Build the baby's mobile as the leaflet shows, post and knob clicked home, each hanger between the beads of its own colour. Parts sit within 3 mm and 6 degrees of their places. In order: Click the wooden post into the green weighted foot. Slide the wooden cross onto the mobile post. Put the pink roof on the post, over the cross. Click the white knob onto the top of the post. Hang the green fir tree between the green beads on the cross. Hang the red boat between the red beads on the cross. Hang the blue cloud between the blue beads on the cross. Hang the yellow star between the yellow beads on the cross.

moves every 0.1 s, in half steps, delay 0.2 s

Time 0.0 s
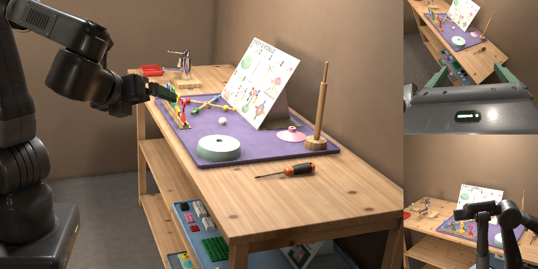C523 R474586487548546575587464466110e385522505

hold
B500502500
B501508500
R500500502 B502516500
B502524500
B503532500
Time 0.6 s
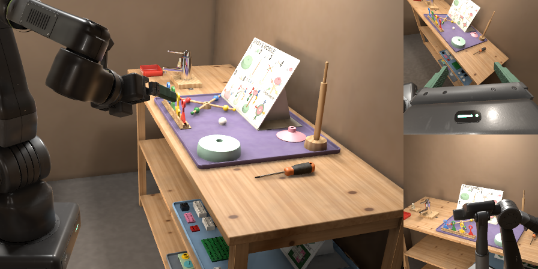C523 R474586488548546575587464466110e385522506

B503539501
B504545501
B505550501
B505555500
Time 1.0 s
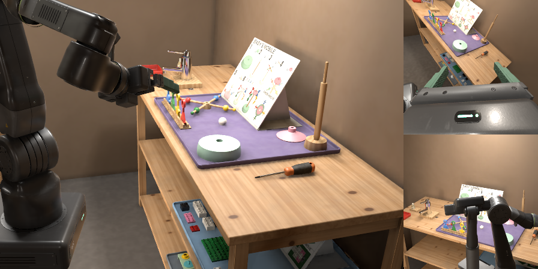C523 R475586504548546575587464466110e386522520

B505560500
B506564501
B507566501
B507568500
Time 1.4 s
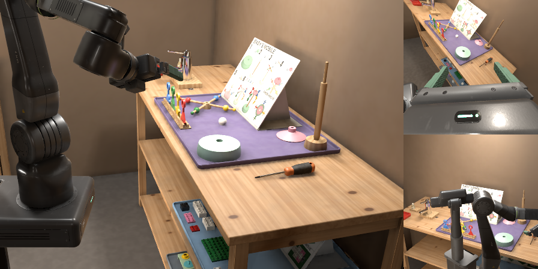C523 R476586529548546575587464466110e387522544

B506569500
B506569501
B506568501
B506566501
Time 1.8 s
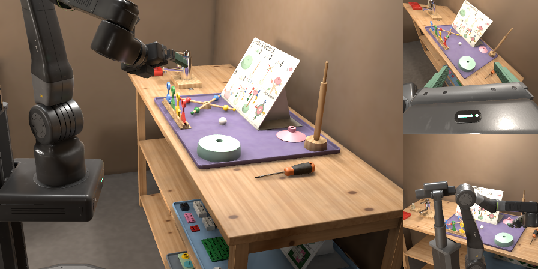C523 R478586560548546575587464466110e389522574

B506563501
B506560501
B505556500
B505551500
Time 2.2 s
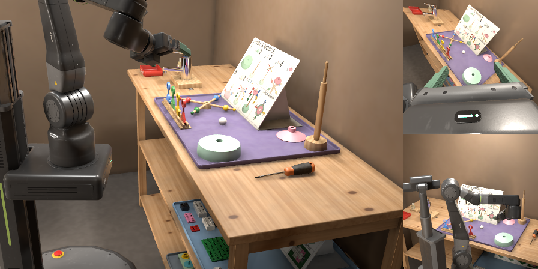C523 R480586590548546575587464467110e391522604

B504545500
B503538501
B503531501
B503524500
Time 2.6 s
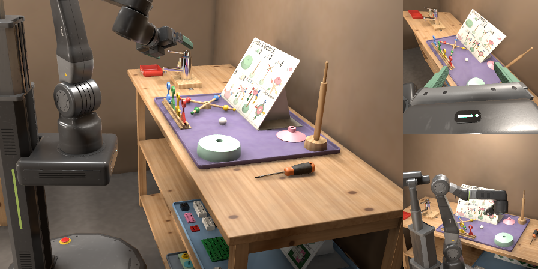C523 R481586612548546575587464467110e392522627

B502516500
B500508500
hold
hold
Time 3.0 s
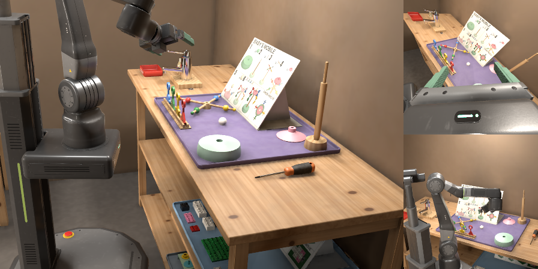C523 R482586622548546575587464467110e392522638

hold
hold
hold
R520502503494496498460
R544506507488492495460
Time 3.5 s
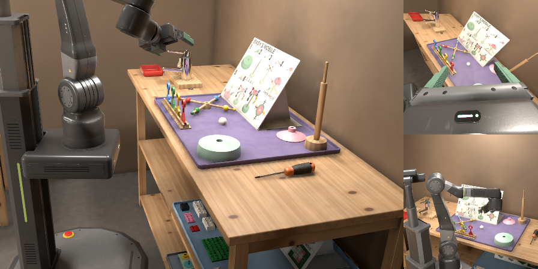C523 R481586621548546575587464467110e392522639

R568508510480486491460
R582510511475482489460
R586510511471480488460
R582510511471480488500
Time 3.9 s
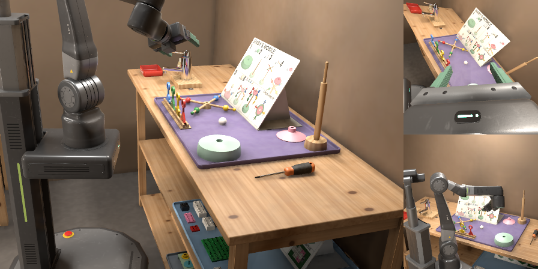C523 R490587622545551574587458476080e396522634

R576508510471480486500
R572508508471480486500
R566508506471480486500
R562506506471480486500
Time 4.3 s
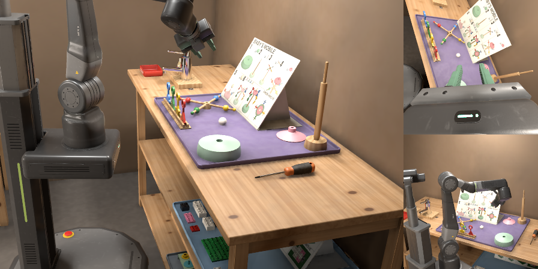C523 R508590624538563568585447501040e408522628

R558506505473480488500
R558506503473482488500
R556506501471480486500
R554506501471480486500
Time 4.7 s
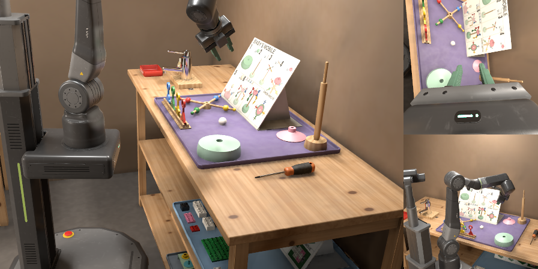C523 R523591626535573558578443526040e419523627

R554508499471480486500
R554508499471480486500
R554508499471480486500
R554508499471480486500
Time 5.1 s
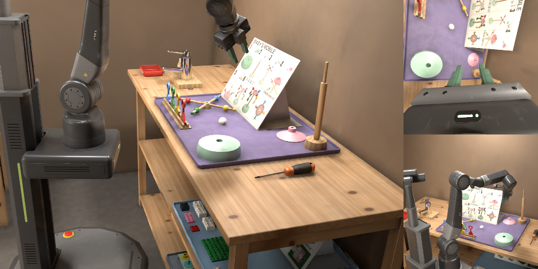C523 R535593625534582546566444550040e428525627

R556508497471480486500
R556508499471480488500
R558508499473480488500
R560508499473480486500
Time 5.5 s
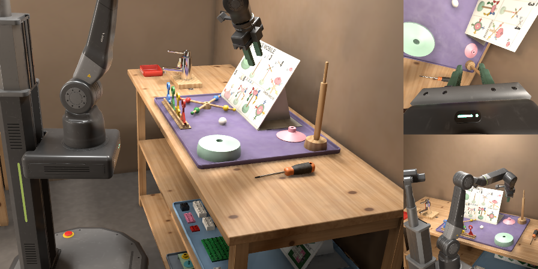C523 R548595625536587533551452572040e438528629

R564508500471480486500
R566508500471480486500
R572510500471480486500
R578510501471480486500
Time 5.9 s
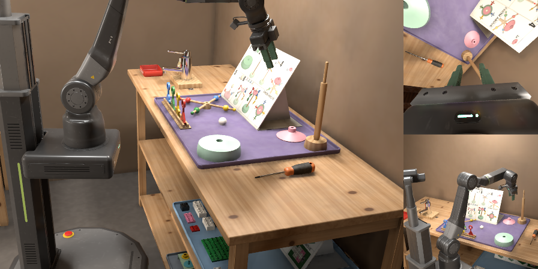C523 R562597625540590519535466588040e448533631

R586512501471480486500
R590514501473482486500
R586516501475482487500
R578516503477484489500
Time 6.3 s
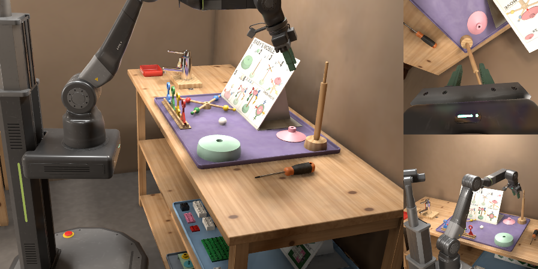C523 R580600625546588506517485597040e461540634

R552514499486490493500
R526510500
R508502498
hold
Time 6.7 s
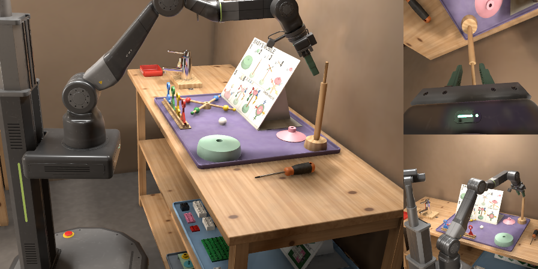C523 R597604625552585497505500600040e474551637

hold
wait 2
R496498500
R496496500
R496496500
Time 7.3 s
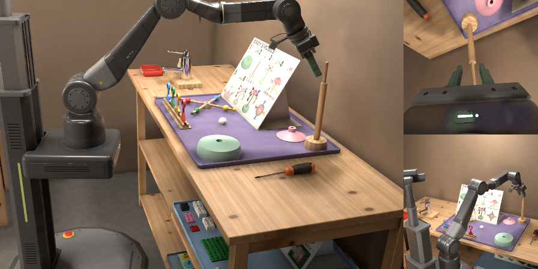C523 R598605625553585497505500600040e475552637

hold
hold
R512506503
R528516506498500500500
R536524504
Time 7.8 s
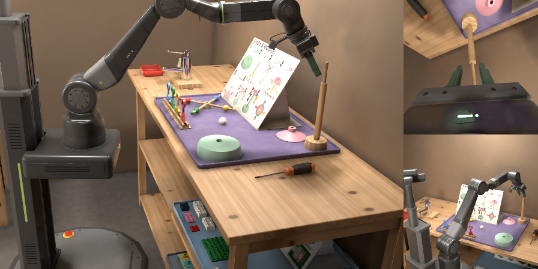C523 R598604625553585497505500600040e475552637

R534522502
R522514499500500498500
R512506499
hold
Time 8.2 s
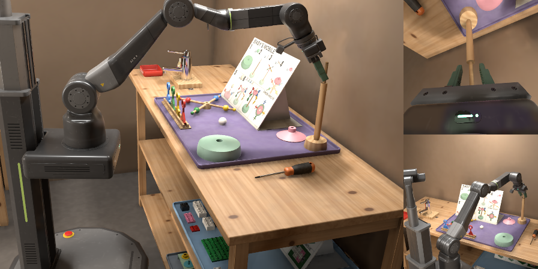C523 R605609626552585497505501600040e482559638

R500500500
hold
hold
R496498500500500500460
hold
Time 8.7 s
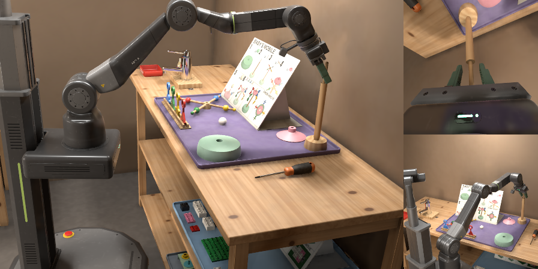C523 R607610626553585497505500600040e484561638

hold
hold
hold
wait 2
R498498500
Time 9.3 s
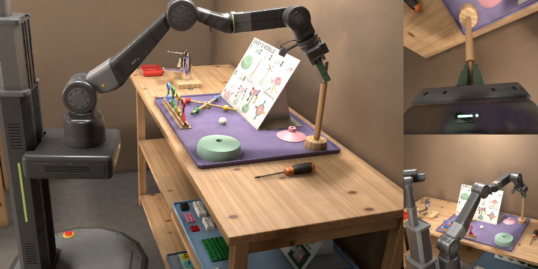C523 R607610626553585497505500600009e484561638

R498488500
R498468500
R494456500
R488458497
R468462492500502500500
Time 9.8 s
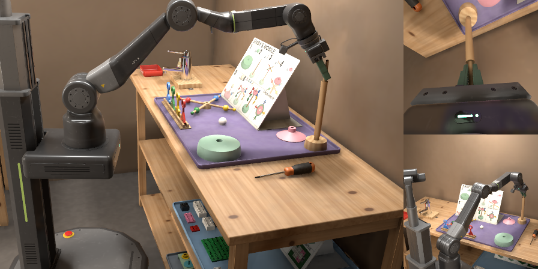C523 R607607626553585497505500600009e484561638

R441468487
R415470479500504500500
R403472474500504500500
R399476474500504500500
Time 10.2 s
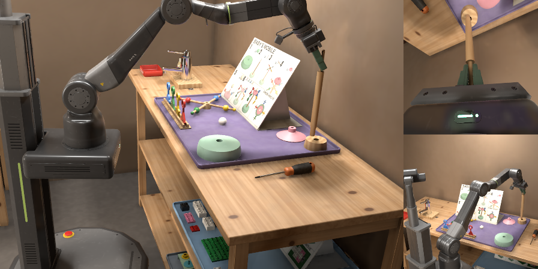C523 R600599624553585496506500600009e477554637

R397480474500506500500
R395486478500508502500
R395492484500508502500
R395496486500508502500
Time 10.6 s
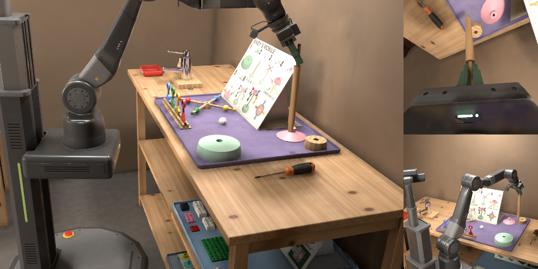C523 R579594618554584494510500600009e456537634

R395496484500508500500
R395496484500508500500
R393498484500506502500
R395500482500506502500
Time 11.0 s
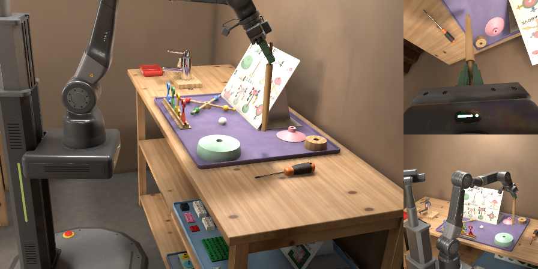C523 R556593615553584491516500599009e435527633

R395500482500506500500
R405504484500506500500
R425510488
R452514491500502502500
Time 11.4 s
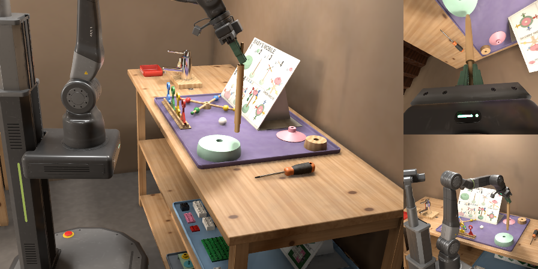C523 R532593611552584489521500598009e413522632

R478518497
R496514500
hold
hold
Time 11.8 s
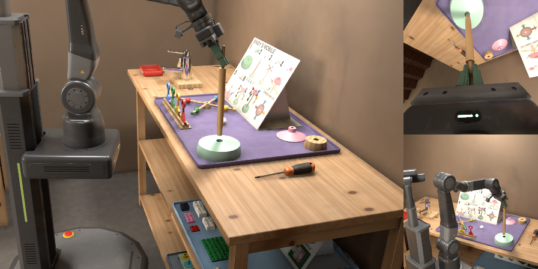C523 R521596609552585488523500597009e403522632

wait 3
R500500500
hold
R500500500
hold
hold
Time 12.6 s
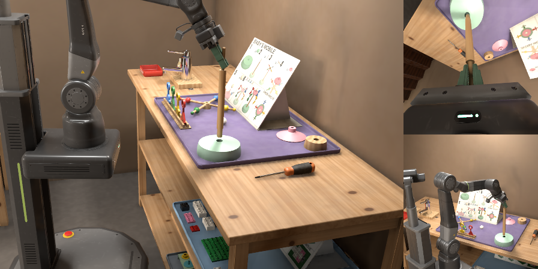C523 R521597609552585488523500597009e404522632

R500500500
R500504498
R500508496
R498508496
R498508498
R498510498
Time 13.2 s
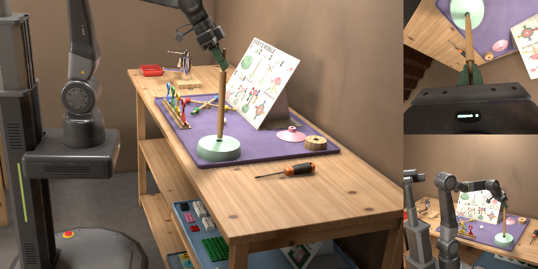C523 R521598609552585488523500597009e405522632

R500510500
R500510500
R498510500
R498510500
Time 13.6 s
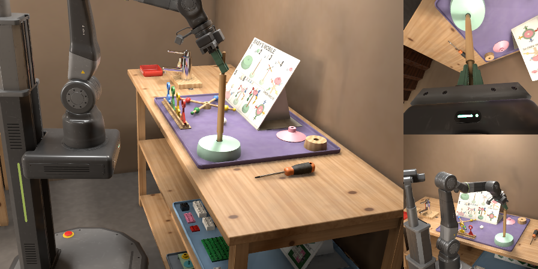C523 R521601608552585488523500597009e405522632

R500510500
R500510500
R498510500
R498510500
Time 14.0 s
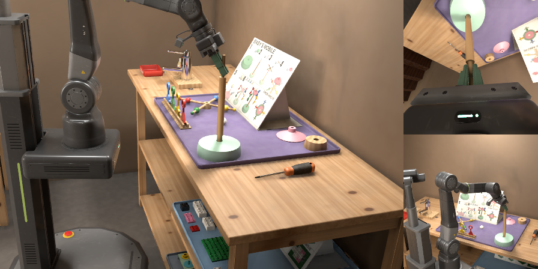C523 R521603608552585488523500597009e406522632

R500510500
R500510500
R498510500
R498510500
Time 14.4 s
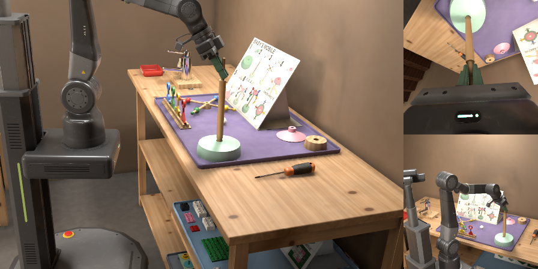C523 R521606608552585488523500597009e407522632

R500510500
R500510500
R500514500
R500518500
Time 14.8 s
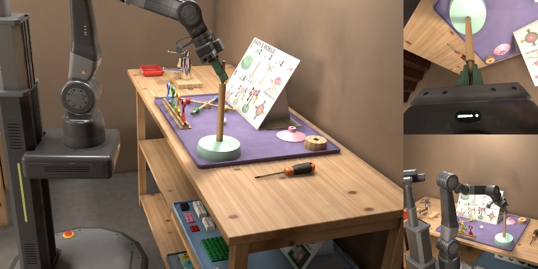C523 R521608608552585488523500597009e408522632

R500522500
R502500500
hold
R500500500
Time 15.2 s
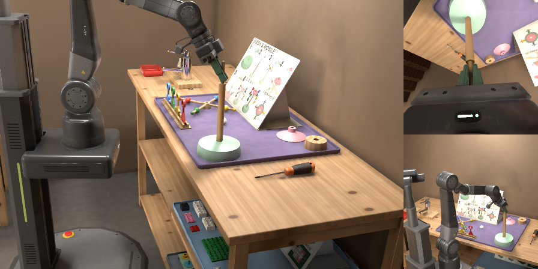C523 R521608608552584488522500597009e408522632

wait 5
R500498500
hold
hold
R500498500502502502525
hold
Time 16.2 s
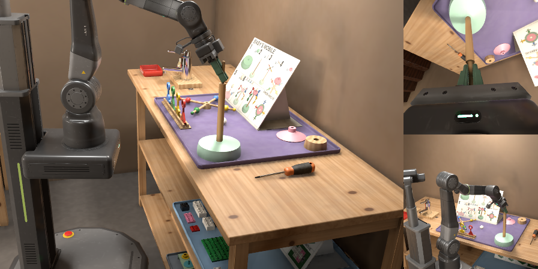C523 R521608608552585488522500597009e408522632

R500498500500500500500
hold
hold
R498500500
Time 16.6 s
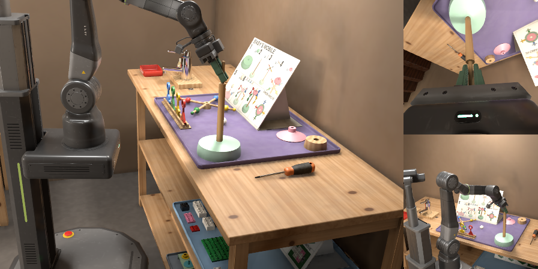C523 R521608608552585488523500597024e408522632

R488494501
R472484506
R461480512
R461484516500498502500
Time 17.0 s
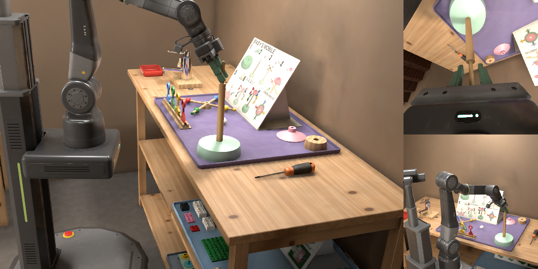C523 R520607608552585488523500597034e407522632

R468496532500492502500
R475512559502486504500
R477524581502480504500
R479534593500474504500
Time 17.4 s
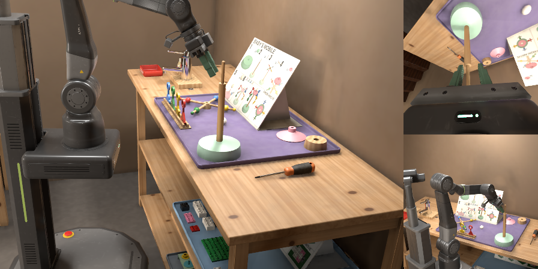C523 R512605614551585490519500598034e398522632

R482538597500468506500
R486540599502466506500
R488540597502466506500
R491538594500464504500
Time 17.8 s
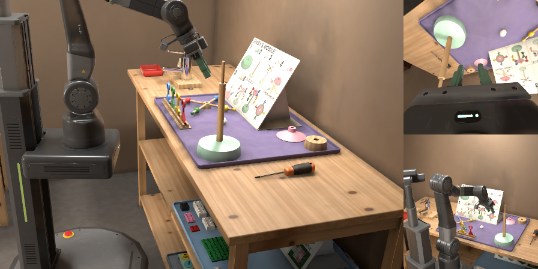C523 R508612635549587500498501600034e396522631

R495538588500462504500
R497538582500462504500
R501538580500464504500
R503538578500464504500
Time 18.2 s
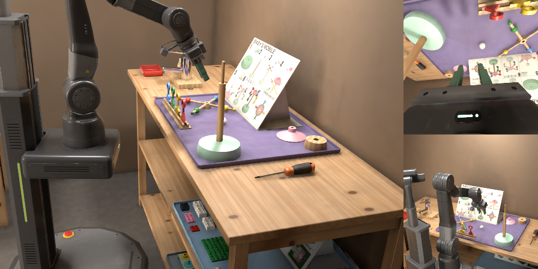C523 R506621655544589512471501596034e401522632

R506540576500464504500
R506542576500464504500
R503544578500464502500
R503546582500464502500
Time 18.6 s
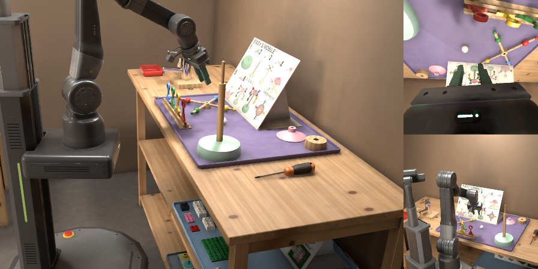C523 R507630672537590523446500584034e412522638

R501550586498464504500
R499552588498466504500
R497554588498470502500
R497556586498472502500
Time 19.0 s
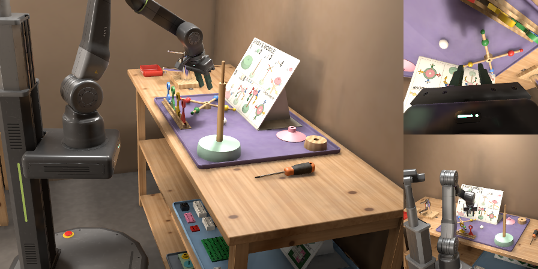C523 R508641691527592530425500567034e425525648

R496554578498476502500
R497548560498482502500
R496536538500488500500
R497524514
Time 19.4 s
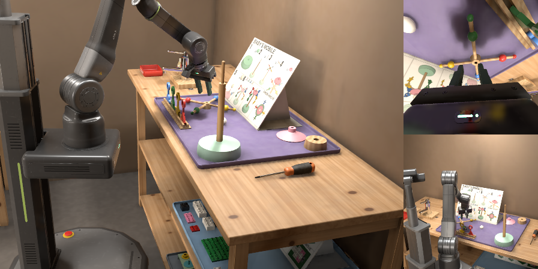C523 R508653710519593532414500551034e436532661

R498514500
R498506496500500500500
hold
hold
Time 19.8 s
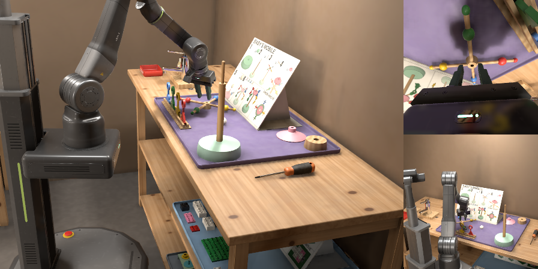C523 R507659713518593533412500547034e440535666

hold
hold
hold
R498496498
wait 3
R496516496
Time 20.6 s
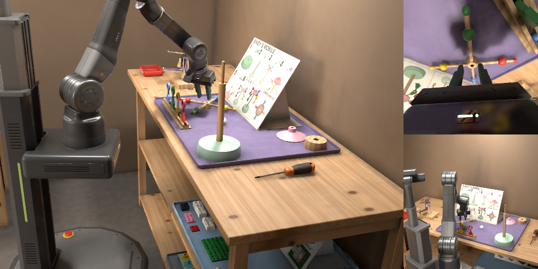C523 R507658713518593533412500547034e440535666

R492534494500498502500
R494544496
R496544498
R498532498
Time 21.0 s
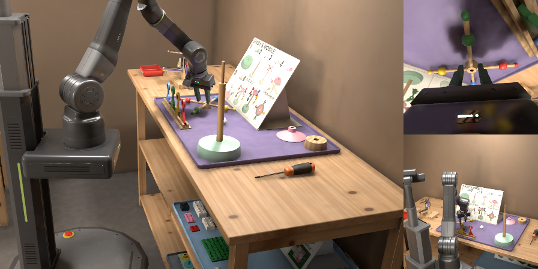C523 R506663712517593533411500546034e442536667

R498518498
R498506498
hold
hold
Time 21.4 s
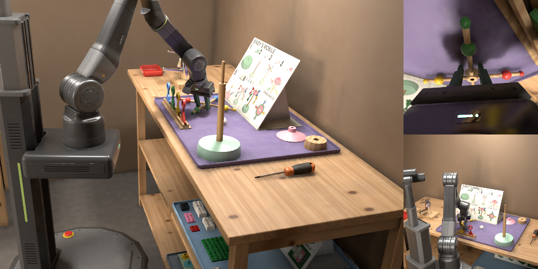C523 R506670712517593533411500547034e446540671

R498498498500498500466
hold
hold
hold
hold
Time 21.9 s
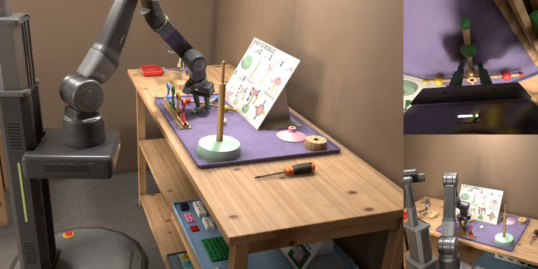C523 R506670712517593533411500546034e446540671

hold
hold
hold
R498488498
R498472496502502500500
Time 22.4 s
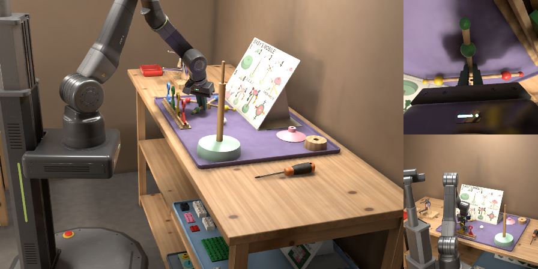C523 R506670712517593533411500546008e446540671

R501454480502504498500
R503440456500508500500
R504432438500510500500
R506424428500512500500
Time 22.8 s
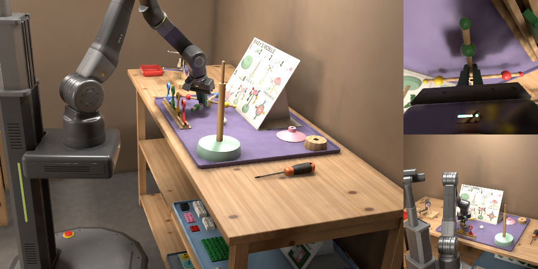C523 R506664711517593533412500547008e443537667

R506418426500514500500
R506416426498516500500
R506416428498516500500
R504414430500518500500
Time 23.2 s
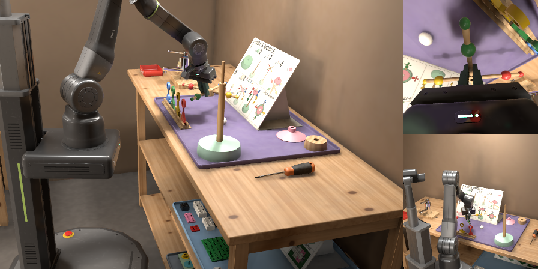C523 R508648696520593532416499555008e433529654

R504414432500520500500
R504414432500520500500
R504414432500522500500
R504414430498522500500
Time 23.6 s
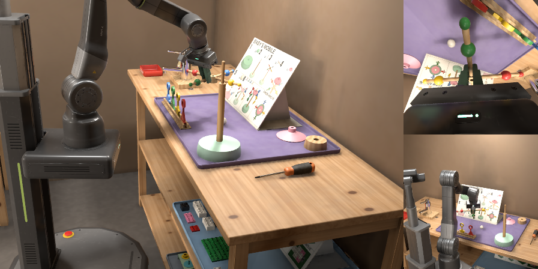C523 R509629680524593528425499566008e420524642

R504416428498522500500
R504418426500524500500
R503422422500524500500
R503426418498522500500
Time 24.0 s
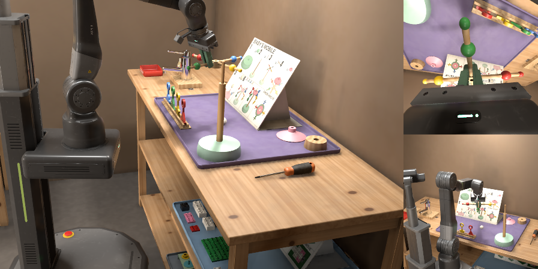C523 R510610665529593524437500578008e408522635

R503432414498520500500
R503440410500518500500
R506450404500518500500
R506460398500518500500
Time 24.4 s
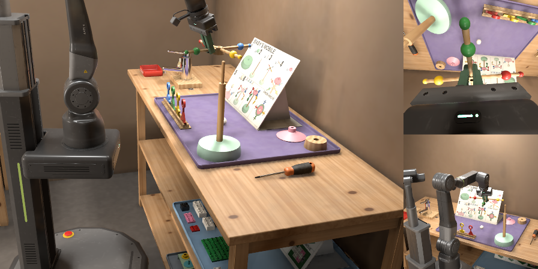C523 R510594647532593518451500587008e400521632

R504470394498516500500
R504482392498514500500
R506496402498512500500
R505510420500510500500
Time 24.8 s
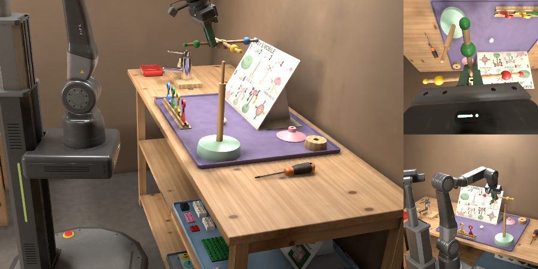C523 R511584624534593514463500593008e400522632

R501518450500506500500
R501520480
R500514496
R500506502
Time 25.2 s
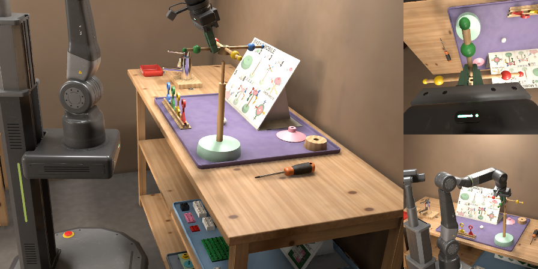C523 R512585607535593512470499595008e404522631

hold
R498500502
hold
R498504500
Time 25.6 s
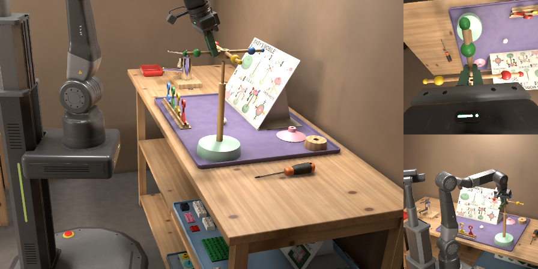C523 R512587606535593511470500595008e405522631

R498514502
R498520502
R500522502
R500528500
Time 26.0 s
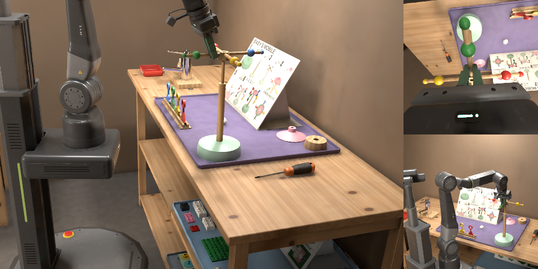C523 R512590606535593511470500595008e405522631

R500536500
R498542500500502500500
R500544500
R500544500
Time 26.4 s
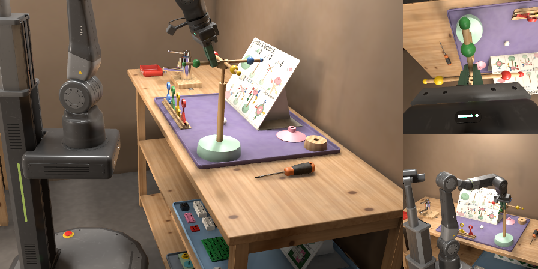C523 R512597606535593512470500595008e406522631

R500544500
R498534500
R500520500
R500510500
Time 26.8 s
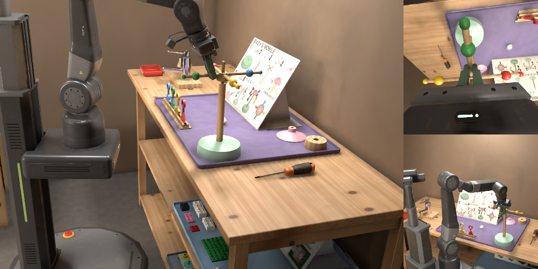C523 R512607606535593511470499596008e408522630

hold
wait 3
R500500500500500500538
hold
hold
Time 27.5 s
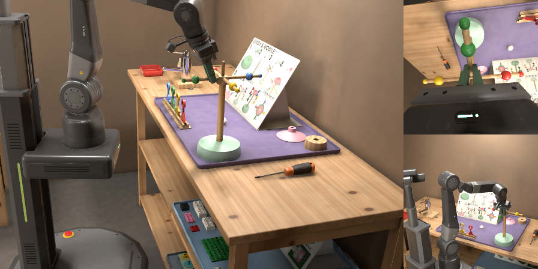C523 R512609606535593511470500596008e409522630

hold
hold
hold
R498488500
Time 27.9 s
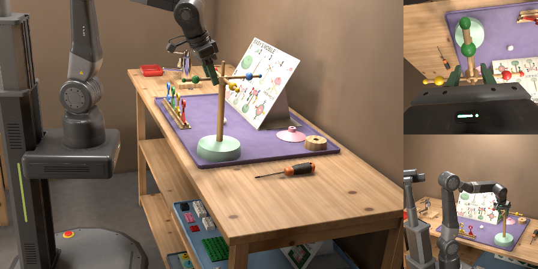C523 R512609606535593511470499596046e410522630

R498466500
R494444502
R488426503
R489420515500500498500
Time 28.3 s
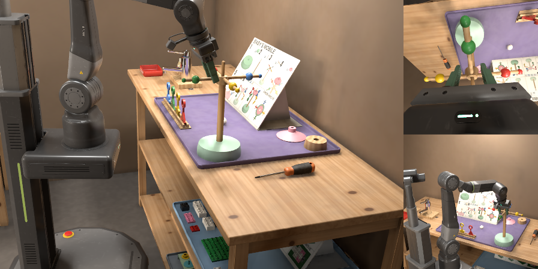C523 R512605606535593511471499596046e408522630

R498422534500500496500
R517440551
R542468567502500496500
R564496574502500496500
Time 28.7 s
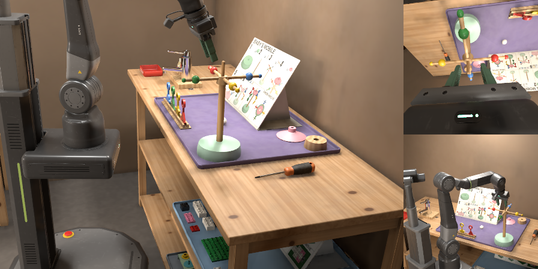C523 R510589610537592511471500596046e401522632

R572518570502500496500
R577534563502498494500
R579544555
R577552549502500494500
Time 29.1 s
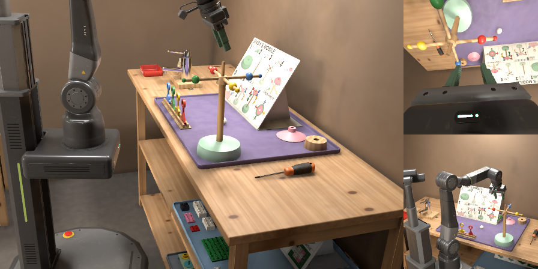C523 R523586625539591512471500596046e409522632

R578556543502500494500
R576558536502500494500
R576564532502500494500
R574566528502500492500
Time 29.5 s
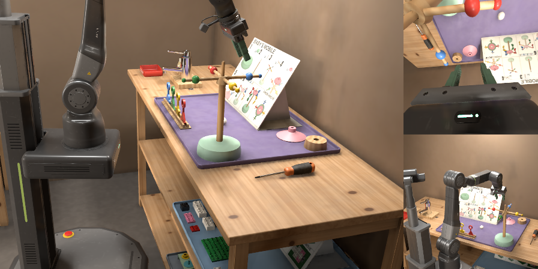C523 R540597636542590513470500595046e425524635

R573570524502500492500
R571570518502500492500
R569574514500500494500
R567576512500500492500
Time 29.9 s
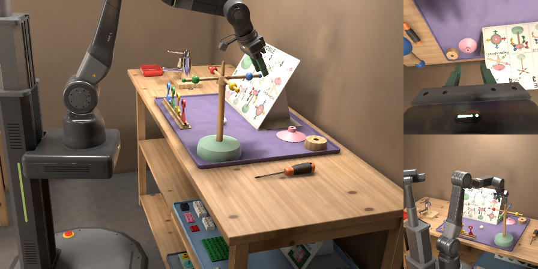C523 R557612643546588515470500595046e443530638

R566580510502500492500
R562580506502500492500
R558584503502500492500
R548584503502500492500
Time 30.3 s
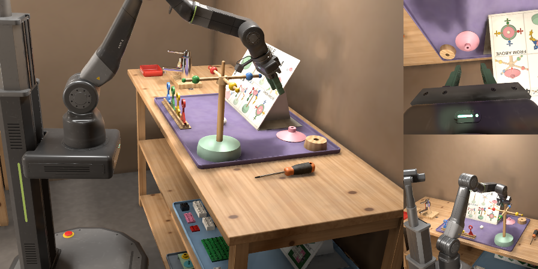C523 R573630646550585516470500595046e460540641

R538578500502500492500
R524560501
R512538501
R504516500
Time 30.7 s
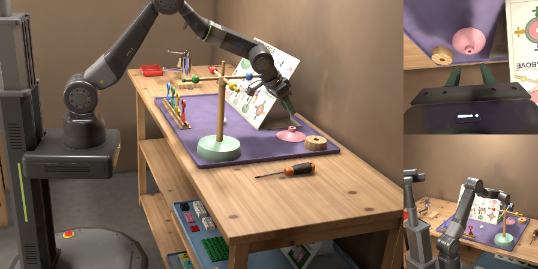C523 R584648647554583517470500595046e474551642

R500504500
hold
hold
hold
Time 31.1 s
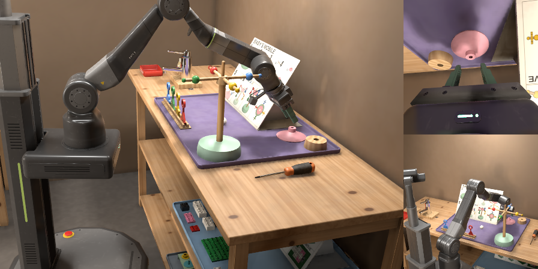C523 R586654647554582517470500595046e477554642

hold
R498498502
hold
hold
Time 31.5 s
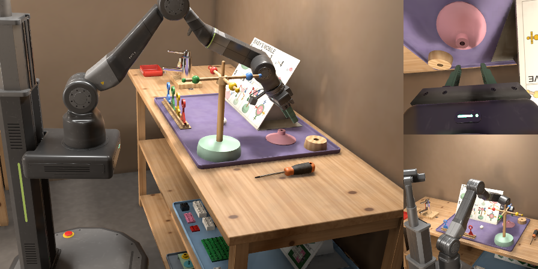C523 R586654647554582517470500595046e477554643

hold
R479490487500506500500
R461484476500514502500
R454484471498518504500
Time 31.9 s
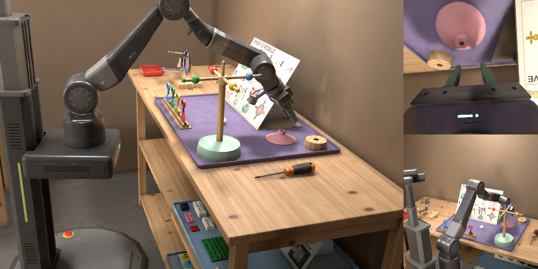C523 R586654647554582517471500596046e477554643

R457496475498518506500
R471518484500516508500
R487538489500512508500
R500548494
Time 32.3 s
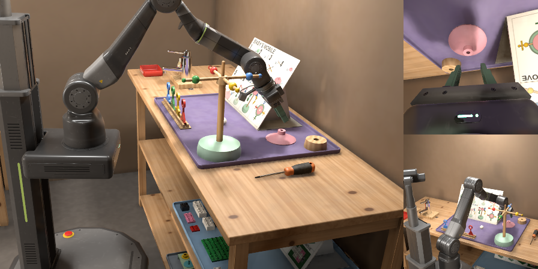C523 R577652642553584509483500599046e471548642

R508544498
R508534500500502500500
R506522500
R502510500
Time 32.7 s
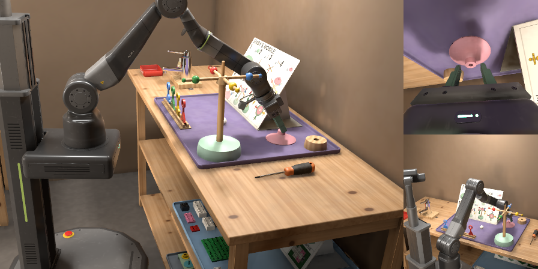C523 R578662641551586507487500599046e475552643

hold
hold
R498498500500500500460
R498498500500500500460
R498498500500500500460
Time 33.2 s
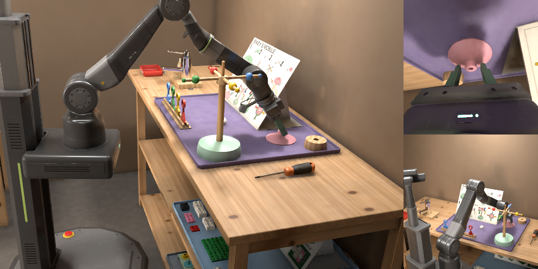C523 R578664641551586507488500599046e477554643

R498498500500500500460
R498498500500500500490
R498498500500500500490
R498494500500500500490
R498474500
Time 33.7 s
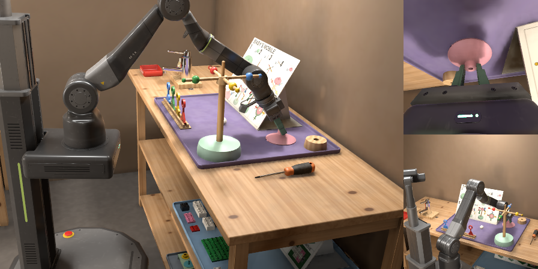C523 R578664641551586507488500599026e477554643

R498448500
R498422500
R498404500500502500500
R496394500
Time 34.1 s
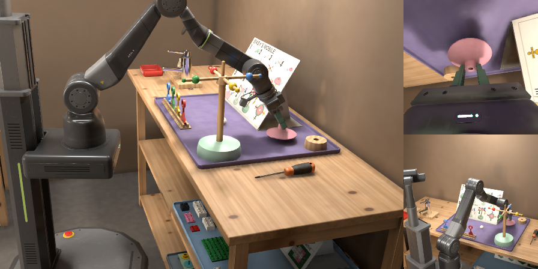C523 R578657641551586506488500599026e475552643

R494394502500502500500
R490394505500504500500
R486394507
R478396505500504500500
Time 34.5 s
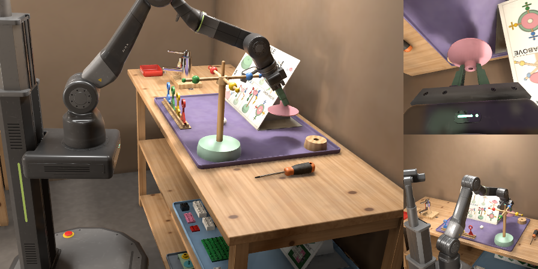C523 R577634641551586506490500599026e465544642

R472398500
R462402496500504500500
R453406489500504500500
R443412481500504500500
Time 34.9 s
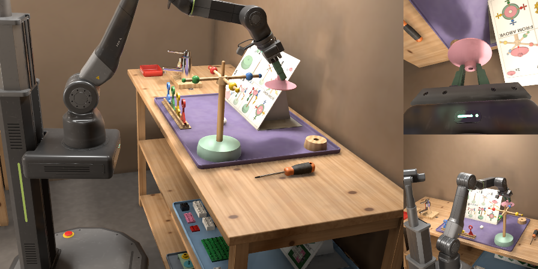C523 R572611642551586504492500600026e454536641

R435420472500506500500
R430430466500506500500
R426438460500506500500
R423448451500506500500
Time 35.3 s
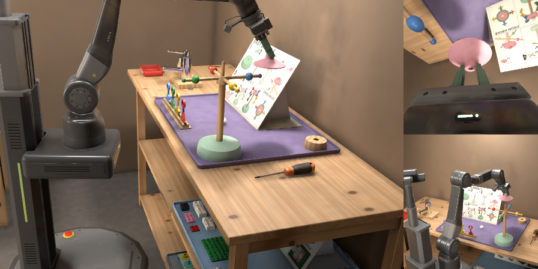C523 R559592637552586502496500600026e440529638

R419456445500506500500
R417464441500506500500
R417472439
R420480435498504502500
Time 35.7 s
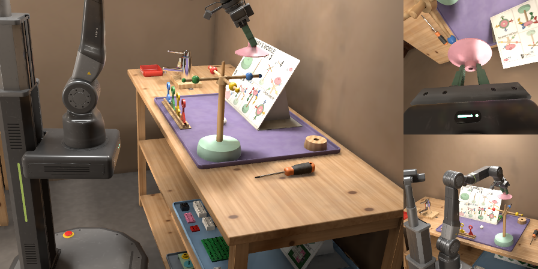C523 R542582626552585500501499600026e422524634

R424488435498504502500
R437502446500504500500
R454512461
R475516481
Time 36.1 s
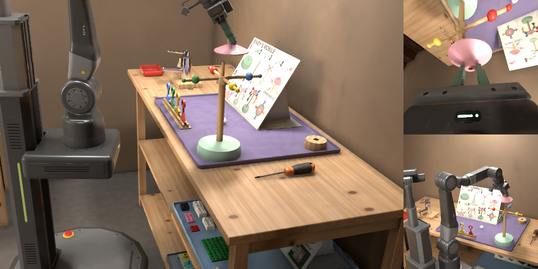C523 R525578612552586498503500600026e406522632

R492516494
R500510500
hold
hold
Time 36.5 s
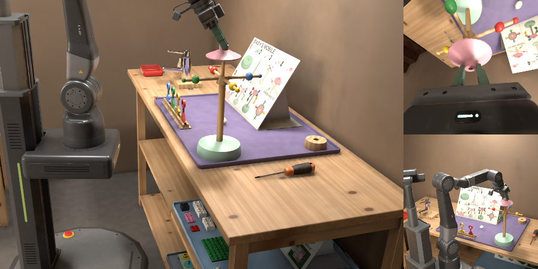C523 R520582609552586498504500600026e400522632

hold
hold
R500500500
R502500500
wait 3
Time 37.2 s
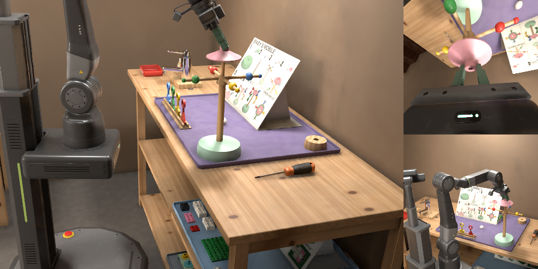C523 R521582609552586498504500600026e401522632

R498508502500502500500
R498518502
R498522500
R498524500500500502500
R500530500
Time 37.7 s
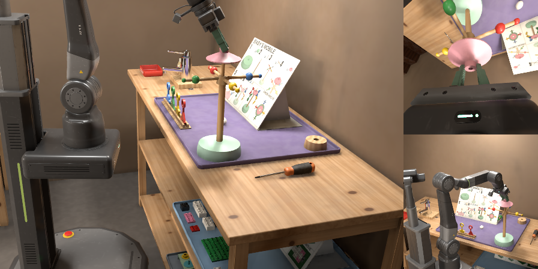C523 R521584609552586497505500600026e401522632

R500536500
R498538500
R498536500
R500526500
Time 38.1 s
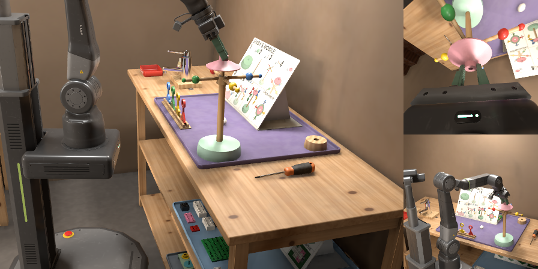C523 R521591609551586497505500600026e403522632

R500514500
hold
hold
hold
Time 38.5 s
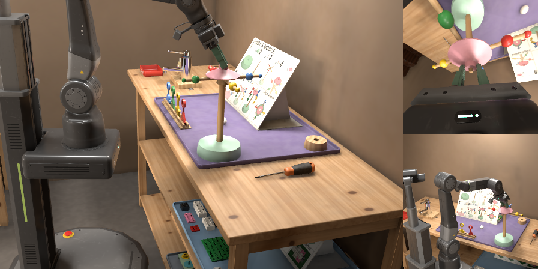C523 R521597609551586497505500600026e404522632

R500500502500500500519
hold
hold
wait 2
R498498500
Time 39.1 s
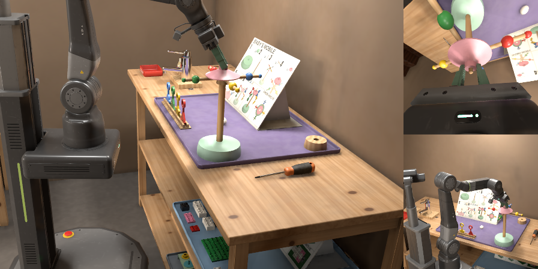C523 R521597609551586497505500600026e404522632

R498494500
R496478500
R494460504
R491448516
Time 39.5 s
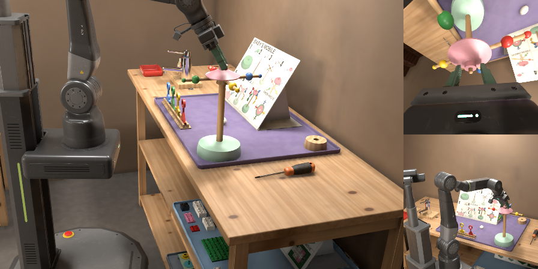C523 R520597609551586497505500600045e404522632

R490448533500504500500
R494462566500506500500
R503484592500506500500
R510510599500508500500
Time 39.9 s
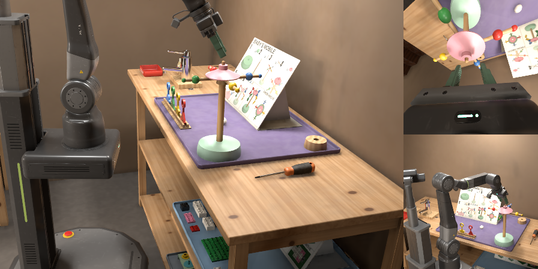C523 R519586612551586497506500600045e399522632

R515532595500508498500
R513552589500508498500
R511564583500510500500
R508572575502512500500
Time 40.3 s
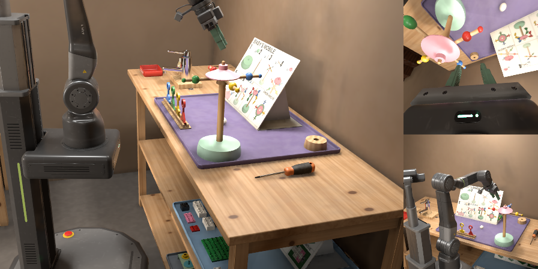C523 R521588633551586493512500599045e400522632

R504580568502512500500
R502584562500512500500
R501586560500512500500
R497588556502510498500
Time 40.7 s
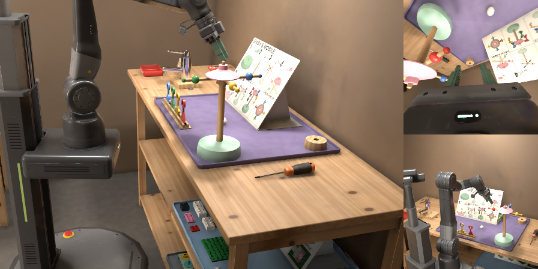C523 R523603650550586489521500598045e410522636

R495590552502510498500
R493592548502510500500
R493594546502510500500
R496596540500510500500
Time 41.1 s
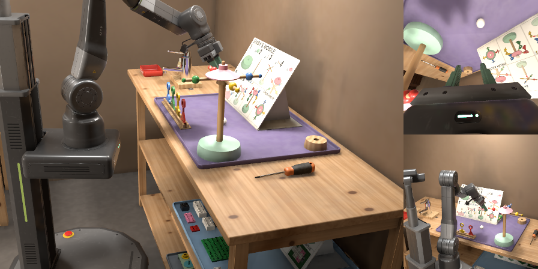C523 R523623663549586484530500596045e422524645

R498596534500508500500
R503590524502506500500
R503580512502504500500
R506554502
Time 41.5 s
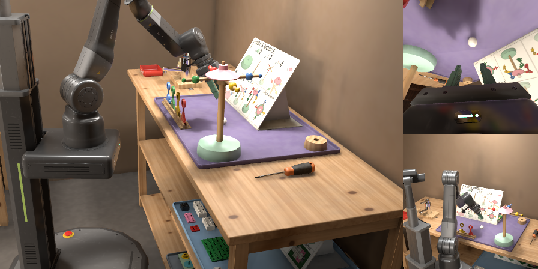C523 R522645672548586481537501593045e435530656

R504528498
hold
R498500498
hold
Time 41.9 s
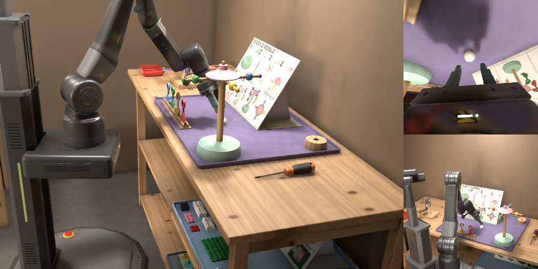C523 R523658674547586480538500592045e445536662

hold
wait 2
R500498496
hold
R498498498
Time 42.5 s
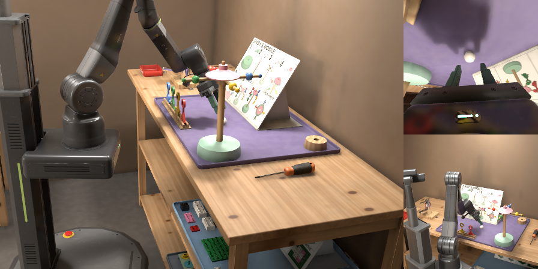C523 R523658674547586480538500592045e445536662

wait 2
R502514496500502500500
R506532494
R510544493
R510544493
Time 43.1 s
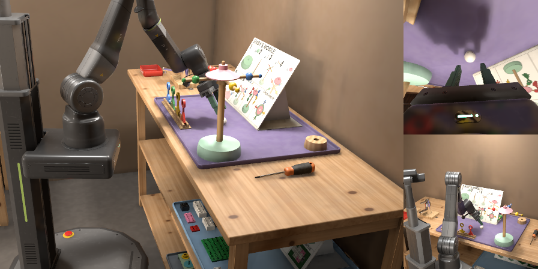C523 R524659674547586480539500592045e446537662

R508534494
R504518496
R502506498
hold
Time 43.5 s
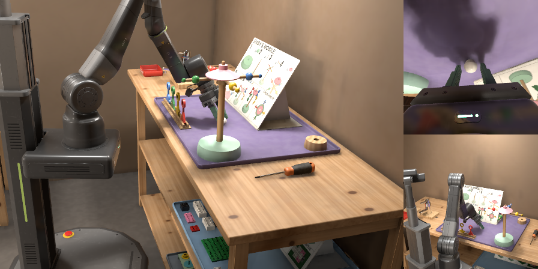C523 R526669672547586480539500592045e454542665

hold
hold
R498498498500500498460
R498498498500500498460
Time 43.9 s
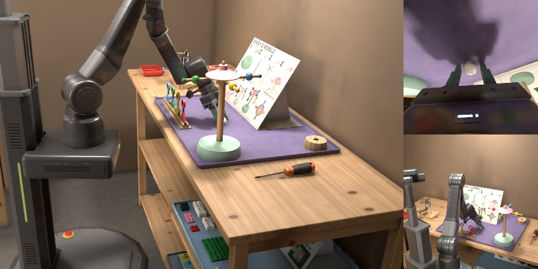C523 R526670672547586480539500592045e455542665

R498498498500500500460
R498498500500500500469
hold
hold
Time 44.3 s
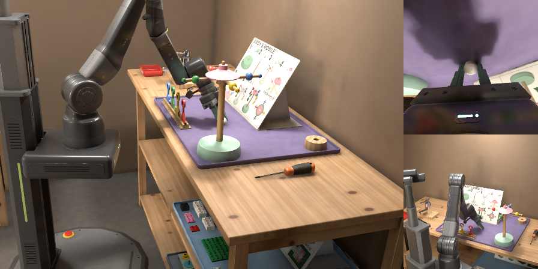C523 R526669672548586480539500592030e455542665

R498488498
R498466496
R497442488
R497420476500498500500
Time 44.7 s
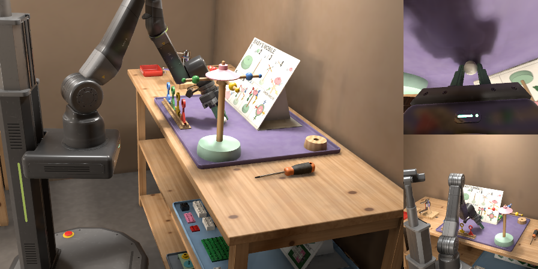C523 R526668672548586480539500592030e454542664

R498406468
R498400466500498500500
R498398466500496500500
R498398464500496500500
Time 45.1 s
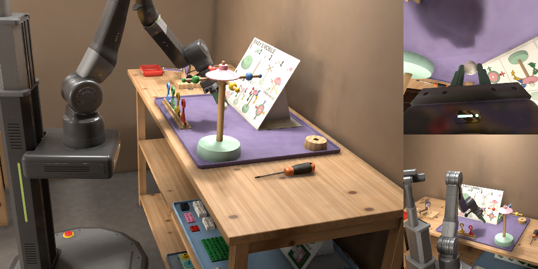C523 R526650667548586481538500593030e443533657

R498400464498496500500
R496400464498496500500
R496400460500496500500
R497402456500494500500
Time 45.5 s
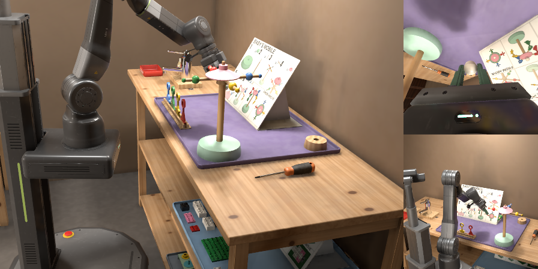C523 R526627659549586482535500594030e428526647

R497406450498494502500
R495412444498494500500
R494418436500494500500
R492424427500494500500
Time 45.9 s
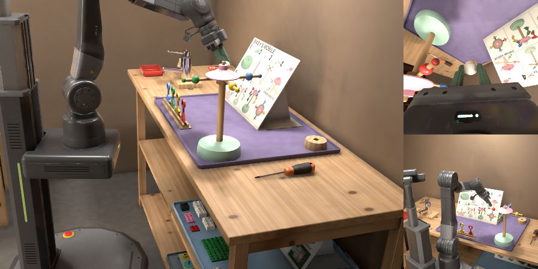C523 R525606649549586484530500595030e415523639

R491434417500494500500
R489444411
R489456405498496500500
R490466403498496500500
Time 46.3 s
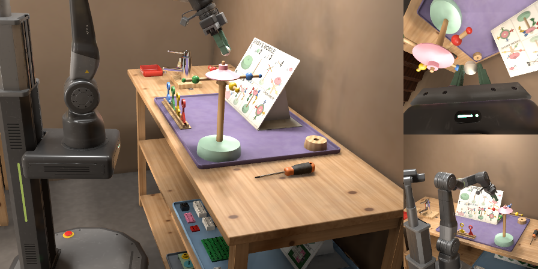C523 R523590632550586487526499597030e405522633

R489480411500496500500
R490496429
R495508456
R497516482498500500500
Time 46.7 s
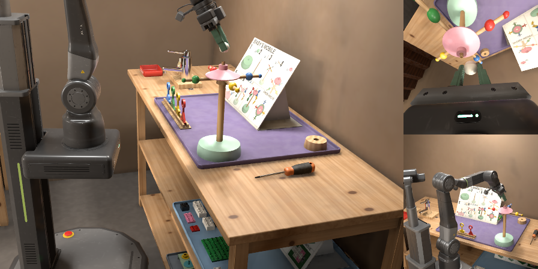C523 R521584612550586489522499597030e401522632

R498514498
hold
R500500500
hold
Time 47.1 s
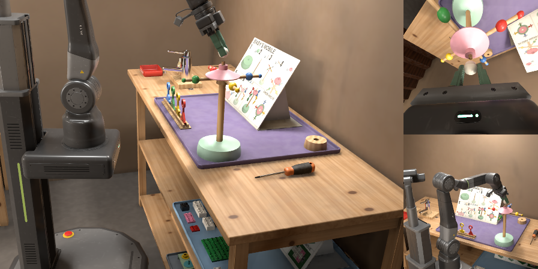C523 R520587608550586488522500597030e401522632

hold
hold
hold
R500500502
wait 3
R500502500
R500508500
R500510500
R500510500
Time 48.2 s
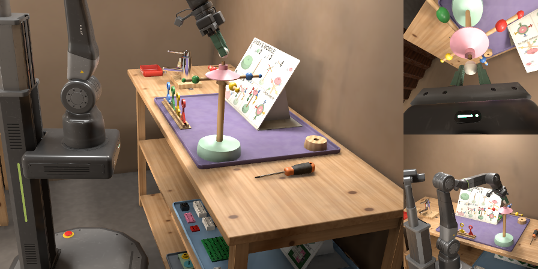C523 R521587608550586488522500597030e402522632

R498512500
R498512500
R498510500
R500510502
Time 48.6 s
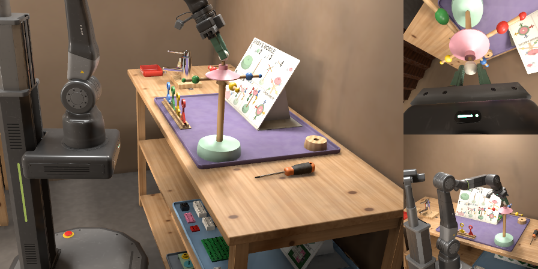C523 R521590608550586488522500597030e402522632

R500510502
R498512500500498502500
R498512500
R498512500
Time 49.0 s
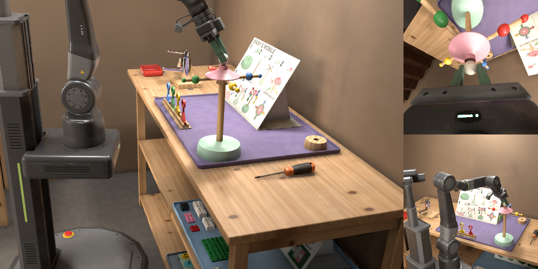C523 R521592609550586488522500597030e403522632

R498516500
R498520500
R500500500500500500500
R500498500500500502500
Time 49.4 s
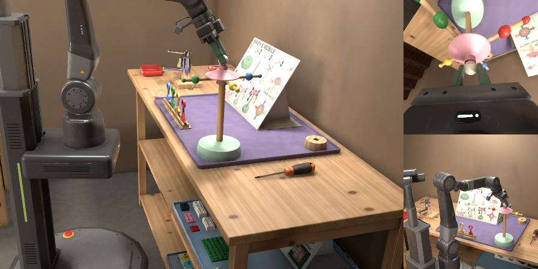C523 R521593608551585489521500598030e403521632

hold
hold
hold
hold
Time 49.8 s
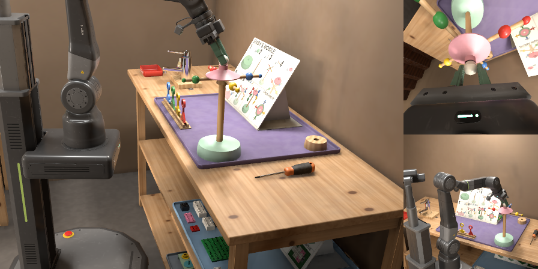C523 R521593608551585489521500598030e403522632

R498498500500500502500
hold
R498496500
hold
hold
R498498500
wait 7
R498500500500500500522
hold
hold
hold
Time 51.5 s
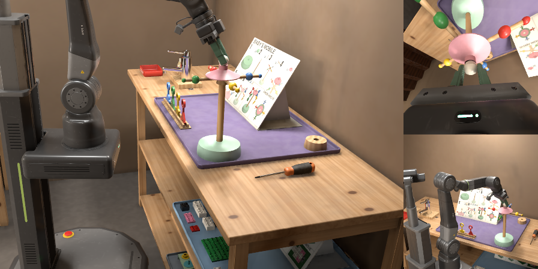C523 R521593608550586489521500598030e403522632

hold
hold
R498494500
R494472502
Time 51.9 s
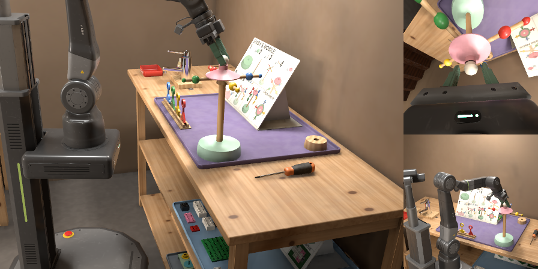C523 R521593608550586489521500598052e403522632

R488454507
R481452521
R476462537500498500500
R466476564500494498500
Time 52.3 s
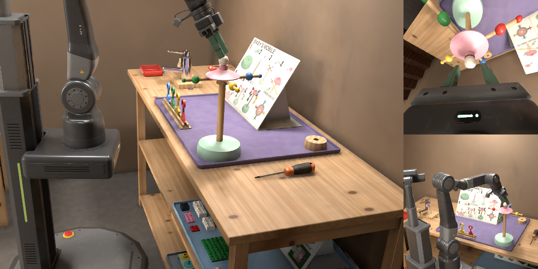C523 R519586610550586489521500598052e401521632

R457490588500492498500
R452506597500490500500
R456524598500490500500
R458538596502488500500
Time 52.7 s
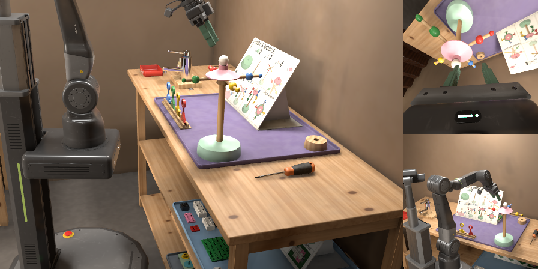C523 R511582625551585491517500599052e391522630

R459548592502486500500
R459554590502486500500
R459558588500484500500
R459562586500482502500
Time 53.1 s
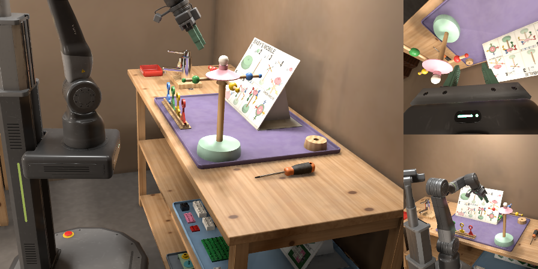C523 R501591646552585495508500600052e385523625

R459564584502482502500
R459564584502482502500
R459564584502482502500
R459566582502482500500
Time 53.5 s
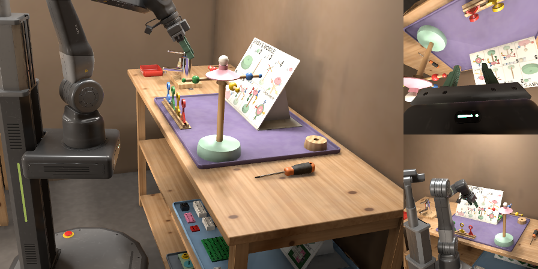C523 R492604665552585502496501600052e387523621

R457566582500482500500
R457566582500484502500
R457566582502484504500
R457566582502486502500
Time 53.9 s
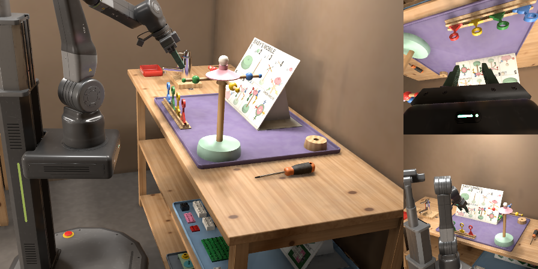C523 R483618683551585508483501598052e394522624

R459566578500488502500
R466562566500488502500
R477552551502490502500
R490538527
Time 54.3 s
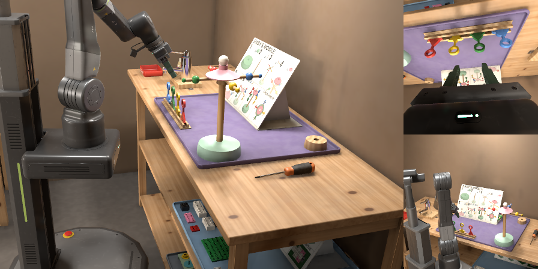C523 R474632700549586513473501596052e403522637

R500524508
R502512498
hold
hold
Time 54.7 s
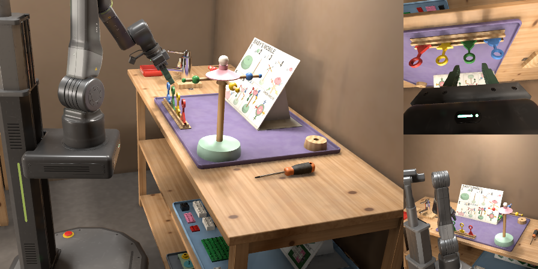C523 R472640706548586515470500595052e407523646

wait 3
R502498498
hold
hold
R502502500
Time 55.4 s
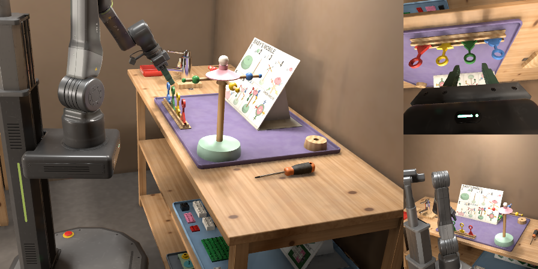C523 R473640705548586515470500595052e408523647

R506516500
R512532501
R516544501
R514546501
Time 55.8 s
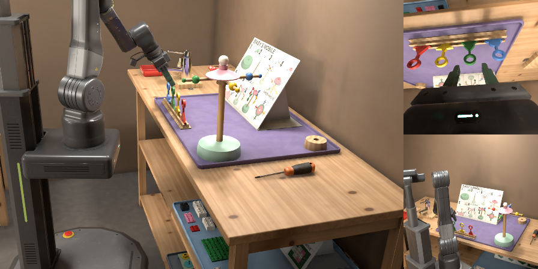C523 R473642706548586515470500595052e409523648

R508536500500500502500
R504520500
R502508498
hold
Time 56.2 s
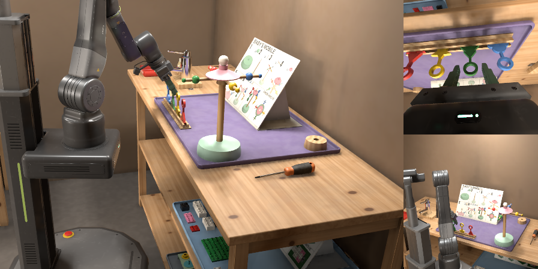C523 R476651706547587515470500595052e415526657

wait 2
R500498500500500500460
R500498500500500500460
R500500498500500500460
hold
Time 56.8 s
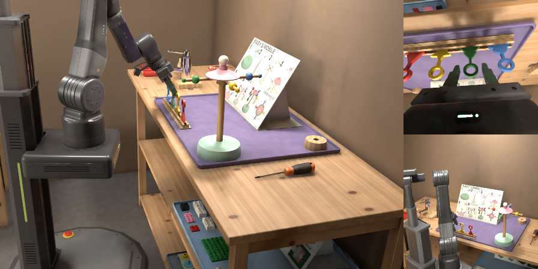C523 R476652706547587515470500595052e416526658

R500500498500500500460
R500498498500500500490
R500490500500500500490
R500478500500500498490
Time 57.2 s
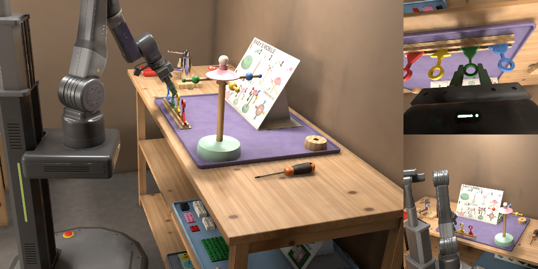C523 R476652706547587515470500595033e416526658

R496464496
R488450491498504500500
R477444475494506500500
R467444452492508500500
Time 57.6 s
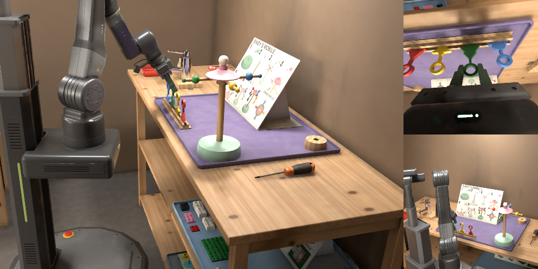C523 R476647706548587515470501595033e413525654

R468454426490510501500
R477472405488512503500
R488488393488514503500
R498496390488514505500
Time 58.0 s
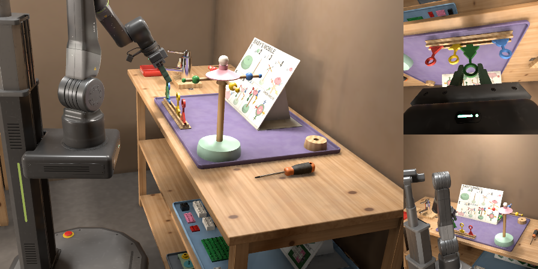C523 R470636696548587507476506597033e403522638

R506502388489512509500
R510504388491512512500
R512502391493510512500
R514500393497508514500
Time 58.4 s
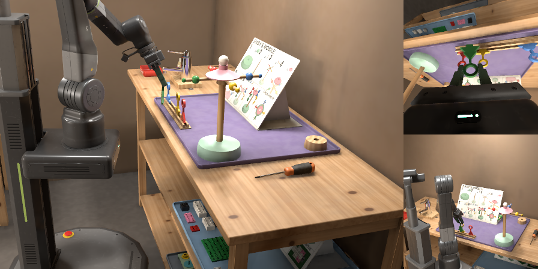C523 R469634673544590496484512598033e396522625

R516498399501506514500
R517496407503502510500
R517492415506498506500
R515488421506498504500
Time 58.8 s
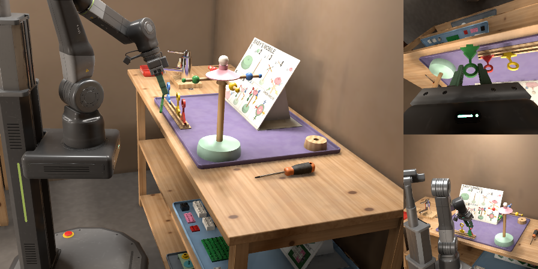C523 R471634649534594493488512599033e387523621

R516484425508496500500
R516482429508494498500
R516478429506494494500
R516472429506494492500
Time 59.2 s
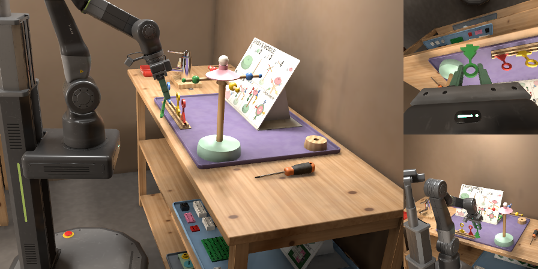C523 R474632632531595500485505599033e381523626

R514466427506492492500
R516460423507492490500
R516450423505490486500
R514438423503490484500
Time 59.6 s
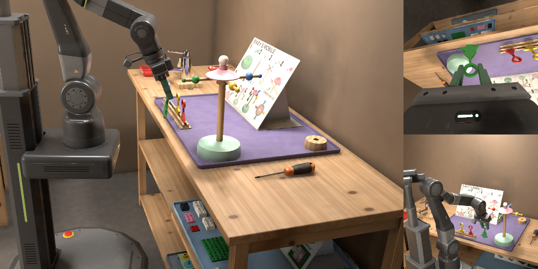C523 R477626617535593508480500598033e380523633

R514438435501490486500
R517448453501492488500
R519464475500496492500
R518484495500498496500
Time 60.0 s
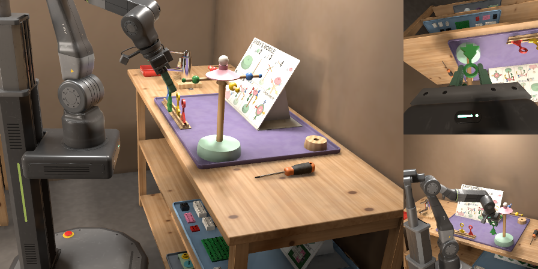C523 R480613601544589514472499596033e383523639

R514498503
R508500502
hold
R500500502
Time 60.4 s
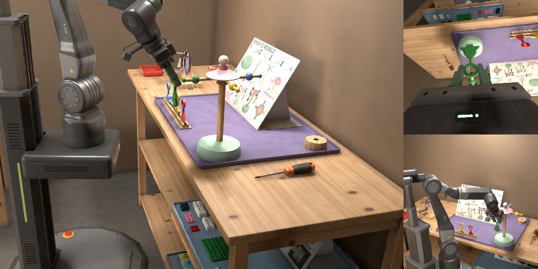C523 R484608598547587515470500595033e385523639

hold
hold
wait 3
R510502505498500500500
R522502509
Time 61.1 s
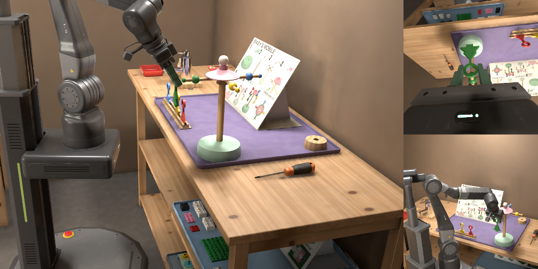C523 R484608598547587515470500595033e386523639

R527502510
R528500508
R527502510
R525502509
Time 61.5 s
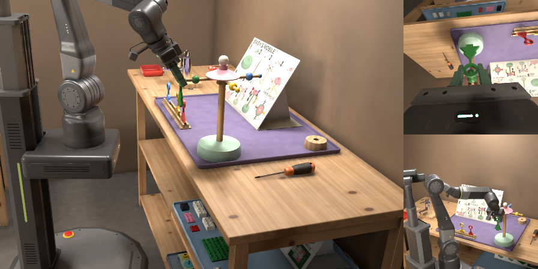C523 R489609599547587514470501595033e387522637

R520506507
R510508503
R504506502
hold
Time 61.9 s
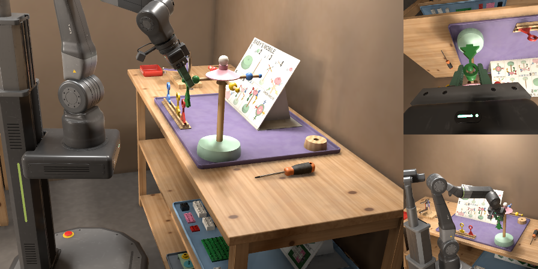C523 R494610601547587514470501595033e391522635

hold
hold
R500500500500500500519
hold
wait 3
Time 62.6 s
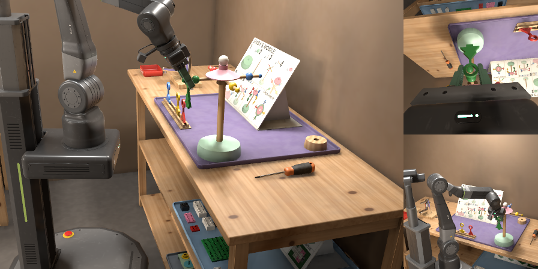C523 R494610601547587514470501595033e392522635

hold
R494488498
R484470495
R476454499500500502500
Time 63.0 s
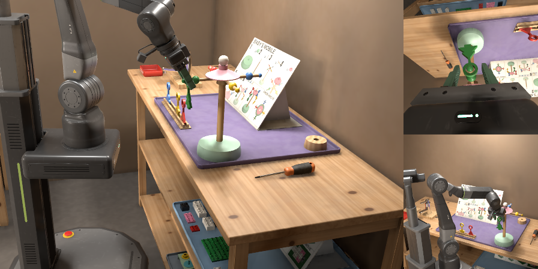C523 R494610601548587514470501595052e392522635

R472444506504500508500
R474448527505498512500
R481462555507498514500
R483488581509498517500
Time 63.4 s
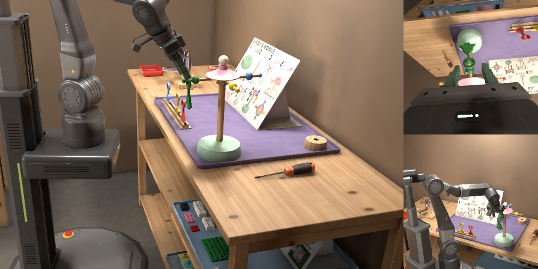C523 R489601601545588515470499595052e386523637

R486520595511498517500
R490544598511498515500
R493558594511498513500
R495566590513498513500
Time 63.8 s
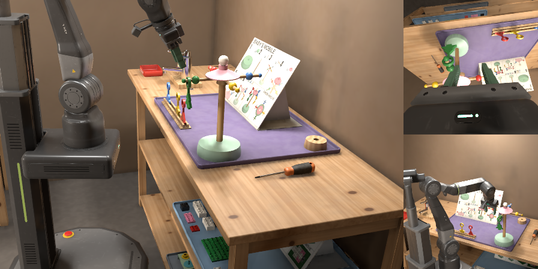C523 R485598617535591521470489595052e380523635

R497570586513498511500
R499572584514500507500
R499572584514500505500
R501572584516500503500
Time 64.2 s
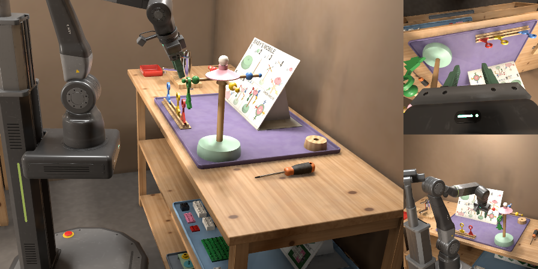C523 R484612637526592530470478593052e384523631

R503574582516502501500
R504570576514502499500
R504564564514502499500
R505552544510502499500
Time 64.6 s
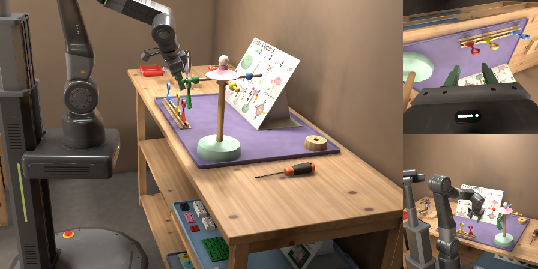C523 R484628656523589539471468590052e395522631

R505536522
R502518508502502498500
hold
R500502498
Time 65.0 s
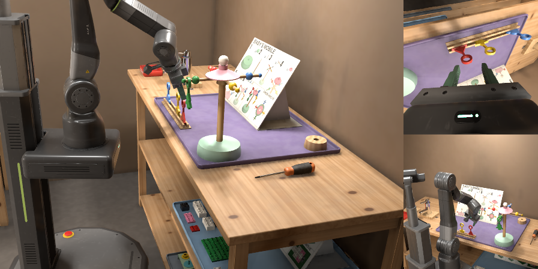C523 R485639666524586544472462588052e406522634

hold
R500500500
R502508502
R506526504
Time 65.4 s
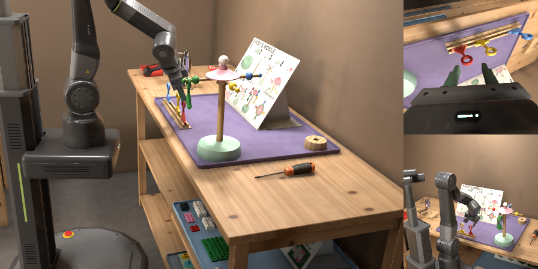C523 R486640666525586545473462588052e407522634

R508540506
R507546510
R505540510
R504526506
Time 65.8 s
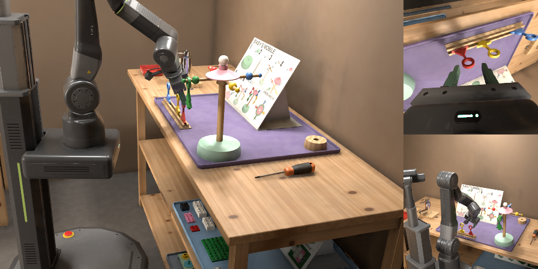C523 R487645667525586545473462588052e413522636

R502512502
hold
R500500500
hold
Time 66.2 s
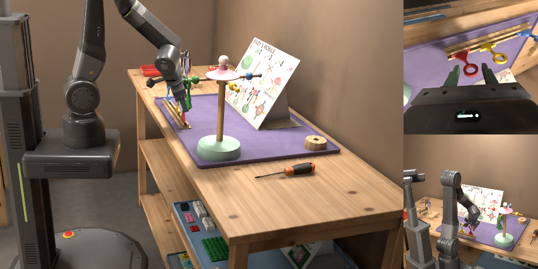C523 R488652669525586545473462588052e421524638

hold
R500498500500498500460
R500498500500498500460
R500500500500500500460
R498500500500500500460
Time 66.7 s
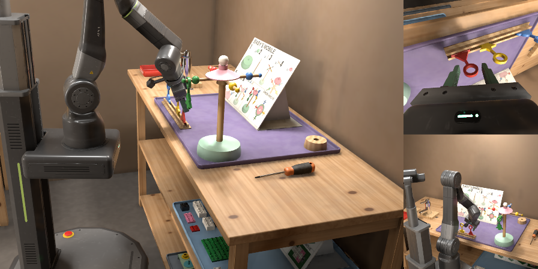C523 R488652669525586545472462588051e421524638

hold
hold
R500490498
R500470498
R502454498500506500500
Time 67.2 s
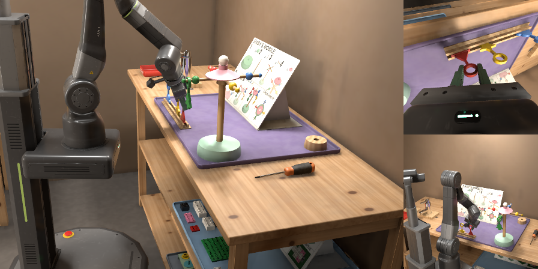C523 R488652669525586545472462588030e421524638

R508448494500518500500
R517446491502528500500
R523448487500532500500
R525454485500534500500
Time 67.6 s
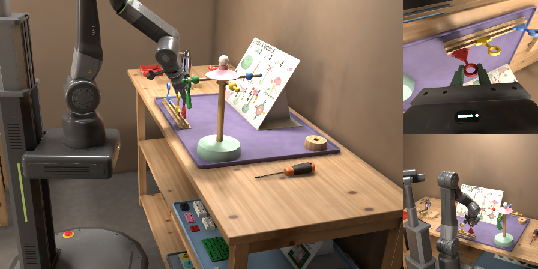C523 R489643668528586543478462590030e411522636

R525460487500536500500
R521464487500536498500
R519468487500536498500
R517472487500536500500
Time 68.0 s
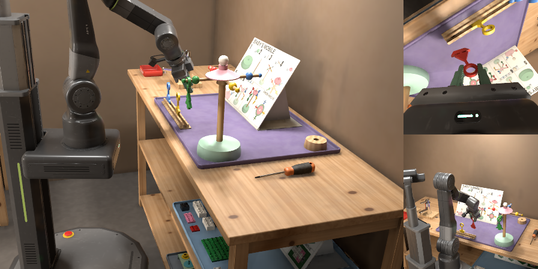C523 R494633665537586535501462592030e402522633

R517474489500534500500
R517474489500534500500
R515476487500536498500
R515478485500536498500
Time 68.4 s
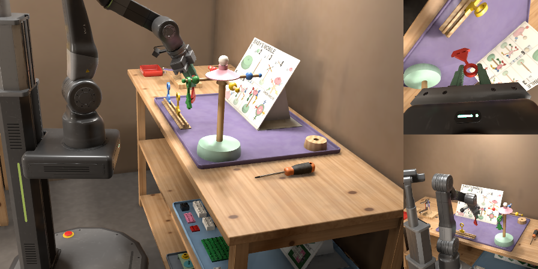C523 R498626663546586524525462589030e398522631

R513478487500536500500
R513478485500536500500
R513476485500536500500
R513476485502536500500
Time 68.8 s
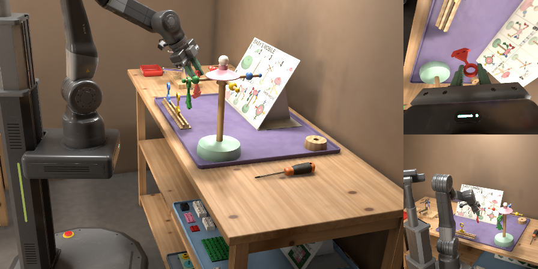C523 R501621660551586510548462579030e397522630

R513478485500536500500
R513478481500536500500
R513476481500536500500
R513476477500536500500
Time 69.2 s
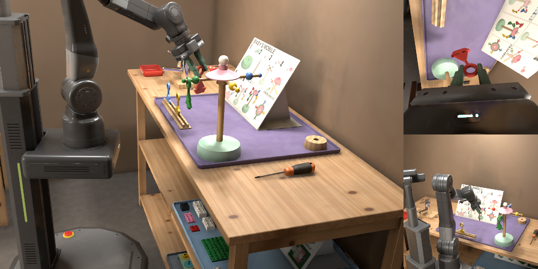C523 R504616656551586496568462563030e399522631

R514476473500536500500
R514480471500534500500
R512486469498530500500
R510492471498522500500
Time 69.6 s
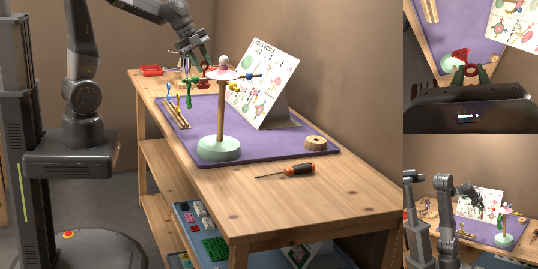C523 R507611651548586483583462541030e401522632

R507496478
R503498486
R500500492
hold
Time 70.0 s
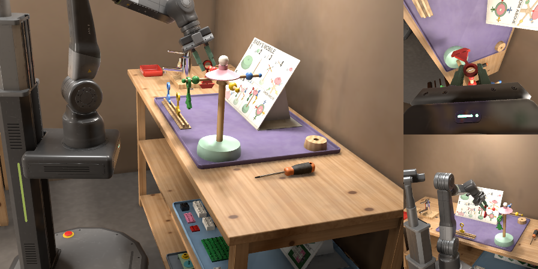C523 R509609646545586475588462528030e404522634

hold
hold
R503498488500502498500
R505498478
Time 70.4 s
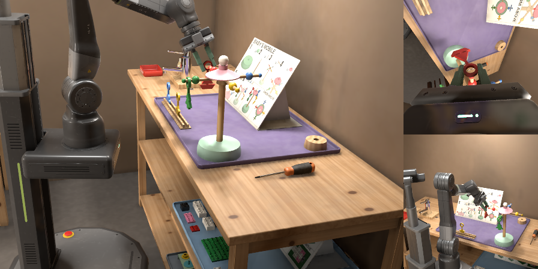C523 R509609645545586474588462528030e404522634

R508498472500502498500
R508500472
R508500472
R507502474
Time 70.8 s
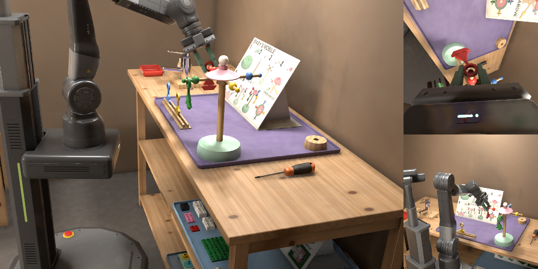C523 R511608640546585474588461526030e403522633

R505506482
R503508490
R500504496
hold
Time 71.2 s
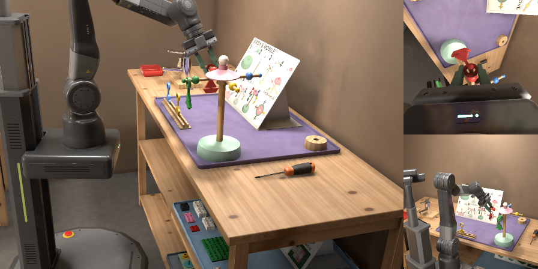C523 R512610635546585474588461526030e404522633

hold
R500500498500500500522
hold
hold
hold
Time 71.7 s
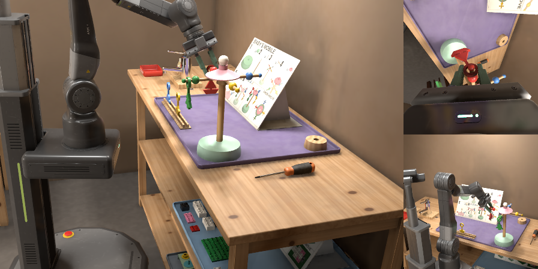C523 R512610635546585474588461527030e404522633

hold
hold
R498496502
R490482505
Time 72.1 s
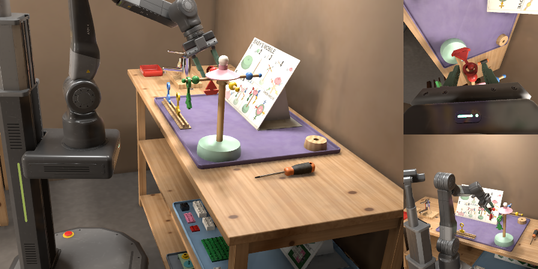C523 R512610635546585474588461527052e404522633

R479466511
R473462516498496502500
R472468526496492504500
R465478548493484510500
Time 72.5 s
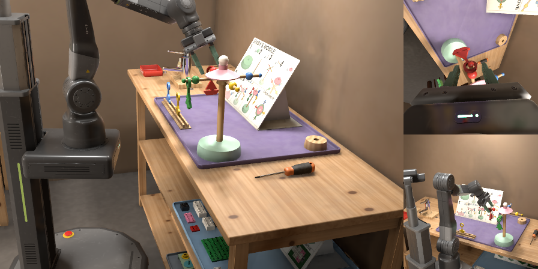C523 R510606636546585474588461526052e401521632

R458488568489478513500
R457502578487474515500
R463514578487470513500
R468524572487468513500
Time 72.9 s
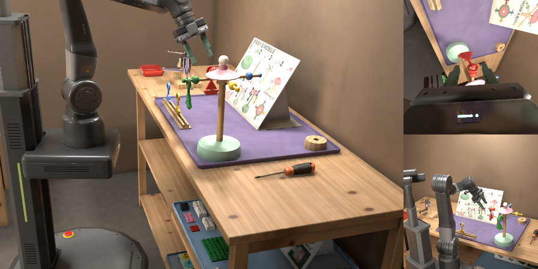C523 R502601646543586474587468539052e396522630

R470528564489468513500
R472528561489468511500
R473528557489466509500
R475526553490466507500
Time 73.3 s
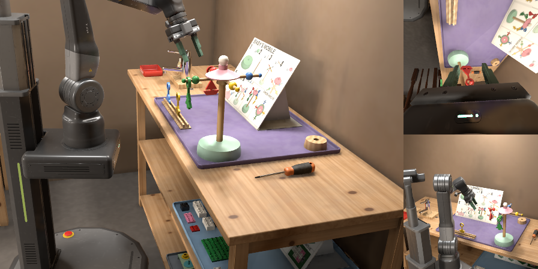C523 R495605663541588475577481560052e399522631

R475524551490466507500
R475524549490466507500
R477524549490468507500
R477524549490468505500
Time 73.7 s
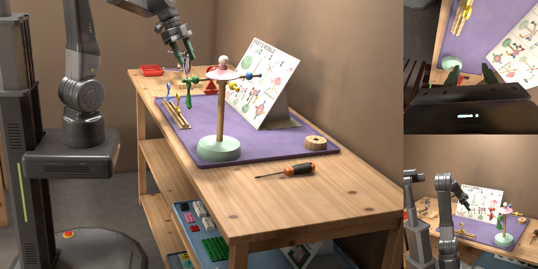C523 R489611675542588478560492580052e402522634

R477524547490466505500
R477524547490466505500
R477524549490466503500
R477524551488466503500
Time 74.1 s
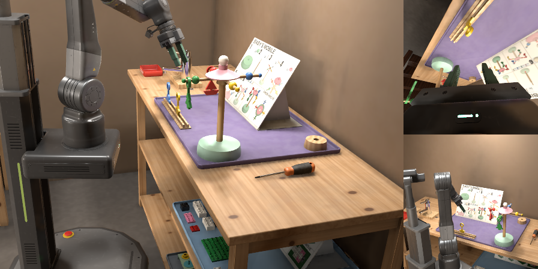C523 R484617686543588481538502592052e404522638

R475526553488468503500
R473528555486468503500
R473528557484468503500
R472530561484468501500
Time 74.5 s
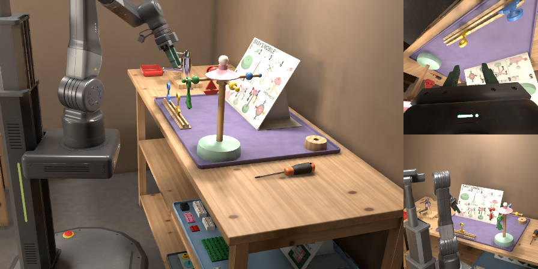C523 R479622698545588484513512598052e406522645

R470534564484470501500
R466538570482472501500
R466540572480472499500
R472538561482476499500
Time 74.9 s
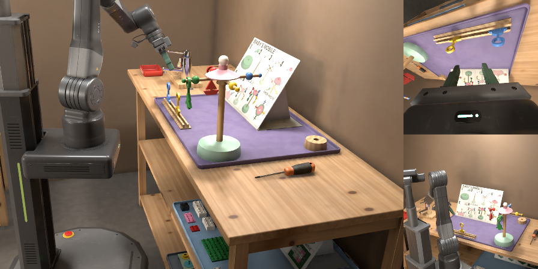C523 R472629711548586483489525596052e409525657

R481534543488484499500
R493526520494492500500
R502518504
R504510498
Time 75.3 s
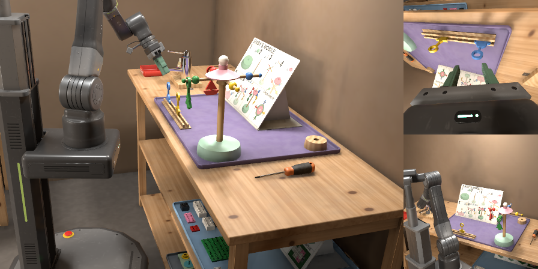C523 R466638725552583480473538589052e409530672

hold
hold
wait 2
R500498496
hold
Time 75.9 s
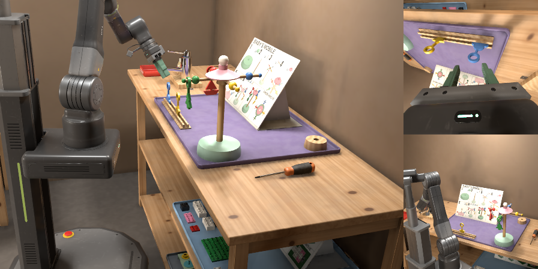C523 R467641726552583480472538588052e410531675

R500498496
hold
hold
R504518496
R510538497
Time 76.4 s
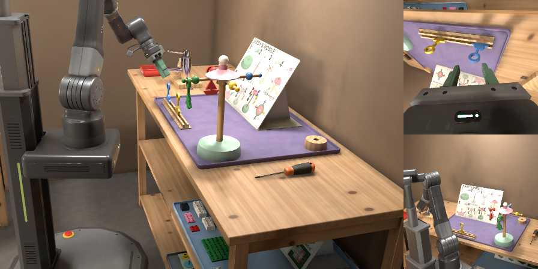C523 R467640725552583480472538588052e409531674

R514548495
R514548493
R510536493
R506522494
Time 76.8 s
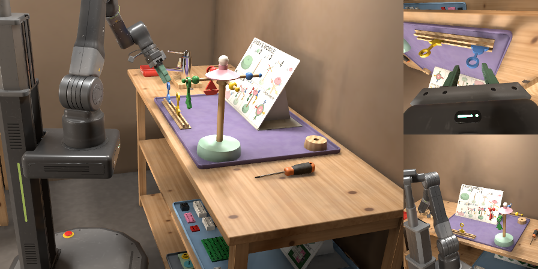C523 R468647725552583480472538588052e412533679

R504510498
hold
hold
hold
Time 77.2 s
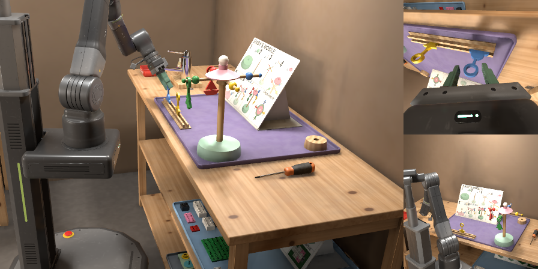C523 R470653724552583480472538588052e414535683

R500498498500500500460
R500498498500500500460
R500500498500500500460
hold
R498498498500500500460
hold
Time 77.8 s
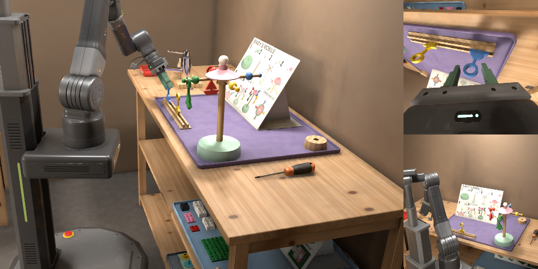C523 R470653724552583480472538588040e414535683

R500490498
R500472498
R506462492
R515464481
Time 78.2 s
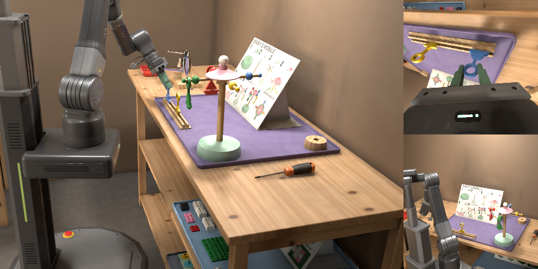C523 R470652724552583480472538588030e413535682

R532466466
R551464449
R564462436
R568462432
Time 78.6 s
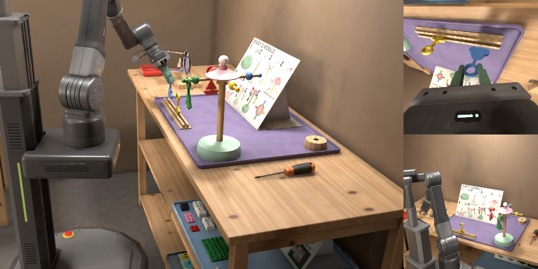C523 R474644720552583480472538588030e413531675

R572464434
R574464436
R574462436
R574462436
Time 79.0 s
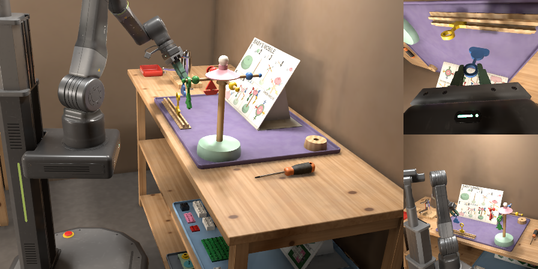C523 R489636706552583481472538588030e417527663

R576462438
R577460442
R577460444
R577462444
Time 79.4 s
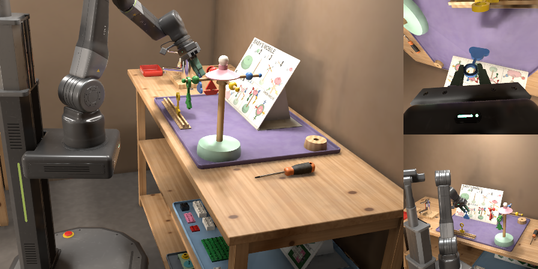C523 R506628692552583480472538588030e420526655

R577462442
R577462442
R576464440
R574466438
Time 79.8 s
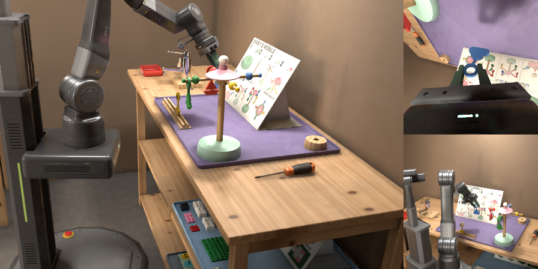C523 R523620680552583480472538588030e424526651

R572468432
R566472426
R561478419
R553484415
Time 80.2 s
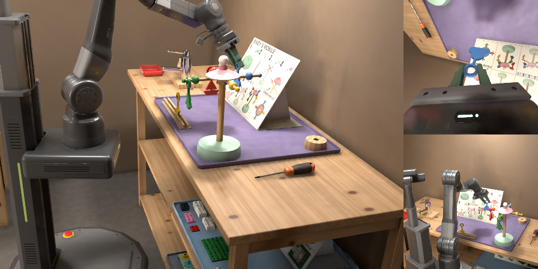C523 R540613666552583480472538588030e431527649

R547488411
R541488406
R536492404
R528496401
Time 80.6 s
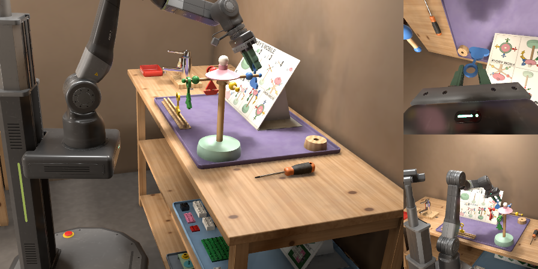C523 R553609647552583480472538588030e437529645

R517498411
R506498428
R495500452
R485500477
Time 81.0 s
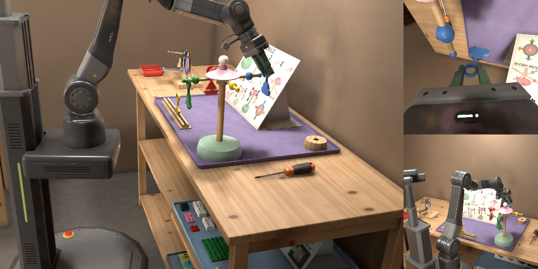C523 R559608626552583481472538588030e442530639

R484498493
hold
hold
R498498500
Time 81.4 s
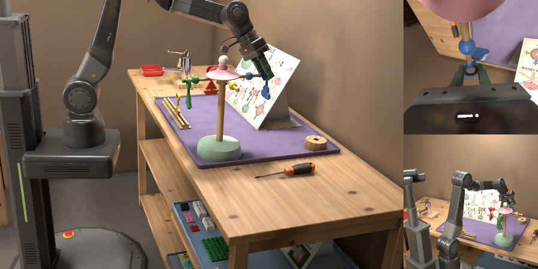C523 R558608620552583480472538588030e440529636

hold
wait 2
R496498502
hold
R496498500
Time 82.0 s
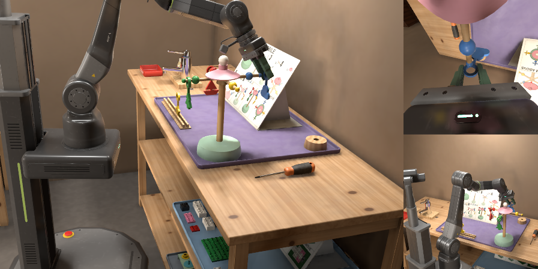C523 R557608620552583480472538588030e440529636

hold
hold
R486498495502502500500
R477500491
R471498488502502500500
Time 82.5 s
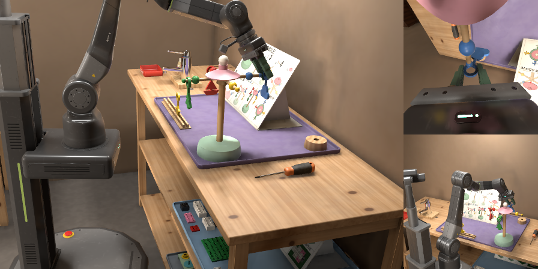C523 R557608620552583480472538588030e440529636

R471498490
R470500492
R472502492
R480504495
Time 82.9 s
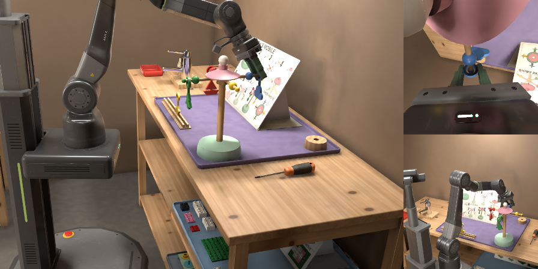C523 R551608617552583481474537589030e435527635

R488506497
R494506498
hold
hold
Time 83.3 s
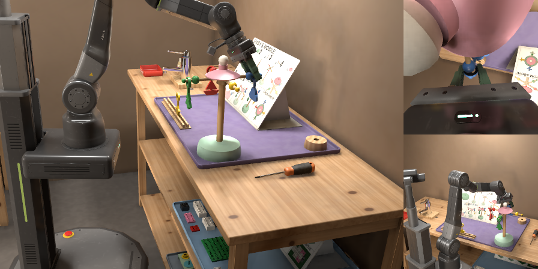C523 R547610616552583481473537589030e432526635

hold
R498498500500500500522
hold
hold
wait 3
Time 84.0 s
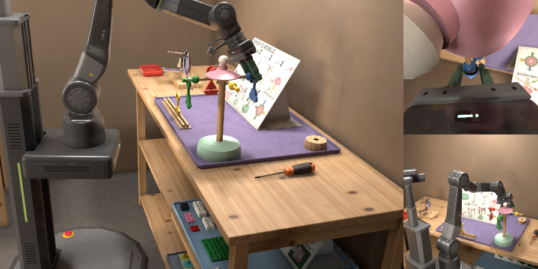C523 R547610616552583481473537589049e432526635

R492490502
R482474507
R471458514502498500500
R463450522506498500500
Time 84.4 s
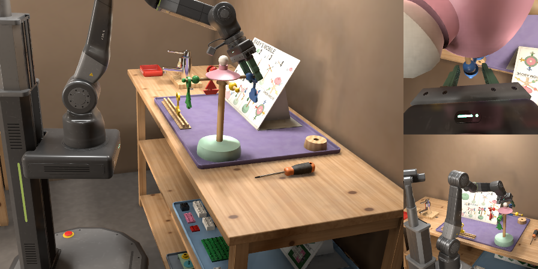C523 R547609616551583481473537589052e432526635

R456452538512498501500
R447462559516498503500
R441478577518498505500
R439492587520500507500
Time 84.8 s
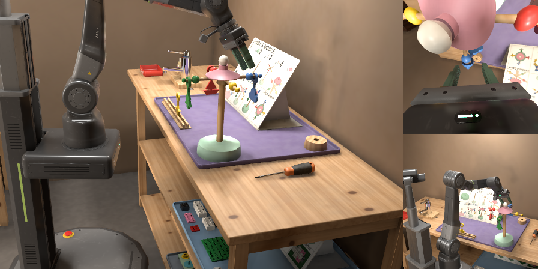C523 R539600622552584485472533590052e421524635

R439508589522500507500
R439518587522500507500
R437528583520500509500
R435536578520500509500
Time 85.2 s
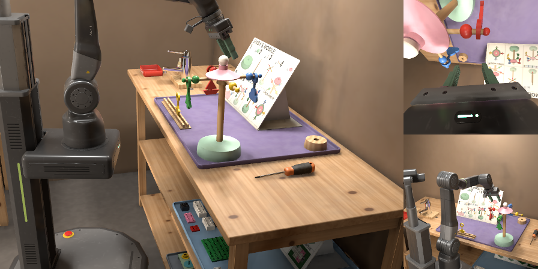C523 R527597640548588498471518594052e409522634

R434542574521500511500
R432546570521500511500
R432552566521500511500
R432556562521500513500
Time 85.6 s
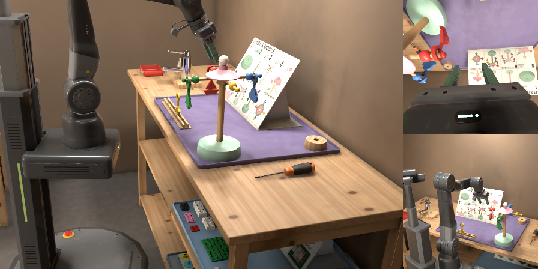C523 R513605658542590511471502596052e402522633

R433560556521498515500
R433564552521498515500
R433568550519498515500
R433570546519496515500
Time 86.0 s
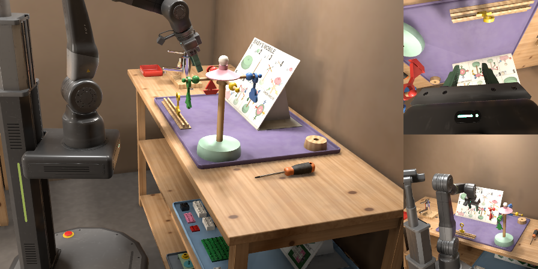C523 R498617671534591525471485594052e399522631

R440570537519496515500
R452564527517496515500
R471550520511496511500
R489532511
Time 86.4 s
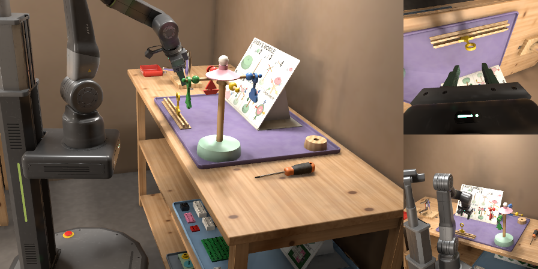C523 R483632682524589539472468590052e402522633

R498516504
hold
R500500500
hold
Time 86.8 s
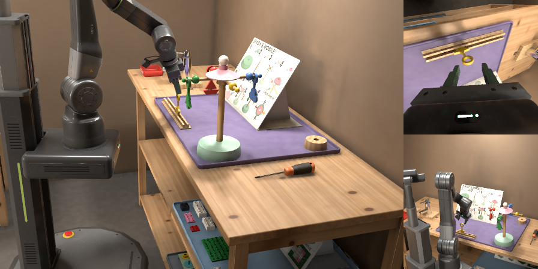C523 R480640685519588544472462588052e407522636

hold
hold
hold
R502500498
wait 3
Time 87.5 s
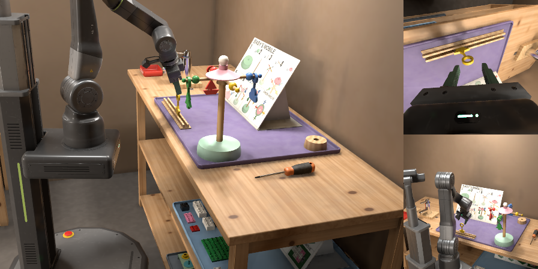C523 R480640685519588544472462588052e407522636

R502516504
R504534508
R505544512
R505546512502502500500
R504534508
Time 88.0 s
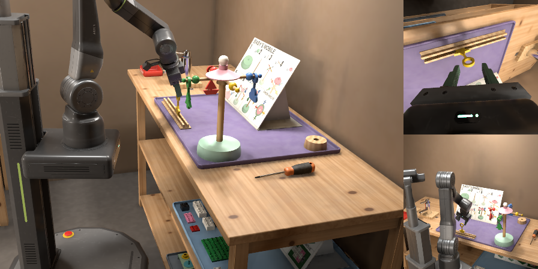C523 R480644686519588544472462588052e411522639

R502520504500500500500
hold
hold
hold
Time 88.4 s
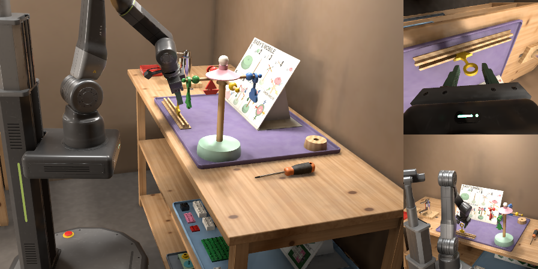C523 R481652688519588544472462588052e419524644

R498500498500500500460
R500500500500500500460
R500500500500500500460
R500500500500500500460
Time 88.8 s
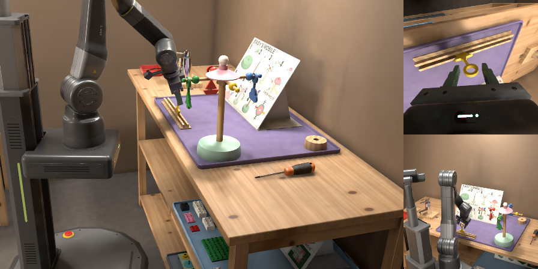C523 R481652688519588544472462588052e419524644

R498500498500500500490
R498500498500500500490
R500488498500500500490
R500470500
R497458490500502500500
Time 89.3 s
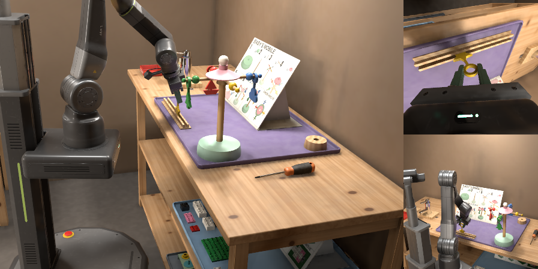C523 R481652688519588544472462588030e419524644

R494454474500506500500
R489458449502512500500
R482466423500516500500
R482476403500518500500
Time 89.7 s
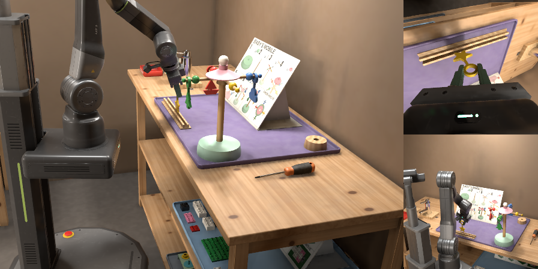C523 R481644685520588544474462589030e411522639

R482482397500520500500
R484484397498522500500
R486484395498522500500
R488486393498524500500
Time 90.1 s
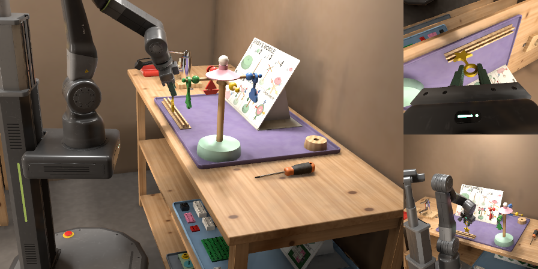C523 R477638666525587542486461591030e396522630

R490488393498526502500
R494486393498528502500
R498484394500530500500
R500484392500530500500
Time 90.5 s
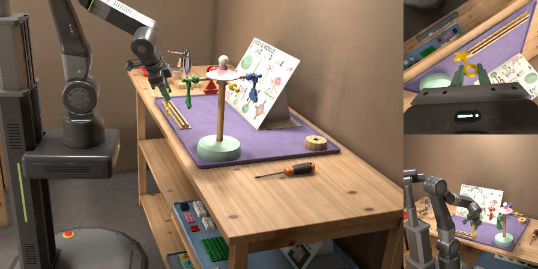C523 R474634643532588536503461592030e384523631

R502484390498532500500
R506484390498534500500
R508484392498534502500
R514482393498536502500
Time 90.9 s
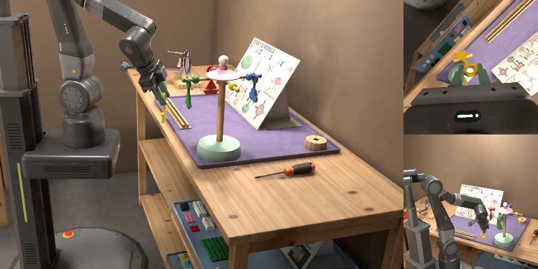C523 R473630619540587528524461589030e384523637

R520480393498536500500
R524478393498536500500
R530478394500536500500
R540476398500534500500
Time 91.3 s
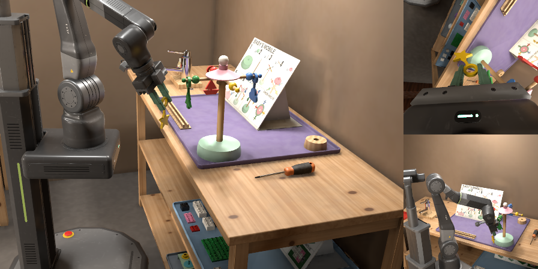C523 R476626595545588516547461579030e391522637

R550474405498534500500
R561472415498534500500
R572472426498532500500
R584472441498528500500
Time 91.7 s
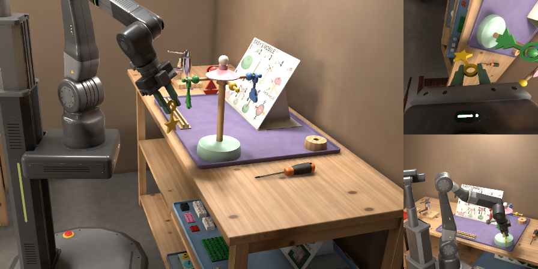C523 R484621573548588504566461564030e402522630

R592472461498526500500
R597474484500526498500
R600476502500524498500
R599478520498522498500
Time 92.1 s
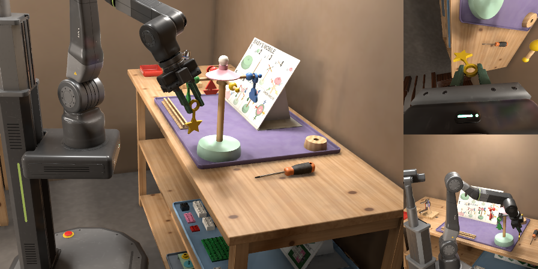C523 R502615560547588493579462548030e414523623

R594480533498520500500
R580484543500518498500
R560490544500516498500
R534494538500510498500
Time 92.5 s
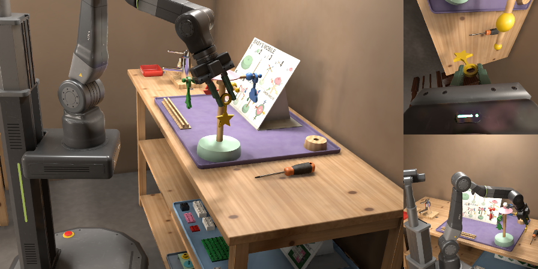C523 R523610563545588484586462534030e426525621

R508496529
R495498516
hold
hold
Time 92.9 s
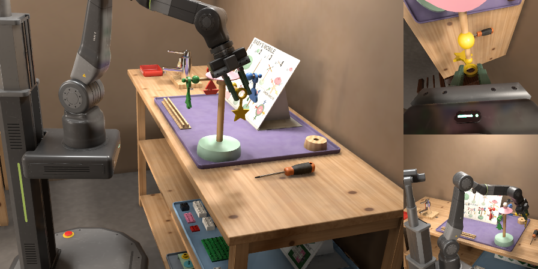C523 R532609571544588481588462527030e430526623

hold
hold
R498498502
R496498504
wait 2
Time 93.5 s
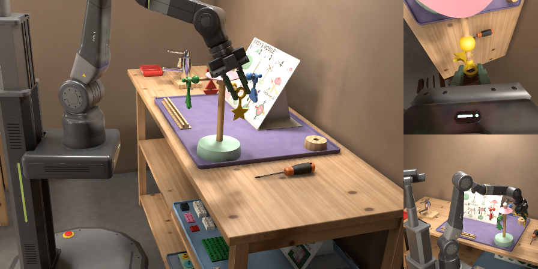C523 R532609571544588481588461527030e429526623

hold
R495498512
R491498522
R488498527
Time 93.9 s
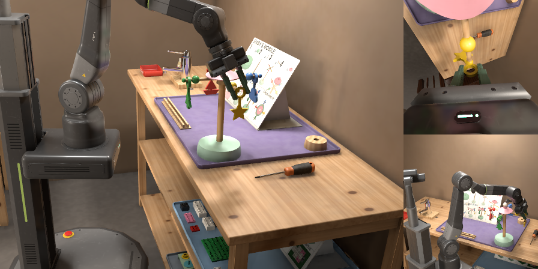C523 R532609572544588481588461527030e429526623

R490498529
R492500528
R491502525
R493504520
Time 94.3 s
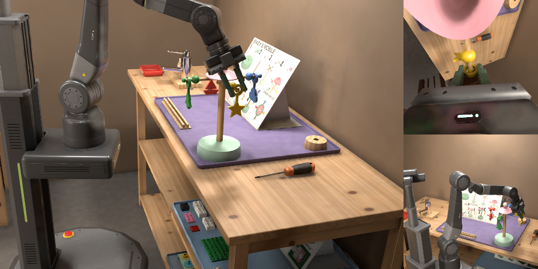C523 R530609578544588481588461527030e426525625

R495506512
R496506504
hold
hold
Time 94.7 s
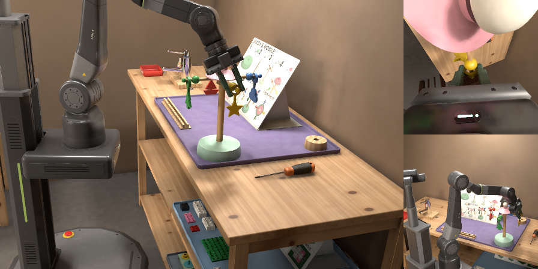C523 R529610581544588481588461527030e424524626

hold
R500498502500500500526
hold
hold
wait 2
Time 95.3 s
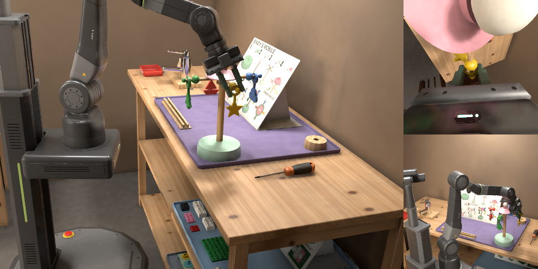C523 R529610581544588481588461527030e424524626

hold
R494490502
R484472505
R480456507498502498500
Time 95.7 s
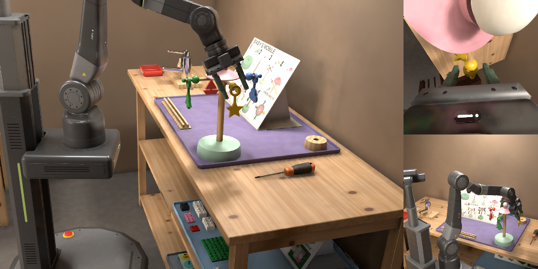C523 R529610581544588481588461527056e424524626

R480448505496502498500
R489442487496502500500
R506436458494502500500
R524440439
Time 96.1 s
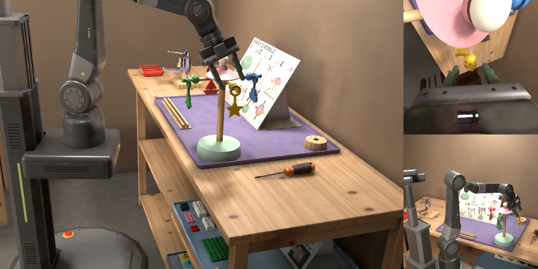C523 R525602582545587480588461527056e418523628

R534454432502500500500
R532468440506498500500
R523480457504498500500
R511486477502498500500
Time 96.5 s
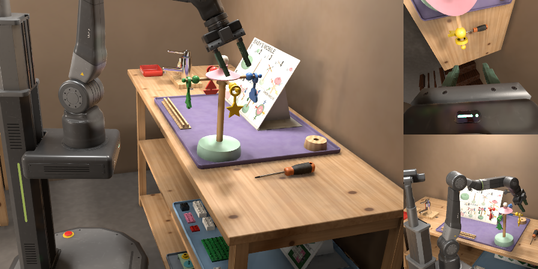C523 R529589571545587478588461527056e422524625

hold
hold
R498500502500500500500
hold
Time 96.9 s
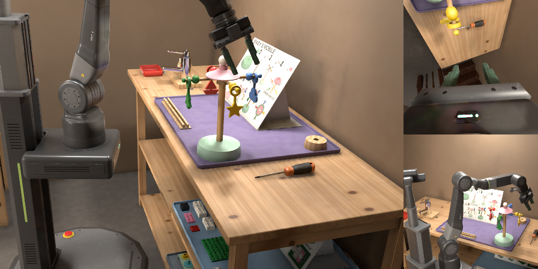C523 R533586564545587481588461527056e427525622

hold
R498498502
hold
hold
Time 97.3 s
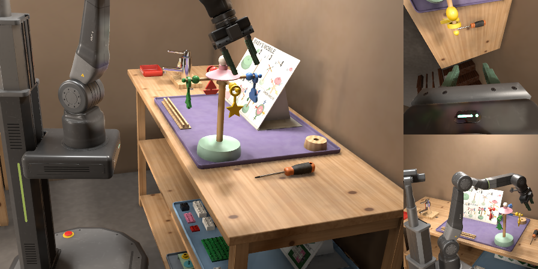C523 R533587564544588481588461527056e427525622

hold
hold
hold
hold
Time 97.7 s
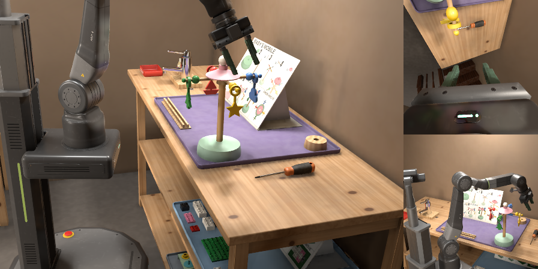C523 R533586564544588481588461527056e427525622

hold
hold
hold
hold
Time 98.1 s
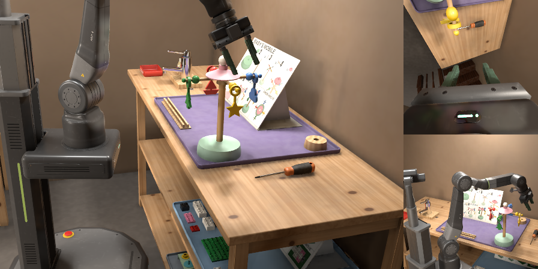C523 R533586564544588481588461527056e427525622

done
